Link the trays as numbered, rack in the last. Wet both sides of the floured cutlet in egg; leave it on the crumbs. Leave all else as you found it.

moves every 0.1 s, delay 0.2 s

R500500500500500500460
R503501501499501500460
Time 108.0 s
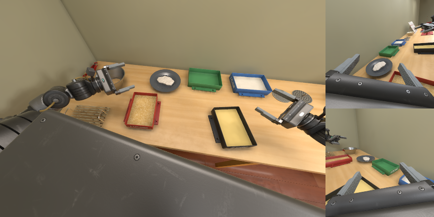C560 R615599321437507577573471562111e649585202 L459593354587507549542543420110e357593272

R508502502498503499460
R517505504495507498500
R528509506491511498500
R540514508487516497500
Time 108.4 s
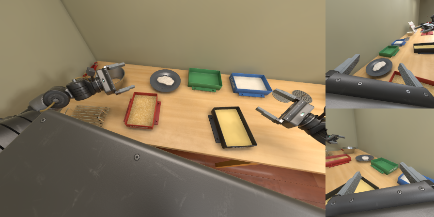C560 R619600322442512580576473559111e649584202 L459593354587507549542543420110e357593272

R550517510484520496500
R558519511481523496460
R562520512479524497460
R563521511479525499467
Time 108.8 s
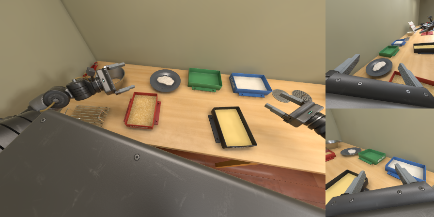C560 R637606326462530588587480544069e651579202 L459593354587507549542543420110e357593272

R563521510479525500500
R563521509479525502500
R562520509480525503500
R560519508480525505500
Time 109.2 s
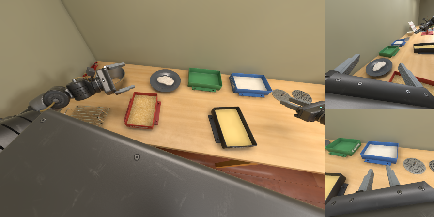C560 R665616330495558582599491513036e653578212 L459593354587507549542543420110e357593272

R558519507481524506500
R552516507482522506500
R542514506485518505500
R530510504489513504500
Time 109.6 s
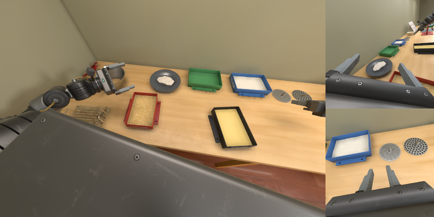C560 R687623332512576564599499483036e652576231 L459593354587507549542543420110e357593272

R519506502493509503500
R510503501496505501500
hold
hold
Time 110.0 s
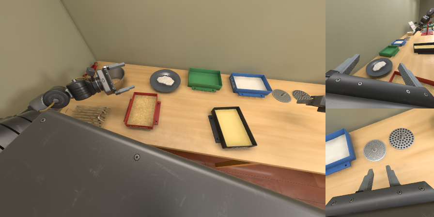C560 R695625333516582555596500473036e650571244 L459593354587507549542543420110e357593272

hold
B501500502
B505500513
B512500530
R499500504 L499501501 B518501546
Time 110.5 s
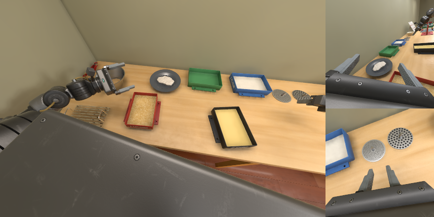C560 R695625333516582555596500472036e650571245 L459593354587507549542543420110e357593273

L498502503 B521501551
R498501504 B519501545
B513500531
R501498496
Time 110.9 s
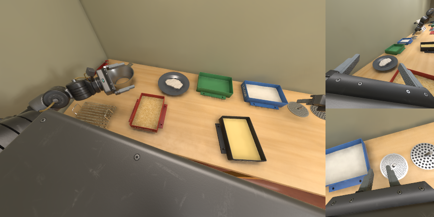C560 R694625334516582555596500473036e650571248 L459594353587507549542543420110e356592270

R502498494 L502498496
L502498497
hold
hold
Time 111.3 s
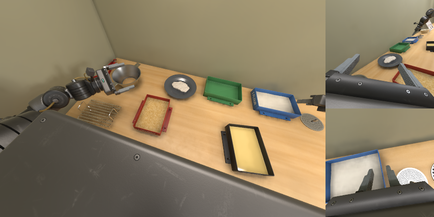C560 R695625334516582555596500472036e650571245 L459593354587507549541543420110e357593273

L499501502
R500499499
hold
hold
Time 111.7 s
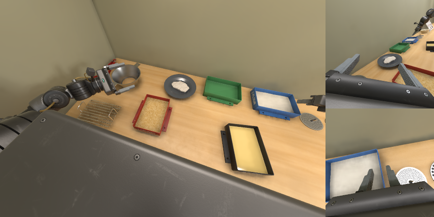C560 R695625333516582555596500473036e650571244 L459594354587507549542543420110e357593272

hold
R500504502
R501508503
R502516505
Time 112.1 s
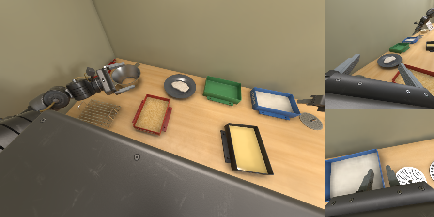C560 R695626333516582555596500473036e650571245 L459594354587507549542543420110e357593272

R503522507
R502524508
R502521508500500500464
R502513505
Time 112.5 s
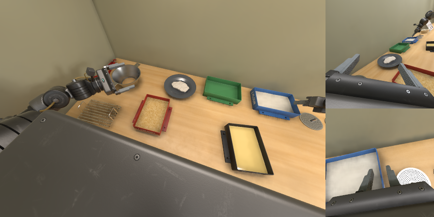C560 R695634336516582555596500473036e648573249 L459593354587507549542543420110e357593272

R501507502
hold
R500501500
hold
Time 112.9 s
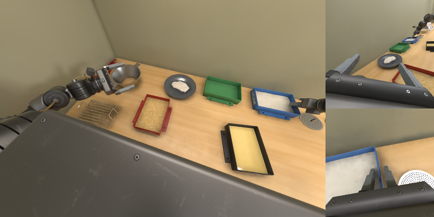C560 R696637337516582555596500473012e646574252 L459593354587507549542543420110e357593272

hold
R500497500
R500493500
R500485500
R499477500
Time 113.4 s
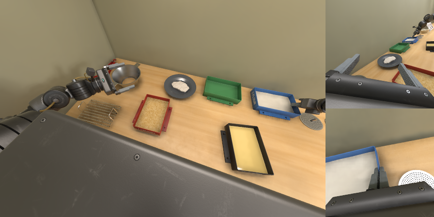C560 R696637337516582555596499473003e646574252 L459593354587507549542543420110e357593272

R498468500
R498463499
R499465499
R499472500
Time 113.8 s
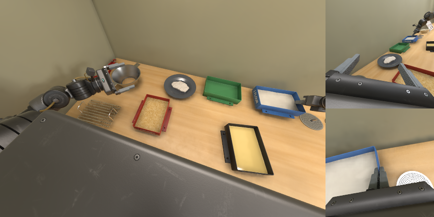C560 R696628337517582554596498473004e648569250 L459593354587507549542543420110e357593272

R499481499
R499487500
R499493499
R499496500501500502500
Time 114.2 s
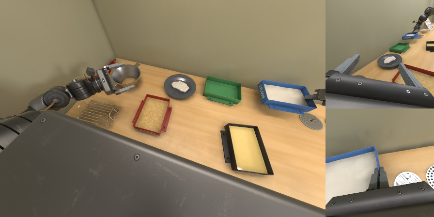C560 R696618337517582554596499473004e649566250 L459593354587507549542543420110e357593272

hold
hold
R499498499501500502500
hold
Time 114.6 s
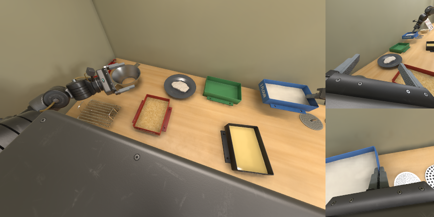C560 R696618338516582555596499473004e649565250 L459593354587507549542543420110e357593272

hold
R494498498501499502500
R487498497501496502500
R474498495501491502500
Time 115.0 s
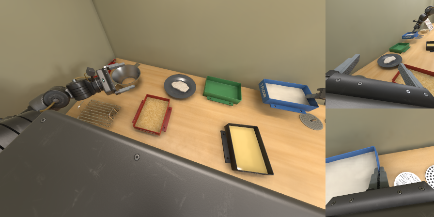C560 R695618337515582555596500474004e649565250 L459594354587507549542543420110e357593272

R462499493501487502500
R449499491500483502500
R439499489501479502500
R434499488501477502500
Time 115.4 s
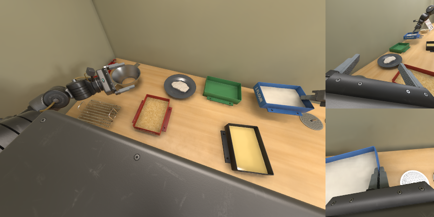C560 R679618335504582557600500493004e651569242 L459593354587507549541543420110e357593272

R432500487500476502500e504503480
R431500487500475502500e505495484
R430501486500475502500
R430500486500475502500
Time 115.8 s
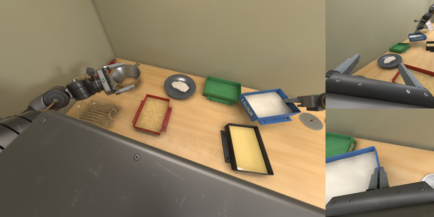C560 R652618330485582556597500526004e653571233 L459593354587507549542543420110e357593272

R431500486500476502500e501497499
R430500485500476503500e501494503
R431500485499476503500e500494508
R431500484499475502500e498498515
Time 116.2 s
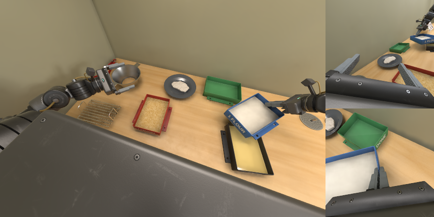C560 R625619325468581548583500556004e653571231 L459594354587507549542543420110e357593272

R431500485499475502500e496499521
R432500485499475502500e495498524
R433499485499476502500e493499528
R432500484499476502500e491496534
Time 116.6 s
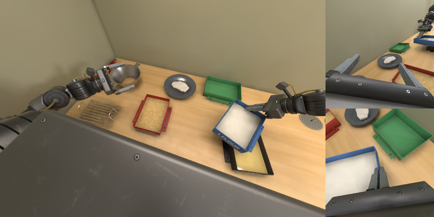C560 R598620319453581534560500580004e652570237 L459594354587507549542543420110e357593272

R433500484499476502500
R436501485499476502500
R441505486498478501500e482500542
R452511488498482501500e483499536
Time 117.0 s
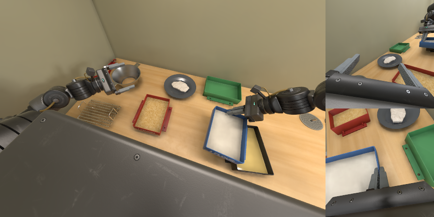C560 R575620314445581520534500594004e648571250 L459593354587507549542543420110e357593272

R464516490498487501500
R478519493499492501500
R489519496499496501500
R496516498
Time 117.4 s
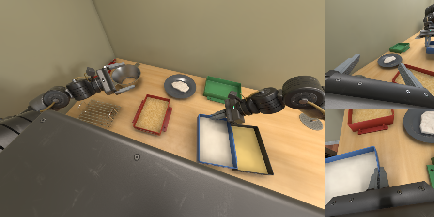C560 R559627310442581509515500599004e643573261 L459594354587507549542543420110e357593272

R499510499
R500504500498500500500
R500500499497500500500
hold
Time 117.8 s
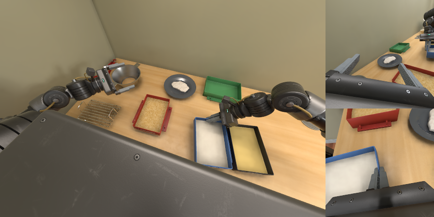C560 R558632310442581508514500599004e641576261 L459594354587507549542543420110e357593272

R500498499497500499500
hold
R500499500
hold
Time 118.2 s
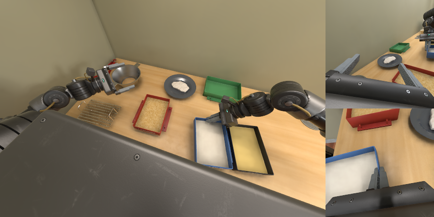C560 R558631310443582506514502599004e641576262 L459594354587507549542543420110e357593272

R501500499
R502501499
R502503499498500500500
R502504499
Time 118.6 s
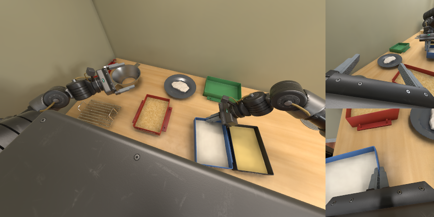C560 R559632310443582506514502599004e641576262 L459594354587507549542543420110e357593272

R501505499
R501505499498500500500
R500505499
R500504499
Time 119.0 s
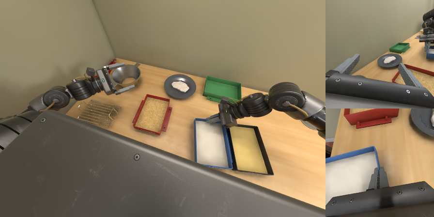C560 R559634310443582506514502599004e641577261 L459594354587507549542543420110e357593272

R500504499
R500505499
R500505499
R500504499
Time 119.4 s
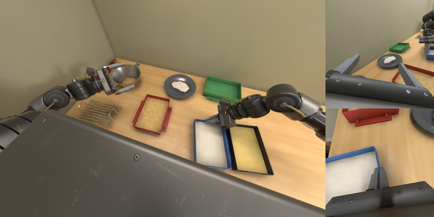C560 R559637310443582506513502599004e640578261 L459594354587507549542543420110e357593272

R500502500
hold
hold
hold
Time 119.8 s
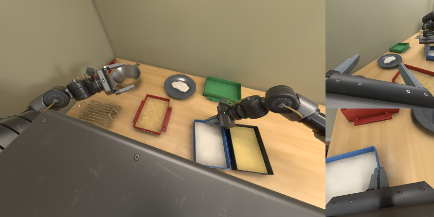C560 R559637310443582506513502599004e640579261 L459594354587507549542543420110e357593272

R501499500
hold
hold
R500499500
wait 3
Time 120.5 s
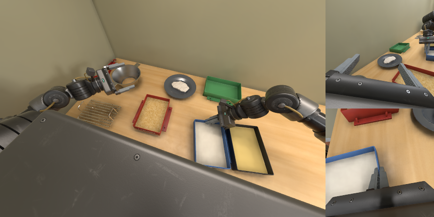C560 R559637310443582506514502599004e640579261 L459594354587507549542543420110e357593272

hold
hold
R500500499500500500511
hold
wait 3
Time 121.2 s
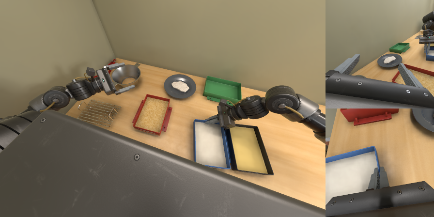C560 R559637310443582506514502599015e640579261 L459594354587507549542543420110e357593272

hold
R500499500
R499496499
R499489499
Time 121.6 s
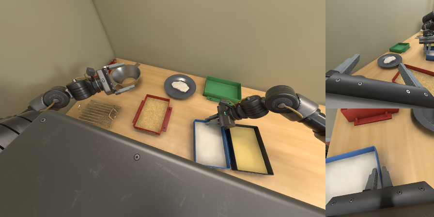C560 R559637310443582506514502599015e640579261 L459594354587507549542543420110e357593272

R499483500
R497476502
R493473505500501500540
R484475512500503500540
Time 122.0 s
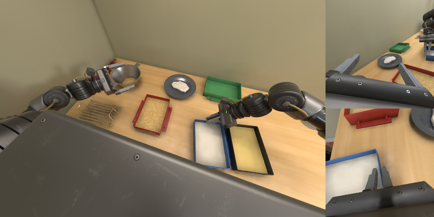C560 R559631310443582506514502599015e641576262 L459594354587507549542543420110e357593272

R473480519500505500540
R460487527500507501540
R451491534500509501540
R445494538501510501500
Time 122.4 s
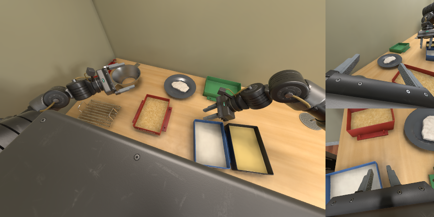C560 R549623317443582510520502598053e635573273 L459593354587507549542543420110e357593272

R443496539501510500500
R442497540501511500500
R442497540501511501500
R442496541501511501500
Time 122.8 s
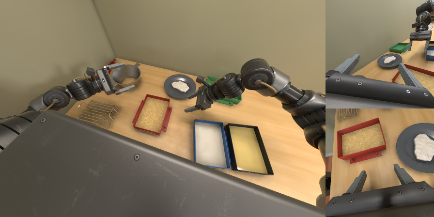C560 R524621334445581519535502594079e616574290 L459594354587507549542543420110e357593272

R442496541501511501500
R443497540502511500500
R445497538502511500500
R452497533502509500500
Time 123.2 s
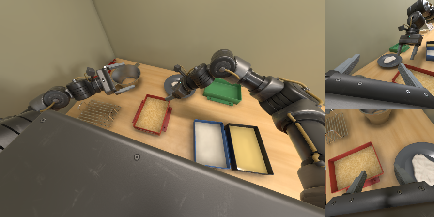C560 R500620351448581528548501588079e593572303 L459594354587507549542543420110e357593272

R462498527501508500500
R475499519
R485499512501503500500
R494499506
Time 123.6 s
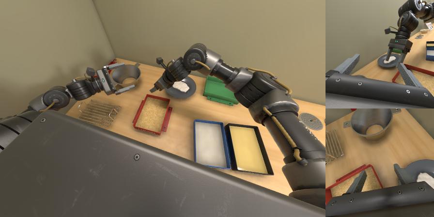C560 R487619360451581533556501583079e575569308 L459594354587507549542543420110e357593272

hold
hold
hold
hold
B499500501
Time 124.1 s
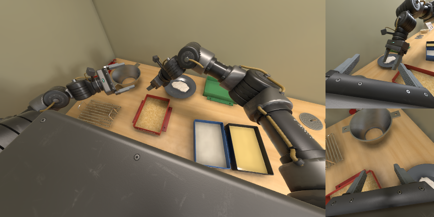C560 R485619361451580534557500582079e572568308 L459594354587507549542543420110e357593272

B494500509
B486500525
R498499498 L498499497 B476499541
R496498496 B467499551
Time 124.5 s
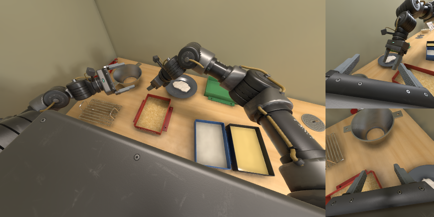C560 R485619361450580533557501582079e573568307 L459594353587507549541543420110e357593274

R496498496 L496498496 B462498557
B461498561
B464498560
B468499552
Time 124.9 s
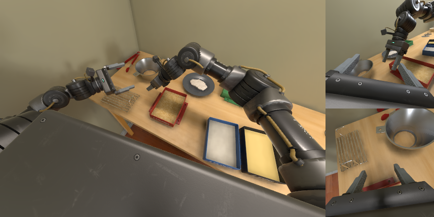C560 R485619361451580534557500582079e575568309 L459593354587507549542543420110e359593277

B475499541
B485500525
hold
R505501503 L505501503
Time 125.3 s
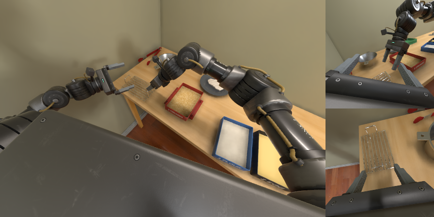C559 R485618362451580534557500582079e573568309 L459593354587507549542543420110e358593273

hold
hold
hold
hold
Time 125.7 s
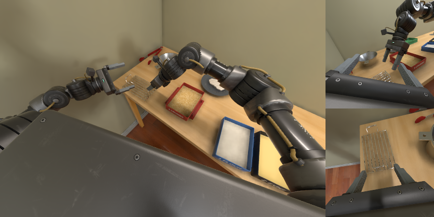C560 R485619361451580534557500582079e572568308 L459594353587507549542543420110e357593272

hold
hold
hold
hold
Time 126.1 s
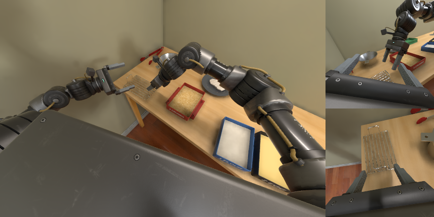C560 R485619361451580534557500582079e572568308 L459594354587507549542543420110e357593272

hold
R500504500
R499510501
R497518501
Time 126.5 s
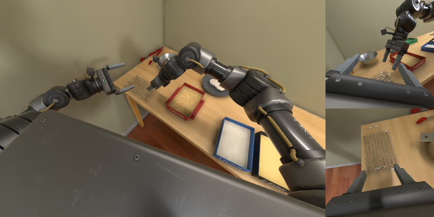C560 R485619361451580534557500582079e573568308 L459593354587507549542543420110e357593272

R495523502
R494526503
R493526504
R494522504
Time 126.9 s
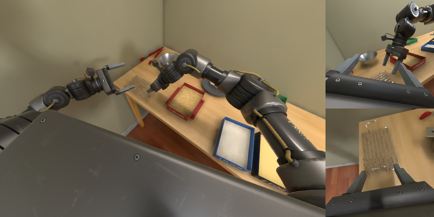C560 R484628362451580534557500582079e570573307 L459594354587507549542543420110e357593272

R496516503501500500460
R498510502501500500460
R499505500500500500460
R499501500500500500460
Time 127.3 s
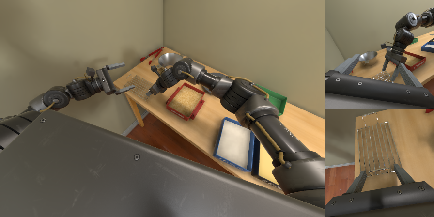C560 R482635364451580534557500582069e568577306 L459594354587507549542543420110e357593272

R500500500500500500460
R500500500500500500490
R500500500500500500490
R500500500500500500490
hold
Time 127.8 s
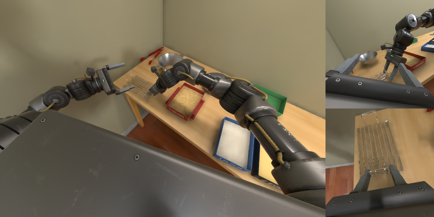C560 R481635364451580534557500582054e567577306 L459594354587507549542543420110e357593272

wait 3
R500496500
R500490500
R500479500
R500470500
R500460500
R500455499
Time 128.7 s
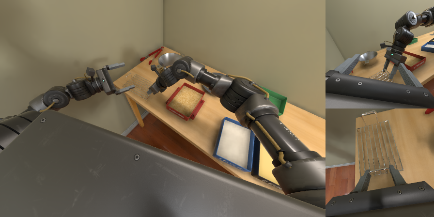C560 R481628364451580534557500582054e568573308 L459594354587507549542543420110e357593272

R500457499
R500464500
R500475500
R500484500
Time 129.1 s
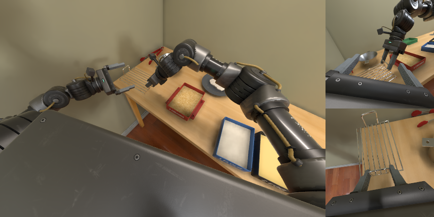C560 R482612364451580534557500582054e568562310 L459594354587507549542543420110e357593272

R500492500
hold
hold
R501500500501500501500
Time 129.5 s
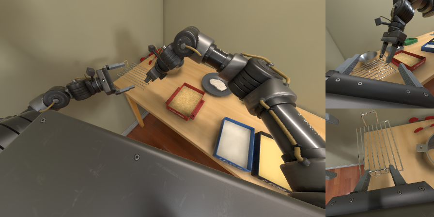C560 R481608364451580533557500582054e568559310 L459594354587507549542543420110e357593272

hold
hold
hold
R504499498500502500500 L503501501498499501460
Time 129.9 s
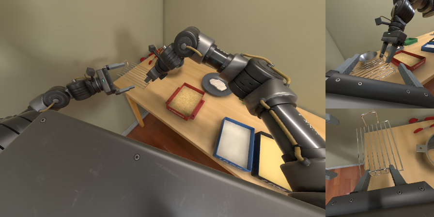C560 R482608364450580534557500582054e568560310 L459594354587507549542543420110e357593272

R510499497500504500500 L506503504495498503460
R521500493500506500500 L511507508491497507460
R530501491500508501500 L516510511488496509460
R534500490500510501500 L518511512486495510460e500472545
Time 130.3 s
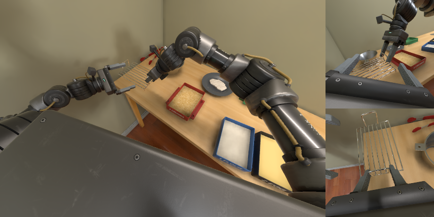C560 R484608363452580536560500580054e572561310 L461594355586511550542540419099e357591277

R534500490500510500500 L517511512485494510460e503470548
R532499489500510500500e527498495 L515511511486494510473e509479546
R532500489500510500500e528494494 L515511509486494510500e518496544
R532499490500510500500e527490494 L518511507486494510500
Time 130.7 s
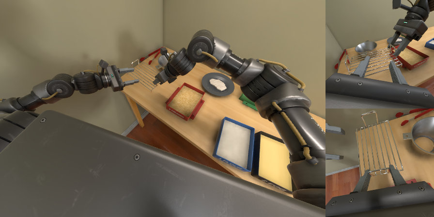C560 R497608359457580542570500572054e584562307 L467599359579533551543530415041e358581295

R533500490500509500500e529488493 L521511505486494510500
R535501489500510500500e528489492 L523512504486494510500
R540500488500512500500e531483491 L528514502484492510500
R544500486500513500500e531480488 L534516499482490511500
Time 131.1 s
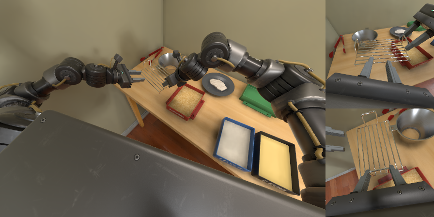C560 R510608355463580548579500561054e595558305 L475604362569552549547519414036e371584314

R547500485500513500500e533476486 L538517496483489511500e575486565
R547499486500514501500e531479485 L541516494485488510500e571467558
R546501486500514501500e528483485 L542519492487487508500e566457550
R550499488500515500500e528479483 L545520491489485507500e572453544
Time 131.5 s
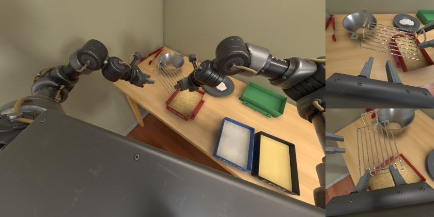C560 R528608349473580554589500546054e608550299 L489611361555572543556507418036e398580338

R556500489500516500500e530481480 L549524489491484505500e582459533
R561500492500518500500e531479477 L549523490493484503500e582466522
R564501493500518500500e530482475 L543520491496485502500e573475512
R563500493500518500500e529487474 L531514493498488501500e556482505
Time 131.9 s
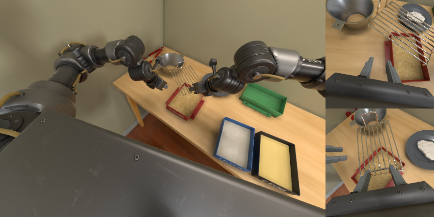C560 R552608344486580559598500522054e620542291 L510621358539582542573500432036e429564352

R561500489500518500500e528489473 L519510495499492500500e537489501
R557499484500517499500e524484473 L509505497e518494499
R555499478500517499500e523484472
R553499472500517500500e521482471 L500500499500500500500
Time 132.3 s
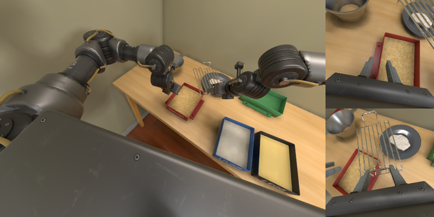C560 R573609341499580560600501500054e631536280 L519625356533583545581500441036e445559353

R551500467500516500500e521484469
R545500469500514500500e518486471 L500499500
R537500474500511500500e512486476
R526500482500508499500e507488484
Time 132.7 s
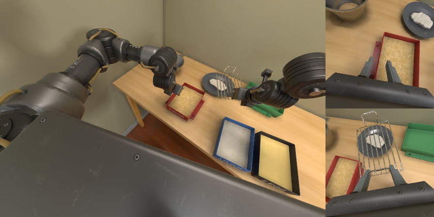C560 R595609329513580558597501477054e640530268 L519625355533583545581500442036e446558353

R516499489500505499500e504493490
R508500494500503500500
hold
hold
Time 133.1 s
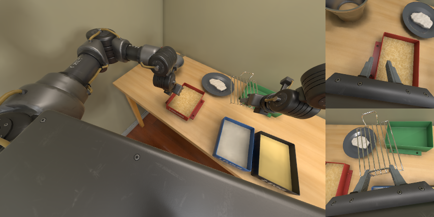C560 R605609322520580556594500467054e643527263 L519625356533583545581500442036e445558353

R500499500501500499500
hold
hold
L500504501
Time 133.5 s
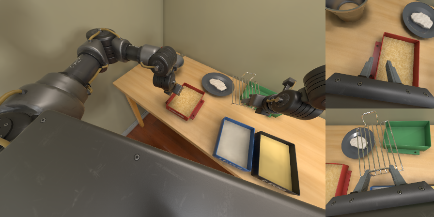C560 R605609322520580557594500466054e642527263 L519625356533583545581500442036e445558353

L502509502e501501499
L503517504e500501500
L504522505e501503499
L504524506e501504499
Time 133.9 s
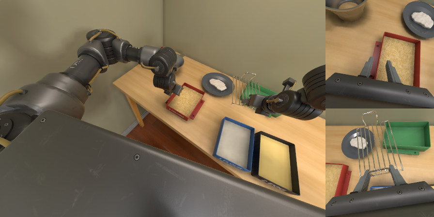C560 R605609322520580557594500467054e642527263 L520627356533583545581500442036e445559353

L503521505500500500464e501506499
L502514503
L502508501
hold
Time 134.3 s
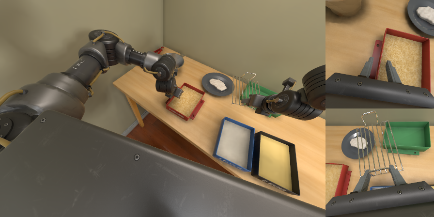C560 R605609322520580557594500467054e642527263 L521636358532583545581500442034e446561353

hold
hold
L499497500
L499494500
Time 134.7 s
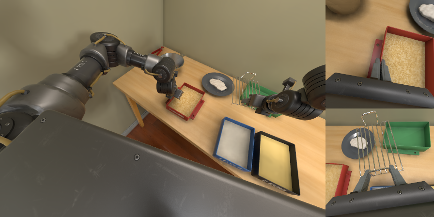C560 R605609322520580557594500467054e642527263 L522637359532583545581500442003e446562353

L500487500
L501482499500499499500
L499477500500496498500e505474502
L497473500500492499500e514464501
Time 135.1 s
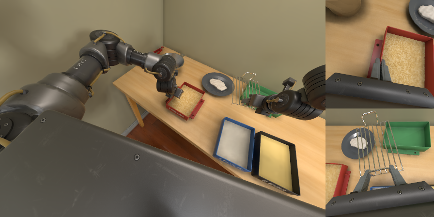C560 R605609322520580557594500467054e642527263 L521633359531583546582501443003e447559353

L494473501499486499500e523454499
L492476501499480499500e531450494
L489479502500475499500e537448489
L488481502500471499500e543448483
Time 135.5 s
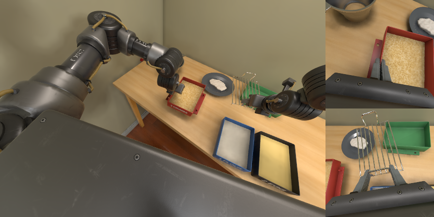C560 R605609322520580556594500466054e642527263 L519624360521583552592500462003e456542352

L487482503499469500500e542449478
L486483503499468499500e540453474
L486483502500468499500e535458473
L485482501500468499500e528466475
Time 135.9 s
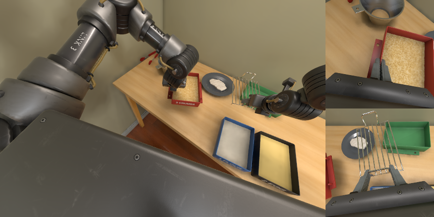C560 R605609322520580557594500467054e642527263 L514618361500583555600501498003e473522344

L486482501500469499500e523473477
L487484500500470499500e516482483
L490486500501474499500e513487486
L492488500501479499500e509489489
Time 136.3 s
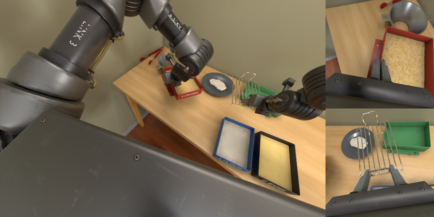C560 R605609322520580557594500467054e642527263 L508611361474583549589502546003e483511335

L495491500501487499500e505491492
L497494499501492499500e501495497
L498497499501496498500e500498499
hold
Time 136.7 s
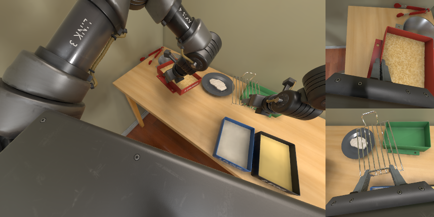C560 R605609322520580557594500467054e642527263 L506608361466583544580501560003e486509332

hold
hold
B500500499
B495500493
B487500480
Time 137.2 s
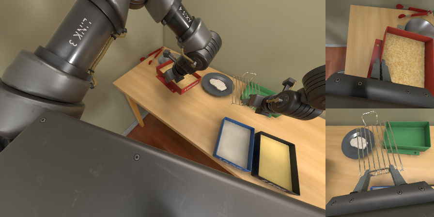C560 R605609322520580557594500467054e642527263 L506609361466583543579501561003e486508331

L501497497502500499500 B478501467
R501497494 L502495495 B470501456
L502495495502501499500 B463501447
R500498496 B458502438
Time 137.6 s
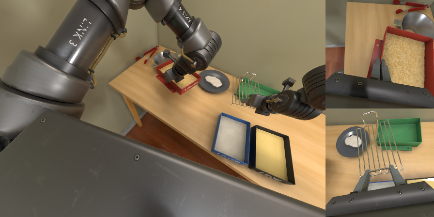C560 R605609322520580556594500466054e643527257 L506609361466583543579500561003e488508328

L499498499 B456503430
L500498499 B454503427
B454503429
B457503433
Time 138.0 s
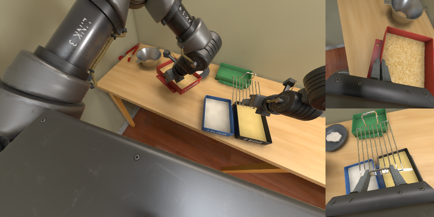C560 R605609322520580556594500467054e643527255 L506609361466583544579500561003e488508329

B460502437
B466502448
B474501458
B482501471
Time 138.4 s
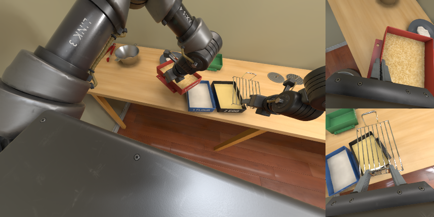C560 R605609322520580557594500467054e642528263 L506608362466583544579500561003e486508332

R499501503 L499500503 B491500486
R498501504 L498501503 B500500491
B511500484
R500500502 L500500502 B521500469
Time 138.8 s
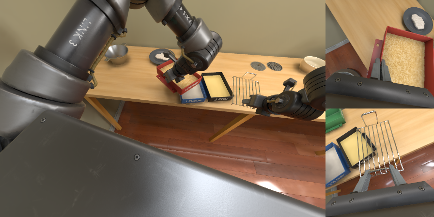C560 R605609322520580557594500467054e642528264 L506608362466583545579500561003e486508332

B531499453
L506499500 B539498440
R504501499 B545497432
L503499500 B550496427
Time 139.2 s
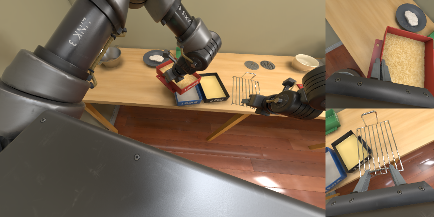C560 R605609322521580557594500466054e645527261 L506608362467583544579499561003e490508334

R500499499 B554496424
B555496424
B553496425
B550496429
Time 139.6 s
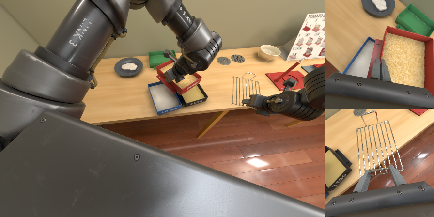C560 R605609322520580557594500467054e645527261 L506608361466583544579500561003e491508334

B546496436
B540497446
R498498498 B531498459
R497498499 B522498473
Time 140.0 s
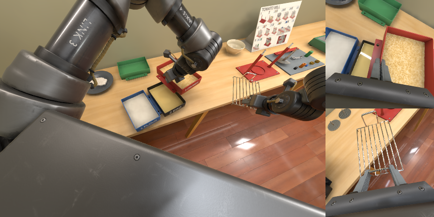C560 R605609322520580556594500467054e642527262 L506609361466583544579500561003e486508331

L496497498 B512499485
R497497499 L496497498
hold
hold
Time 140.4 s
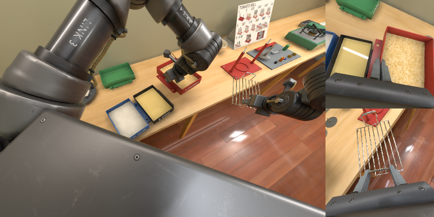C560 R605609322520580556594500467054e642527262 L506609361466583544579500561003e485508331

hold
hold
L501503500
L499507498
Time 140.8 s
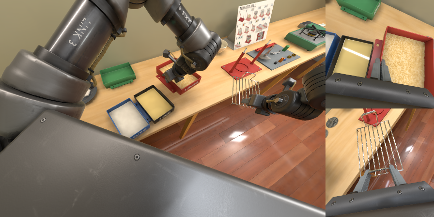C560 R605609322520580557594500466054e642527263 L506608362466583544579500561003e486508332

L499515497
L499523496
L500532496
L500537496501500499500
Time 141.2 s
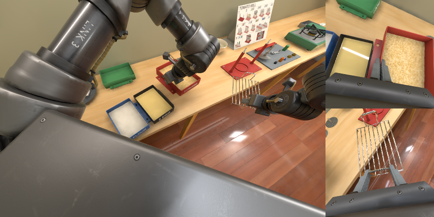C560 R605609322520580557594500467054e643527263 L506613361466583544579500561003e488513333

L500535496
L499529496
L500520497e506515501
L499512498e504509500
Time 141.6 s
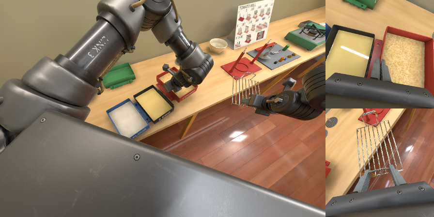C560 R605609322520580557594500467054e642527263 L505629359466583544579500561003e491525335

L500504499e501503500
Le500501500
R499499500
hold
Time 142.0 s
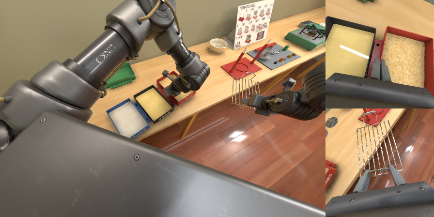C560 R605609322520580557594500467054e642527263 L505632359466583544579500561003e492527335

hold
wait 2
R500499499 L500499499501499498500
L500501498
L500502498
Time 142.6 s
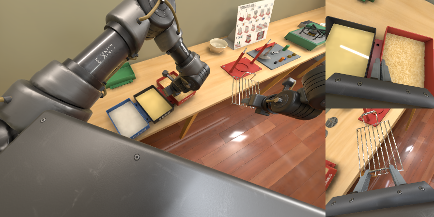C560 R605609322520580557594500467054e642527263 L505632359466583544579500561003e491527335

L500503499
L500504500
L500504500
L500504500
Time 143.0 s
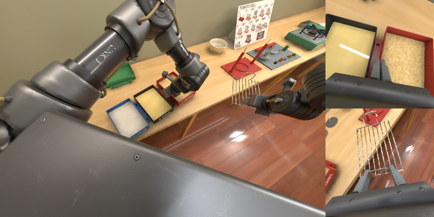C560 R605609322520580557594500467054e642527263 L505634359467583544579499562003e492529336

L500503500e498507503
L500504499e496510505
L500504499e496511505
L500503499
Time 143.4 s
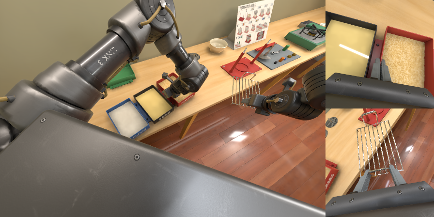C560 R605609322520580557594500467054e642527263 L505636359467583544579499562003e491532337

L500502500
hold
L501500499
hold
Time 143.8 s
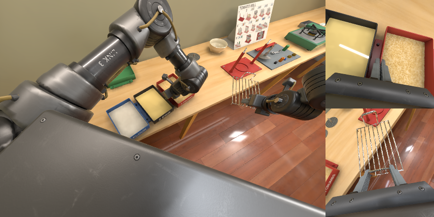C560 R605609322520580557594500467054e642527263 L505638359467583544579499562003e491534338

hold
L500501500500500500511
hold
hold
hold
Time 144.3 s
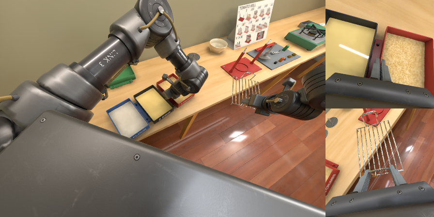C560 R605609322520580557594500467054e642527263 L505638359466583544579499562003e491534338

hold
L500500500
L499500500
hold
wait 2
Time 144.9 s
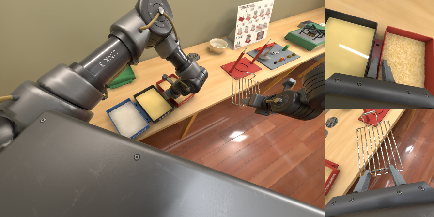C560 R605609322520580557594500467054e642527263 L505638359467583544579499562014e491534338

L500498500
L500494500
L500488500
L499483500
L498477501
L495474504
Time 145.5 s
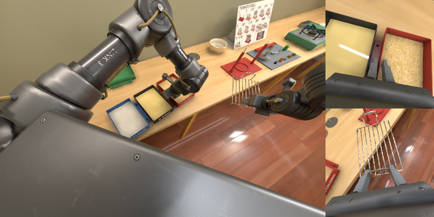C560 R605609322520580557594500467054e642527263 L505635359467583544579499562014e490531338

L488477511500501500500
L479482518500502500522
L469488527501503501500e470485511
L461494534501504501500e465489513
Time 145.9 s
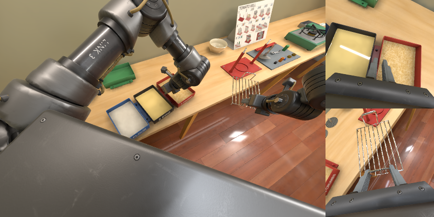C560 R605609322520580557594500467054e642527263 L502625362467583545579499561014e483523340

L454499540501504501500
L450502543501505501500e446503520
L449503544501505501500e439510520
L450503545502505501500e435516518
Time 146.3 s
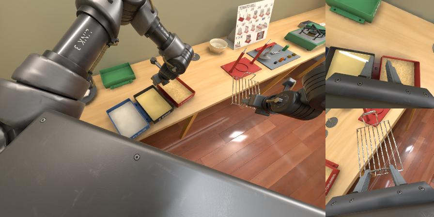C560 R605609322520580557594500467054e642527263 L486624376468582547582499557036e466521346

L450502545502505501500e436517513
L449502544502505501500e436518508
L450502543502505501500e437521504
L454502541502505501500e442525501
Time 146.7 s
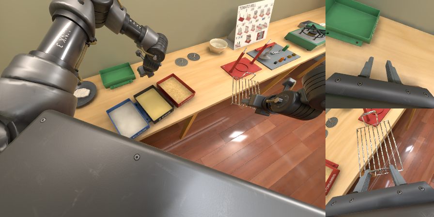C560 R605609322520580557594500467054e642527263 L463625396471581551587499550036e441527351

L460501536501504501500e450525498
L467501529501503501500e462519496
L478501519501502500500e476513497
L487500511e484508497
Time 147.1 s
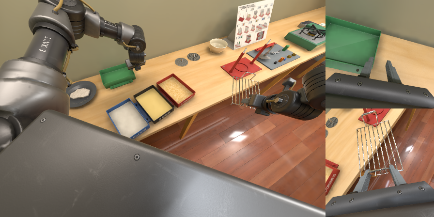C560 R605609322520580557594500467054e643527263 L447626411473580554589500545036e421536351

L495500505501501500500
hold
hold
hold
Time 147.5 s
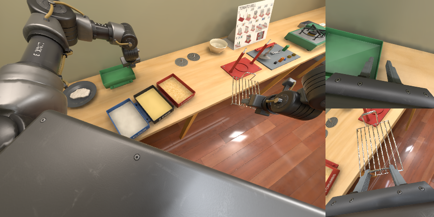C560 R605609322520580557594500467054e642527263 L443626414473579555590500544036e417539351

hold
hold
L500499499
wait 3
L500502501
L499506502
L498513503
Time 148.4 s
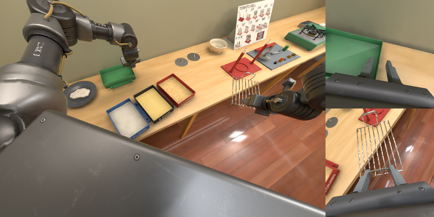C560 R605609322520580557594500467054e642527263 L443626414473579555590500544036e417539351

L497518505
L497522506
L496522506
L496519504
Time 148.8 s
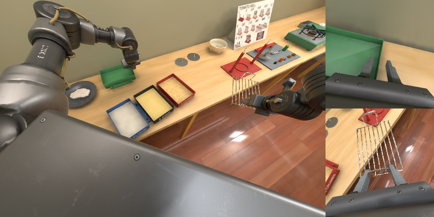C560 R605609322520580557594500467054e642527263 L442634416473579555590500544036e418543351

L498514503500500500464
L499508502
L500504501
hold
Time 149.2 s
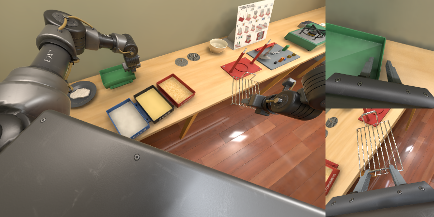C560 R605609322520580557594500467054e642527263 L441639417473579555590500544036e419547352

L500500500
hold
hold
L500500500
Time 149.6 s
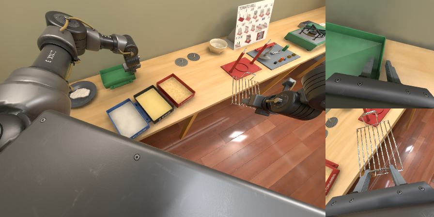C560 R605609322520580557594500467054e642527263 L441639418473579555590500544012e419548352

hold
L500500500
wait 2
L500497500
L500494500
L500487500
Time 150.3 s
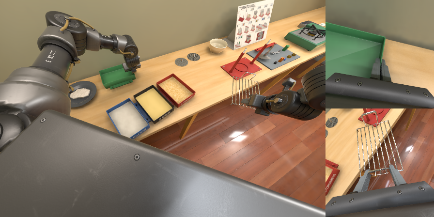C560 R605609322520580557594500467054e642527263 L441639418473579555590500544003e419548352

L500481499
L502474498500501501500
L506470497500502501500
L516472495499505501500
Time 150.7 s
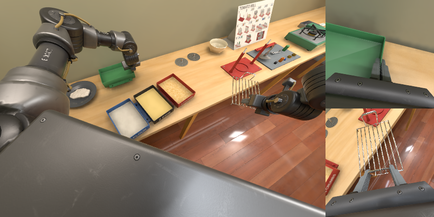C560 R605609322520580557594500467054e642527263 L442633418474579555590499544003e417544351

L527477492499508501500
L541484488500512501500
L550489485500515502500
L558492483500517501500
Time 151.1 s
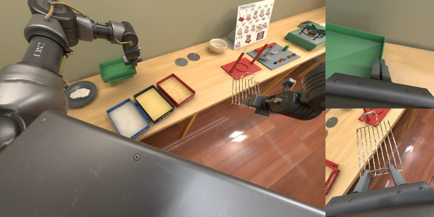C560 R605609322520580557594500467054e642527263 L452624415480579558594499535003e418538351

L562493481500518501500
L564494481500519501500e530495504
L564495481500519501500e532494503
L563495481500518501500e533494502
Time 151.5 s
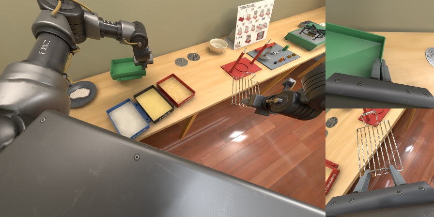C560 R605609322520580557594500467054e642527263 L479621407496579561600499507003e428536352

L563494480500518501500e533495501
L563494479500519501500e534498501
L564495479500519501500e535497499
L564495479500519501500
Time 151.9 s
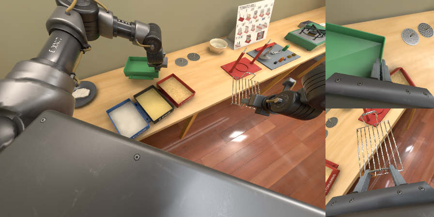C560 R605609322520580557594500467054e642527263 L504619399512579560598499481003e440535353

L563494480500518501500
L563494480500518501500
L563494479500519501500
L562494479501519501500e538498492
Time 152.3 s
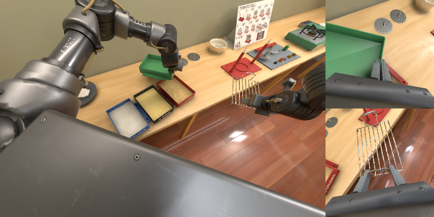C560 R605609322520580557594500467054e642527263 L527618392526579555591499460003e454535352

L561494479501518500500e539499491
L561494479501518500500e540499489
L560495479501517501500e540502487
L554501481501516501500e539507487
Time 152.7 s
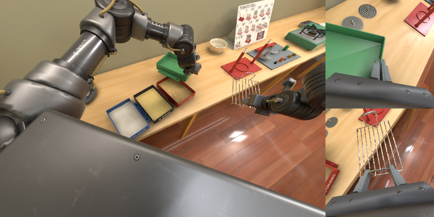C560 R605609322520580557594500467054e642527263 L552616384539579547578498437003e468535348

L546509484501513501500
L532520489501509500500
L521527492501506500500
L509531496
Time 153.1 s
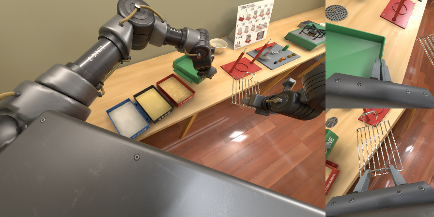C560 R605609322520580557594500467054e642527263 L572621377548579538563499422003e481540344

L503529499501501501500
L499522500
L499514500
L499506500
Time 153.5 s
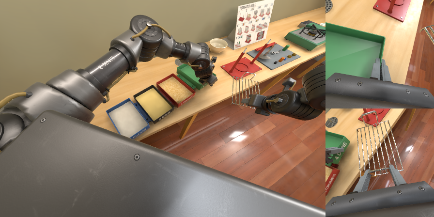C560 R605609322520580557594500467054e642527263 L574632376549579536561498421003e485549342

L499501500502500501500
hold
hold
hold
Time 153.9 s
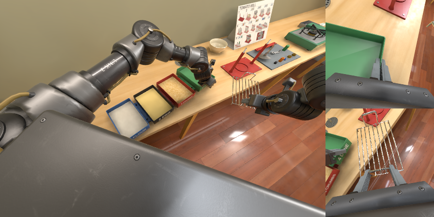C560 R605609322520580557594500467054e642527263 L574634376549579537561499421003e485550342

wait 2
L499498500
L498498501
hold
L499498500
L500498499502500501500
hold
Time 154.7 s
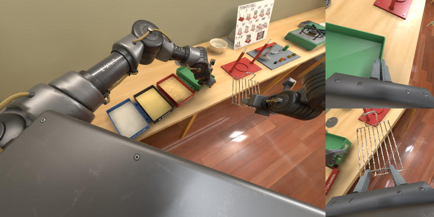C560 R605609322520580557594500467054e642527263 L574633376549579537561499421003e485550342

L499499499
L498500499502500501500
L497502499
L498503499
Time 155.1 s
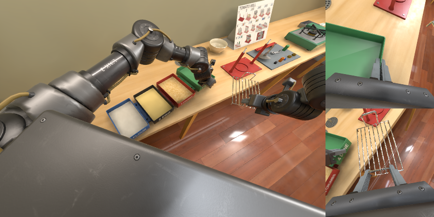C560 R605609322520580557594500467054e642527263 L574633376548579538561500421003e485550342

L499504499
L500504499
L500505499
L499505500
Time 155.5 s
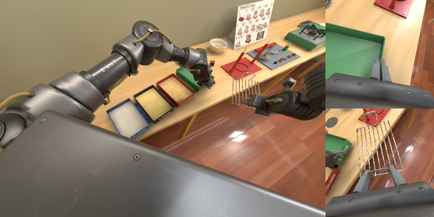C560 R605609322520580557594500467054e642527263 L574635376548579538561501421003e485552342

L499504499
L499504500
L499504500
L499503500
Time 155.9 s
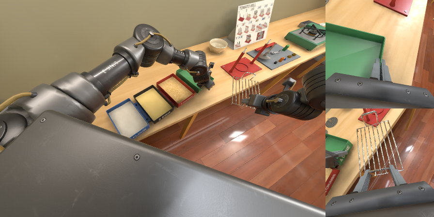C560 R605609322520580557594500467054e642527263 L574637376548579538561501421003e485553342

L499502499
L500500499
hold
hold
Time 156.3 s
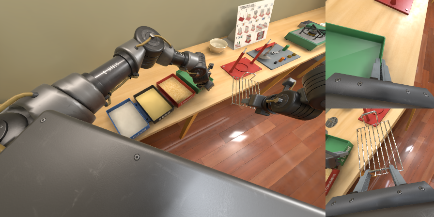C560 R605609322520580557594500467054e642527263 L574639376548579538561501421003e486554342

hold
L500501500501500500511
hold
hold
hold
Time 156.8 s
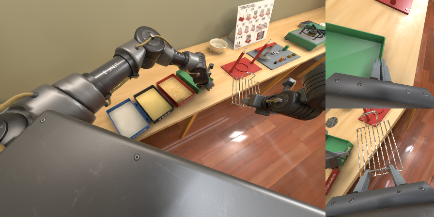C560 R605609322520580557594500467054e642527263 L574639376548579538561501421010e486554342

hold
L499499500
hold
hold
hold
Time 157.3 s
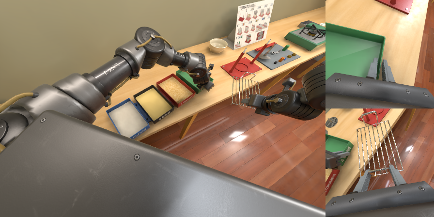C560 R605609322520580557594500467054e642527263 L574639376548579539561501421014e486554342

hold
hold
L500500500
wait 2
R499500505 L500498500
R498500512500499500500 L500494500
R497501524500497500500 L500488500
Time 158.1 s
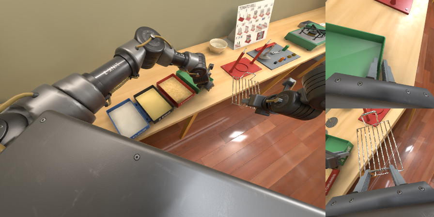C560 R605609323520580557594500467054e642527263 L574639376548579539561501421014e486554342

R495501534501496500500 L499483500
R493503546501495500500 L498477500
R490503556501493499500e486508523 L495472501499501500500
R485504561500490499500 L487471502499504500500
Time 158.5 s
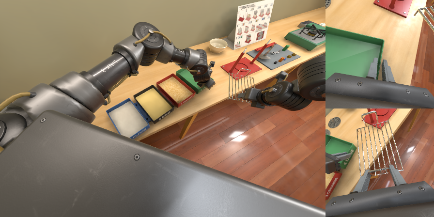C560 R602610339516580557596500473054e640531268 L573631376548579539561501421014e485550343

R480504561501487500500 L478472504500507500540e472474512
R473505558501482500500 L468473506500510499540e460473515
R469505552501478500500 L460475507500513499540
R465505544501474500500 L452478508499515500540
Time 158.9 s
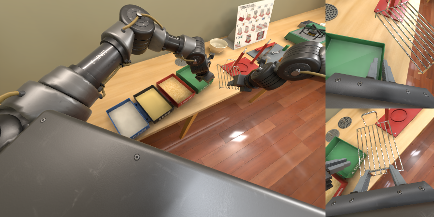C560 R596612359507581559599500489054e633535278 L566622377551579534555501416028e474540347

R463505537501471500500 L448479508499516500528
R462505528502469500500 L448479509499516500500
R463506519502469500500 L450480508500516500500
R468509509501472500500 L457483507500514500500
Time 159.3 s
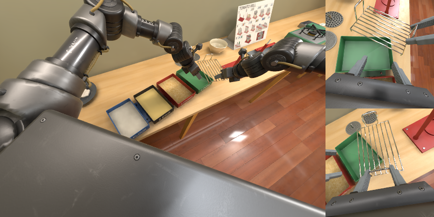C560 R580615376481580557595499532054e626539286 L544612381558579521533500406070e451532352

R474511503501476500500 L465487505499511500500
R482512501501482500500 L477491504499508500500
R488512500500488500500 L485495502499505500500
R494509500 L493498501
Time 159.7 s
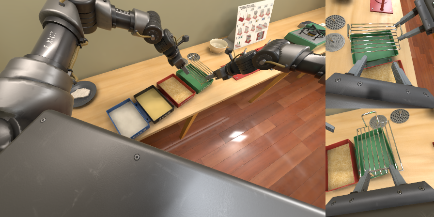C560 R571620378465580549580499559054e622543290 L531607383561579512520500402070e436529352

R498507499
R500503500501500501500
hold
hold
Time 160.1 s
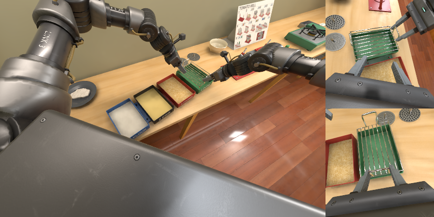C560 R569622378463580547579499562054e620545291 L530607383561579511519499402070e434529352

R500500499500500500500
hold
R500500499
R500501499
R501503498500501500500 L501499499
R501505498
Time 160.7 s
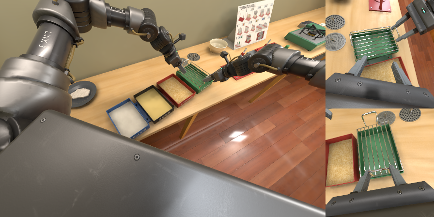C560 R570622378463580547578499562054e620545291 L530607383561579511519499402070e434529352

R501506499
R500506500
R499506500
R500505500
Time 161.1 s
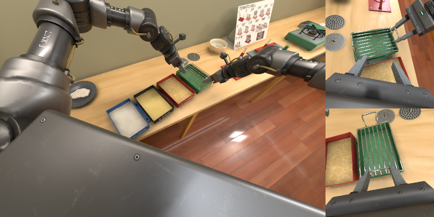C560 R570625377464580547579499561054e620547291 L530607383561579511519499402070e434528352

R500505500
R500506500
R499506499
R500506499e498501501 Le500501500
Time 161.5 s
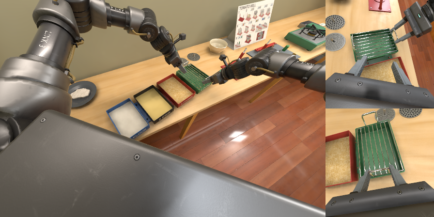C560 R570627377464580547579499561054e620548292 L530607383561579511519499402070e434528352

R500506500 Le501496499
R499505501 L499500500
R499506500
R500505500
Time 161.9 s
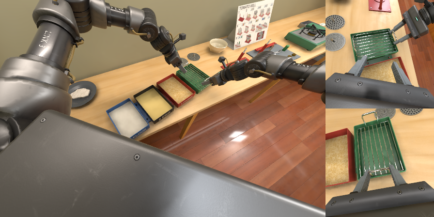C560 R570630377464580547579499561054e619549292 L530607383561579511519500402070e435527351

R500505500
R500504500
R500504499
R500502499
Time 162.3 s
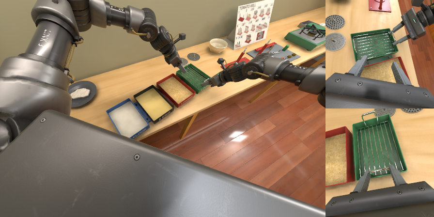C560 R570632377464580547579499561054e619551292 L530607383561579511519499402070e435527351

hold
hold
R500501500499499499521
hold
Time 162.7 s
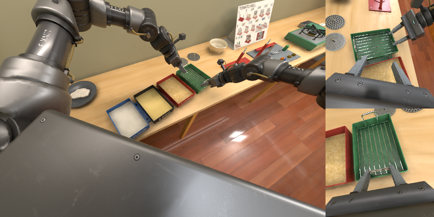C560 R570633377463580548579500561054e619551292 L530607383561579511519499402070e435527352

hold
hold
hold
hold
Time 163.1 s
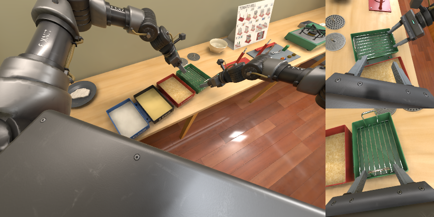C560 R570633377464581547579499562075e619551293 L530607383561579511519499402070e435527352

R500497499
R500494500
R500487500
R499481501501500501500
R495474504502500502500
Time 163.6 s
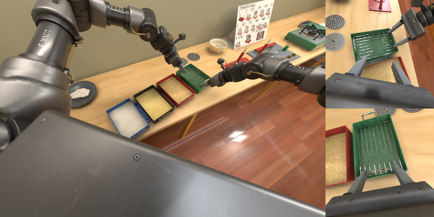C560 R570629377464581547579499562075e619549292 L530607383561579511519499402070e435527351

R490470507503499503515
R486470510505499504500
R485473511505499504500 L500500500
R486481510504499504500
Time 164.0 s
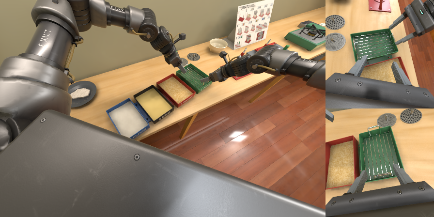C560 R566618380460576551578500563090e620545292 L530607383561579511519499402070e435527352

R489487509504498503500
R494494505
R498498501501500501500
hold
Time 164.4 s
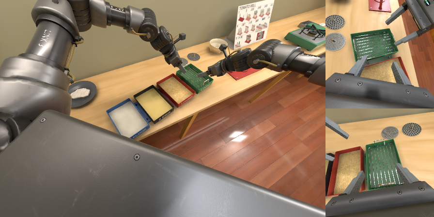C560 R562614383457573553577500564090e619544292 L530607383561579511519499402070e435527351

hold
hold
B500500503
B501500508
B502500517
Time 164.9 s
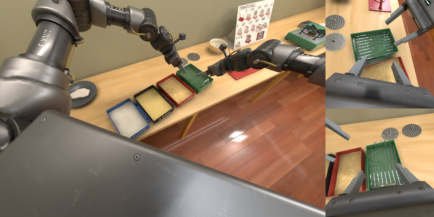C560 R562614383456573553577500563090e619544292 L530607383561579511519499402070e435527352

B503500527
R498500501 L498500501 B503500537
B504500544
B506500551
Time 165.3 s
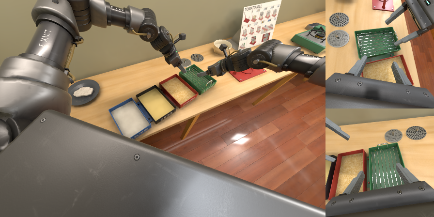C560 R562614383456572553577500563090e617544295 L530607383561579511519500402070e432527351

R499499500 B507500558
L500500500 B508500566
R499500501500499500500 B508500571
B509501576
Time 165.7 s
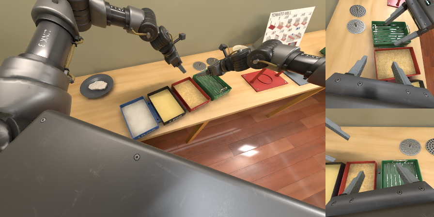C560 R561614383456573553577500564090e618544293 L530607383561579511519500402070e434527352

L498499500 B509501581
R498499499 B510501585
B510501587
L499500500 B510501586
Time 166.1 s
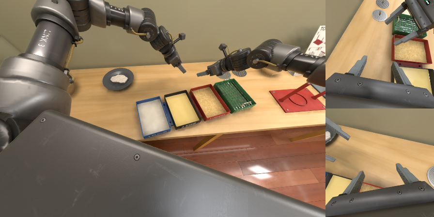C560 R561614384456573553577500564090e618544293 L530607384561579511519499402070e434527351

B510501586
B510501586
B510501585
B510501581
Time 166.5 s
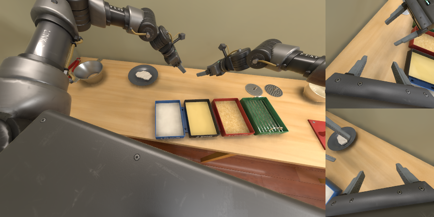C560 R561614383456573553577500564090e616544297 L530607384561579511519499402070e430527350

R500500500 B509500575
B508500571
L501499498 B508500566
B507500558
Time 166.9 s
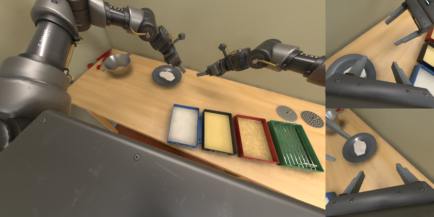C560 R561614383456573553577500564090e617544296 L530607384561579511519499402070e431527350

R501500499 L501500499 B506500551
B505500543
R502499498 L502499499 B504500534
B503500525
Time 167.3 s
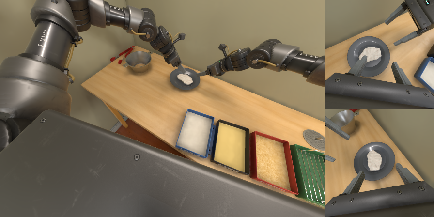C560 R562614383456573553577500564090e619544292 L530607383561579511519499402070e434528351

B503500515
R502500499500501500500 L502500499 B502500506
hold
hold
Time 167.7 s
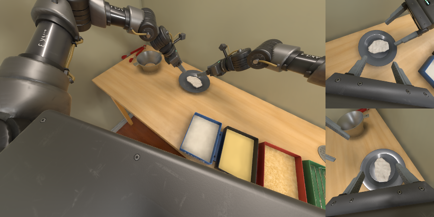C560 R562613383456573553577500564090e619544292 L530606383561579511519499402070e435527351

hold
hold
hold
R500505500
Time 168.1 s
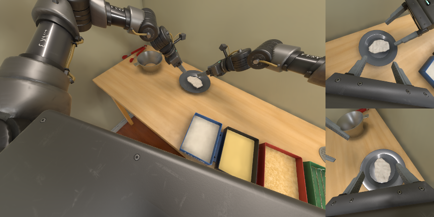C560 R562614383456573553577500563090e619544292 L530607383561579511519499402070e435528352

R500510500
R500518500
R500524500
R500528500
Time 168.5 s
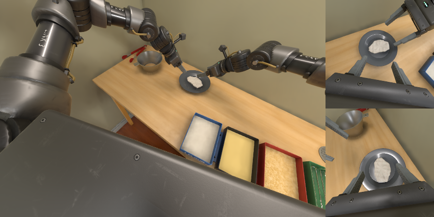C560 R562616383456573553577500564090e619547293 L530607383561579511519499402070e435528352

R501528500
R500522500
R500515500 L499500500
R500507500
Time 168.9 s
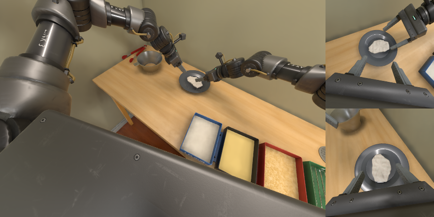C560 R562628383456573553577500564090e617554293 L530607383561579511519499402070e435528351

hold
hold
R499503501500499500500
R497508502
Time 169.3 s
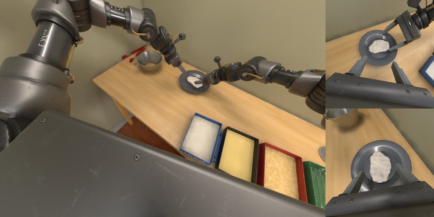C560 R562630383456573553577500563090e617555293 L530607383561579511519499402070e435528351

R495516504
R494521506
R494522507
R494519506
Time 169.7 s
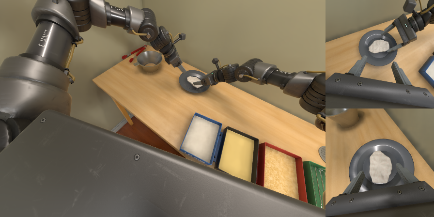C560 R560636385456573553577500564090e614559295 L530607383561579511519499402070e435528351

R496513504
R498507502
hold
hold
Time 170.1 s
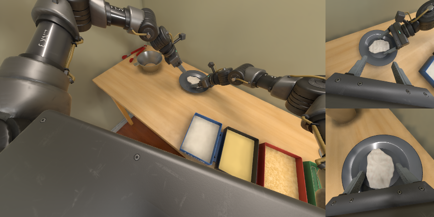C560 R559641387456573553577500564090e610563297 L530607383561579511519499402070e434528351

R500501500500500500460
hold
hold
hold
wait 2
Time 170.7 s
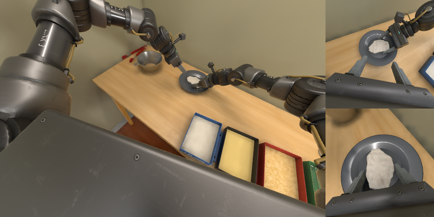C560 R559641387456573553577500564062e610564297 L530607383561579511519499402070e435528352

R500501500500500500494
hold
hold
hold
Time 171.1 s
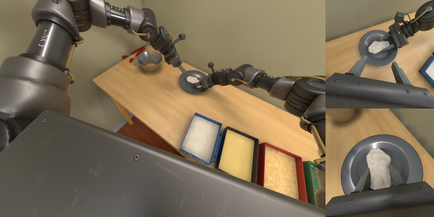C560 R559641387456572553577500564051e610564297 L530607383561579511519499402070e435528352

R500497500
R500492500500500500508
R500483500
R500475500
R500466499500501500500 L500499499
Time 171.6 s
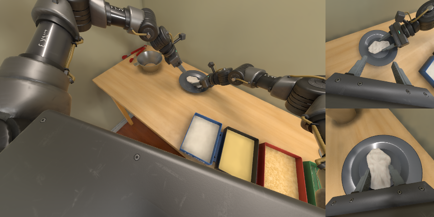C560 R559639387456573553577500564051e611562296 L530607383561579511519499402070e434528351

R500462497500503500500
R503463492500508500500
R505468487500513500500
R507474480500520500500e517479489
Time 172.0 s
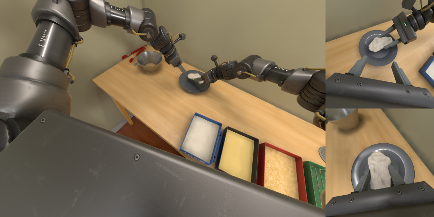C560 R559626386458573554579500562051e615553295 L530607383561579511519499402070e435527351

R508479474500525500500
R510484470500529500500
R510487469499530500500
R509489472500527500500
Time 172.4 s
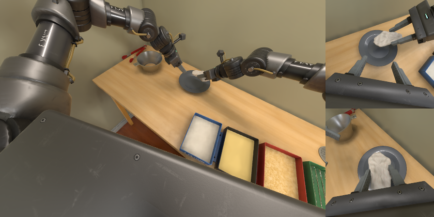C560 R563616376478573565595500531051e621546290 L530607383561579511519499402070e434528352

R507491477500522500500
R505494484500516500500
R504496490499510499500
R502499495499505499500
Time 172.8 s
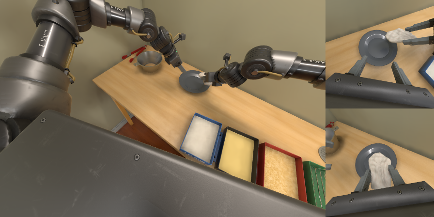C560 R566612366499572569600501500051e619541292 L530607383561579511519499402070e435528352

hold
hold
hold
R501500499 L501500500
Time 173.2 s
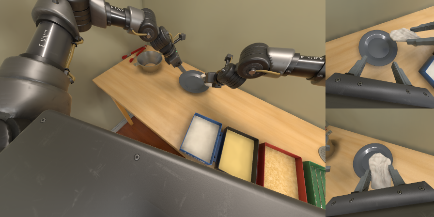C560 R566612365503573568600500496051e618540293 L530607383561579511519499402070e435528351

B494500495
B482500485
B469501472
R500496494 L500495493 B459502460
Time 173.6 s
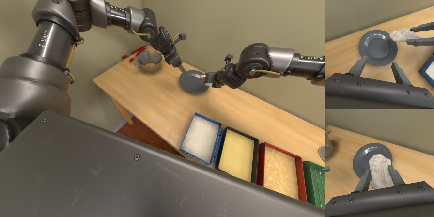C560 R566612365503573568600500496051e618540289 L530607383561579511519499402070e435528349

B450502453
L502496495 B443503449
R499499499501501500500 B437503444
R499499500 L499501500 B436504442
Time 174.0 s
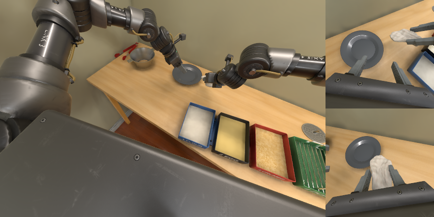C560 R566612365503573568600500496051e618540287 L530607383561579511519499402070e436528350

B436504443
B438504446
B444503452
B452502459
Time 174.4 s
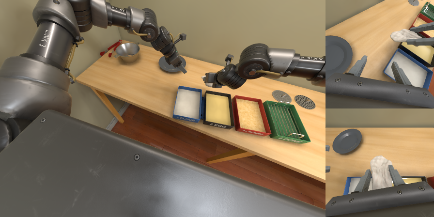C560 R567612365503572569600500495051e618540287 L531607383561579511519499402070e436528350

B460502467
R498502503 L498502503 B472501476
B485501487
R499502503 L499501503
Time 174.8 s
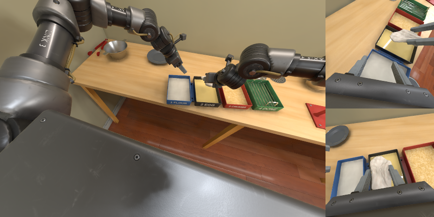C560 R567611365503572569600500495051e618540292 L531607383561579512519500402070e436528352

L499502504
hold
hold
hold
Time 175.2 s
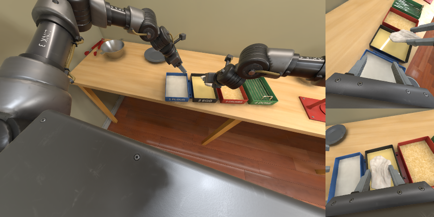C560 R566612365503572569600500495051e618540292 L530607383561579511519499402070e435528351

B500500500
hold
hold
R500505500
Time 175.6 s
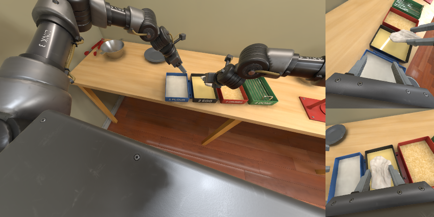C560 R566612365503572569600500495050e618540293 L530607383561579511519500402070e435528352

R501510497
R503519496
R503526497501501500500
R502534498
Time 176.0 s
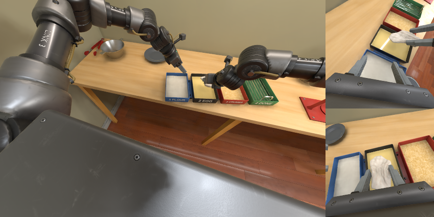C560 R567616364504572569600500495050e618543293 L530607383561579511519499402070e435528352

R501537499
R501537499
R500532499
R500526499e498517499
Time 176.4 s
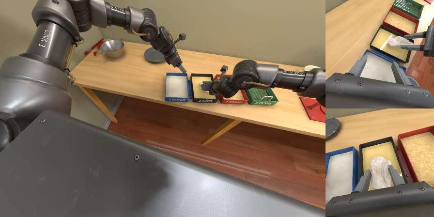C560 R567628364504572569600500494050e619554292 L530607383561579511519499402070e435528351

R500520499e498510500
R500513500e500506500
R500509500e499507499
Re498503500
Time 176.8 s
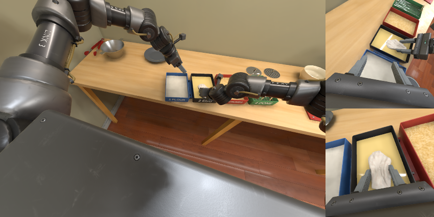C560 R568638364504572570600500494051e618559292 L530607383561579511519500402070e435528352

hold
hold
hold
R499497501
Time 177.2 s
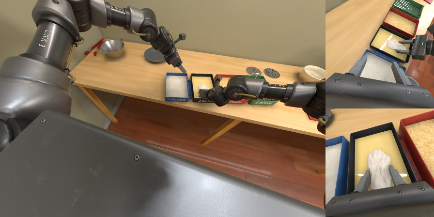C560 R568639364504572570600500494052e618560292 L530607383561579511519500402070e435528352

R499490501499500501500
R499478502499501502500
R500467503500503504500
R500459504501509509500
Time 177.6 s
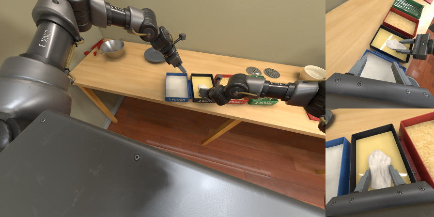C560 R567636364504572569600501494051e618557292 L530607383561579511519499402070e435528351

R500457505502515515500
R501463508504523523500
R502471510505529529500
R503480511506533534500
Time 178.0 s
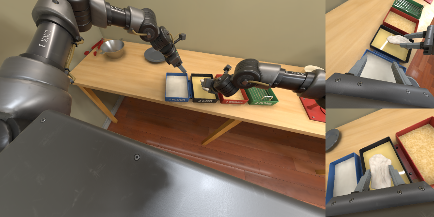C560 R568618367503570571592526470051e620551292 L530607383561579511519499402070e435528352

R502485511506535536500e504512498
R502490511506535538500e502517496
R501491511507535539500e502519496
R501495511507534540500e503525494
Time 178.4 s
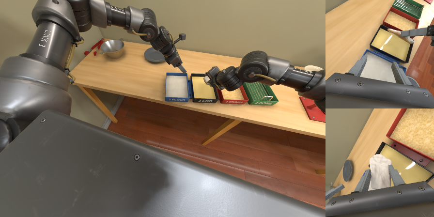C560 R568613371503566575545566440051e621556290 L530607383561579511519499402070e435528351

R501497511507534541500e502527494
R501500511507533541500e500528494
R500500511507532542500
R500500511507531542500
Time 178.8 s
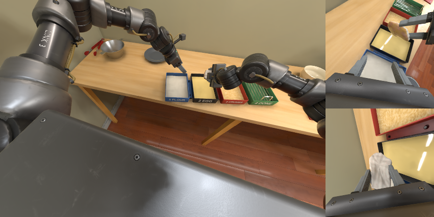C560 R569612376504561579473577442051e622566288 L530607383561579511519499402070e435528352

R500500512507531543500
R499501511507530543500
R499501511507529542500e493532491
R499503511507527541500e493530490
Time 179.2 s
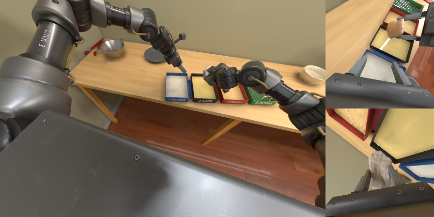C560 R569612381504556583416547473051e620579285 L530607383561579511519499402070e435528351

R498506510507523537500
R499514505505517527500
R499520498504511517500
R499524489502505508500
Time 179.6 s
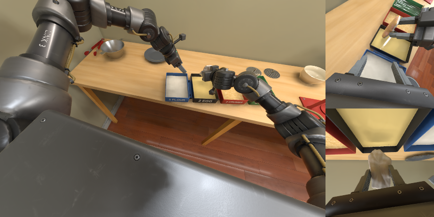C560 R568616384505551586400505503051e617591281 L530607383561579511519499402070e435528351

R498524480500501503500
R498522473498500501500e510509484
R499520469496500500500
R499522470492500500500
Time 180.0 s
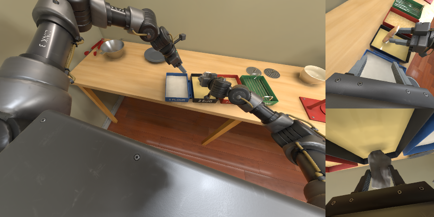C560 R568626376505552585400499506051e619597275 L530607383561579511519499402070e435528352

R499524475489500500500
R498525481486500501500
R498523486485500501500e482512506
R500518491487500500500
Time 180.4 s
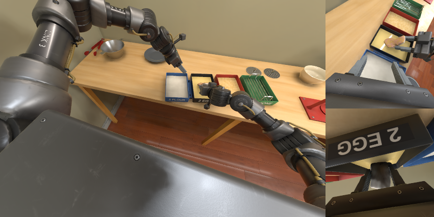C560 R567635366504564577400499505051e618602271 L530607383561579511519499402070e435528352

R500512495491500500540
R500507498495500500500
hold
hold
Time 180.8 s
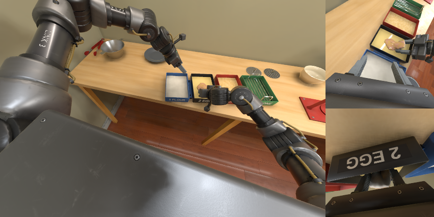C560 R567639364503572569400500505066e614604273 L530607383561579511519499402070e435528352

hold
hold
hold
R500500503498500500500
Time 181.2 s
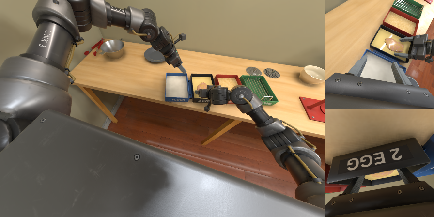C560 R567640364504572569400500505091e613604274 L530607383561579511519499402070e435528352

R500501506496500500500
R500502508495500500500
R501502508495500500460
R501501505497500500460
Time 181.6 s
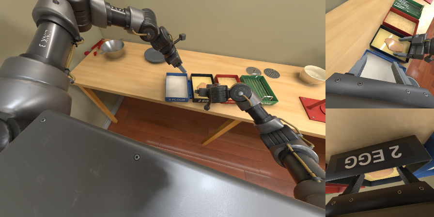C560 R567640367503575566400500505091e611603277 L530607383561579511519499402070e435528352

R501500502499500500463
R500500500
hold
R500501500500500500494
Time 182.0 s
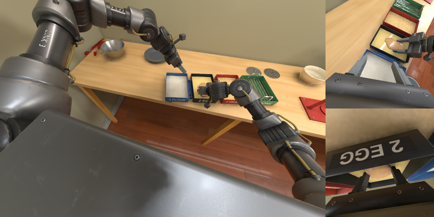C560 R567640368503577564400500505053e609602279 L530607383561579511519500402070e435528352

hold
hold
R500496500
R500491500
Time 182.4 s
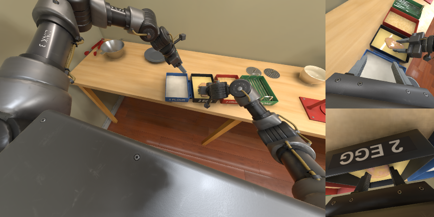C560 R567640368503577564400500505051e610602279 L530607383561579511519499402070e435528352

R500482500500500500508
R500473500e497485514
R500461500e502468522
R501454500e509451526
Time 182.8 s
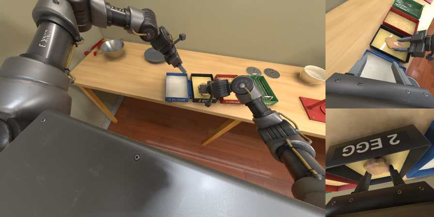C560 R567634367503576564400500505051e609599281 L530607383561579511519499402070e435528351

R507455500e517443521
R515460500e523443512
R526470500e527451500
R536480500499500501500e532461489
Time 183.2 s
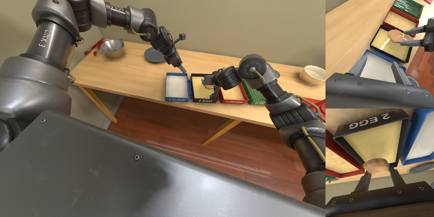C560 R571615368504576564400500505051e615579289 L530607383561579511519499402070e435528351

R546491500499500501500e536470479
R554499500e537479472
R557503499e532489470
R556506499499500500500
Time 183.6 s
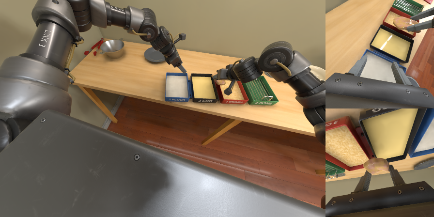C560 R587612368503577563400500505051e628566282 L530607383561579511519499402070e435528351

R548509499
R539513500
R527520500
R519525500
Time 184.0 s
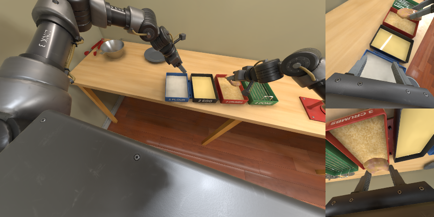C560 R608617368503578563400500505051e637567272 L530607383561579511519499402070e435528352

R508530500
R503531500
R500530499
R500527499
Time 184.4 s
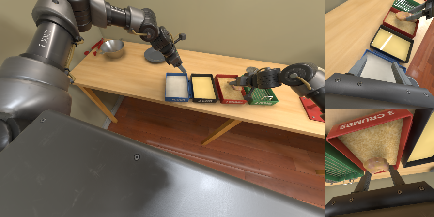C560 R611627368503578563400500505051e637573269 L530607383561579511519499402070e435528352

R499521499
R500515500
R500510500
R499507500
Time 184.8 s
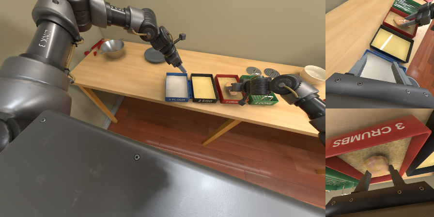C560 R612636368503578563400500505052e636578268 L530607383561579511519500402070e435528352

hold
hold
hold
R500500500500500500500
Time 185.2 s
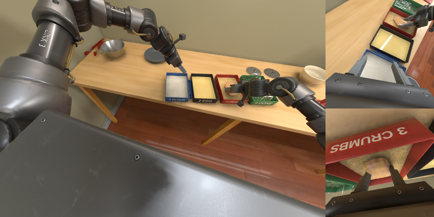C560 R611637368503578563400500505052e636579267 L530607383561579511519499402070e435528352

hold
hold
hold
R500500500
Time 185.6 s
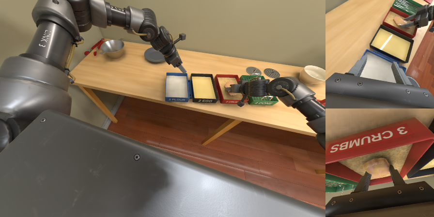C560 R612637368503577563400500505052e636579267 L530607383561579511519499402070e435528352

hold
hold
hold
R500500500500500500536
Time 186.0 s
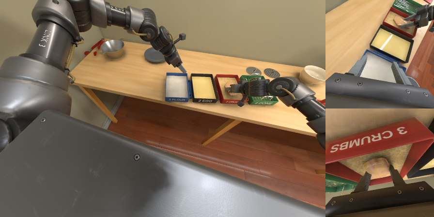C560 R612637368503577563400500505052e636579267 L530607383561579511519499402070e435528352

R500501500
R500502500
R500502500499500500500
hold
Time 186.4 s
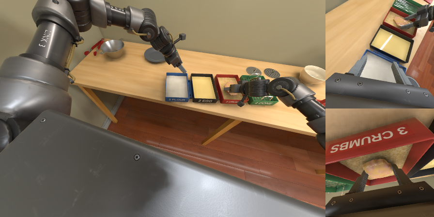C560 R612637368503577563400500505084e636579267 L530607383561579511519499402070e435528352

hold
R500499500
hold
R500498500
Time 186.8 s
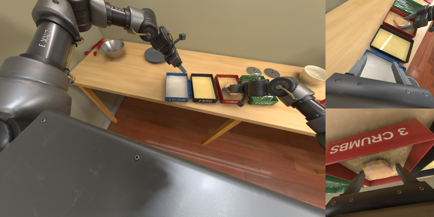C560 R612638368503578563400500505088e636579267 L530607383561579511519499402070e435528352

R500497500
R500495500
R500491500
R500486499
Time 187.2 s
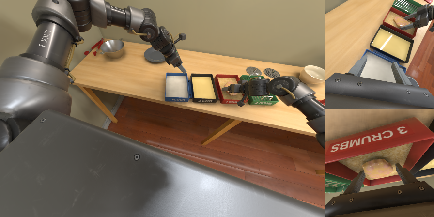C560 R612636368503578563400500505088e636579268 L530607383561579511519499402070e435528352

R499478498
R499471495
R500464492
R500459489
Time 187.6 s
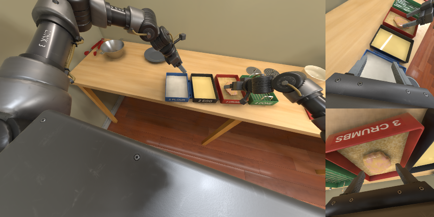C560 R611629367503578563400500505088e637575268 L530607383561579511519499402070e435528351

R499457485
R499457483e509474496
R500461484e508476496
R499467487e507475497
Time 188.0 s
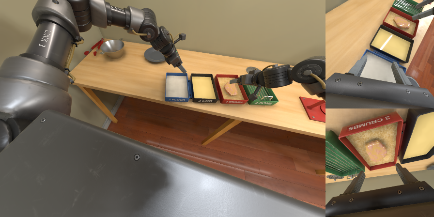C560 R611612361503578563400500505088e641567266 L530607383561579511519499402070e435528352

R499477490e506478497
R500485494e505482497
R500492496e503490498
Re500496500
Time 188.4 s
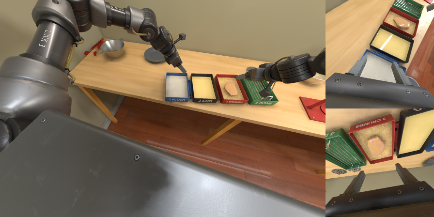C560 R611601357503578563400500506088e643558265 L530606383561579511519499402070e435528352

hold
hold
hold
hold
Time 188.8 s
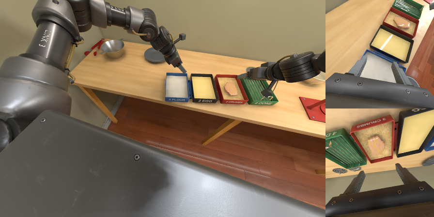C560 R611601357503578563400500505088e643557265 L530607383561579511519499402070e435528352

hold
hold
hold
hold
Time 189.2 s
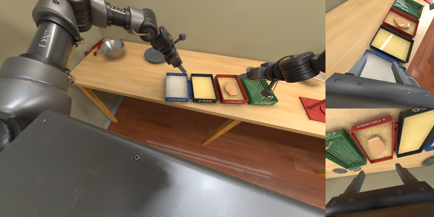C560 R611601357503578562400500505088e643557265 L530607383561579511519499402070e435528352

hold
hold
hold
hold
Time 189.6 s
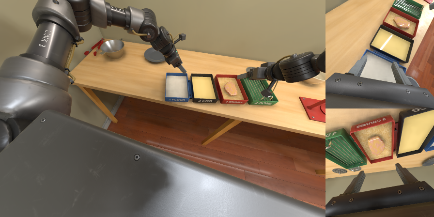C560 R611601357503578562400500505088e643557265 L530607383561579511519499402070e435528352

hold
hold
hold
hold
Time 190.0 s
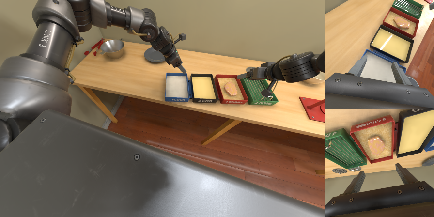C560 R611601357503578563400500505088e643557265 L530607383561579511519499402070e435528352

done
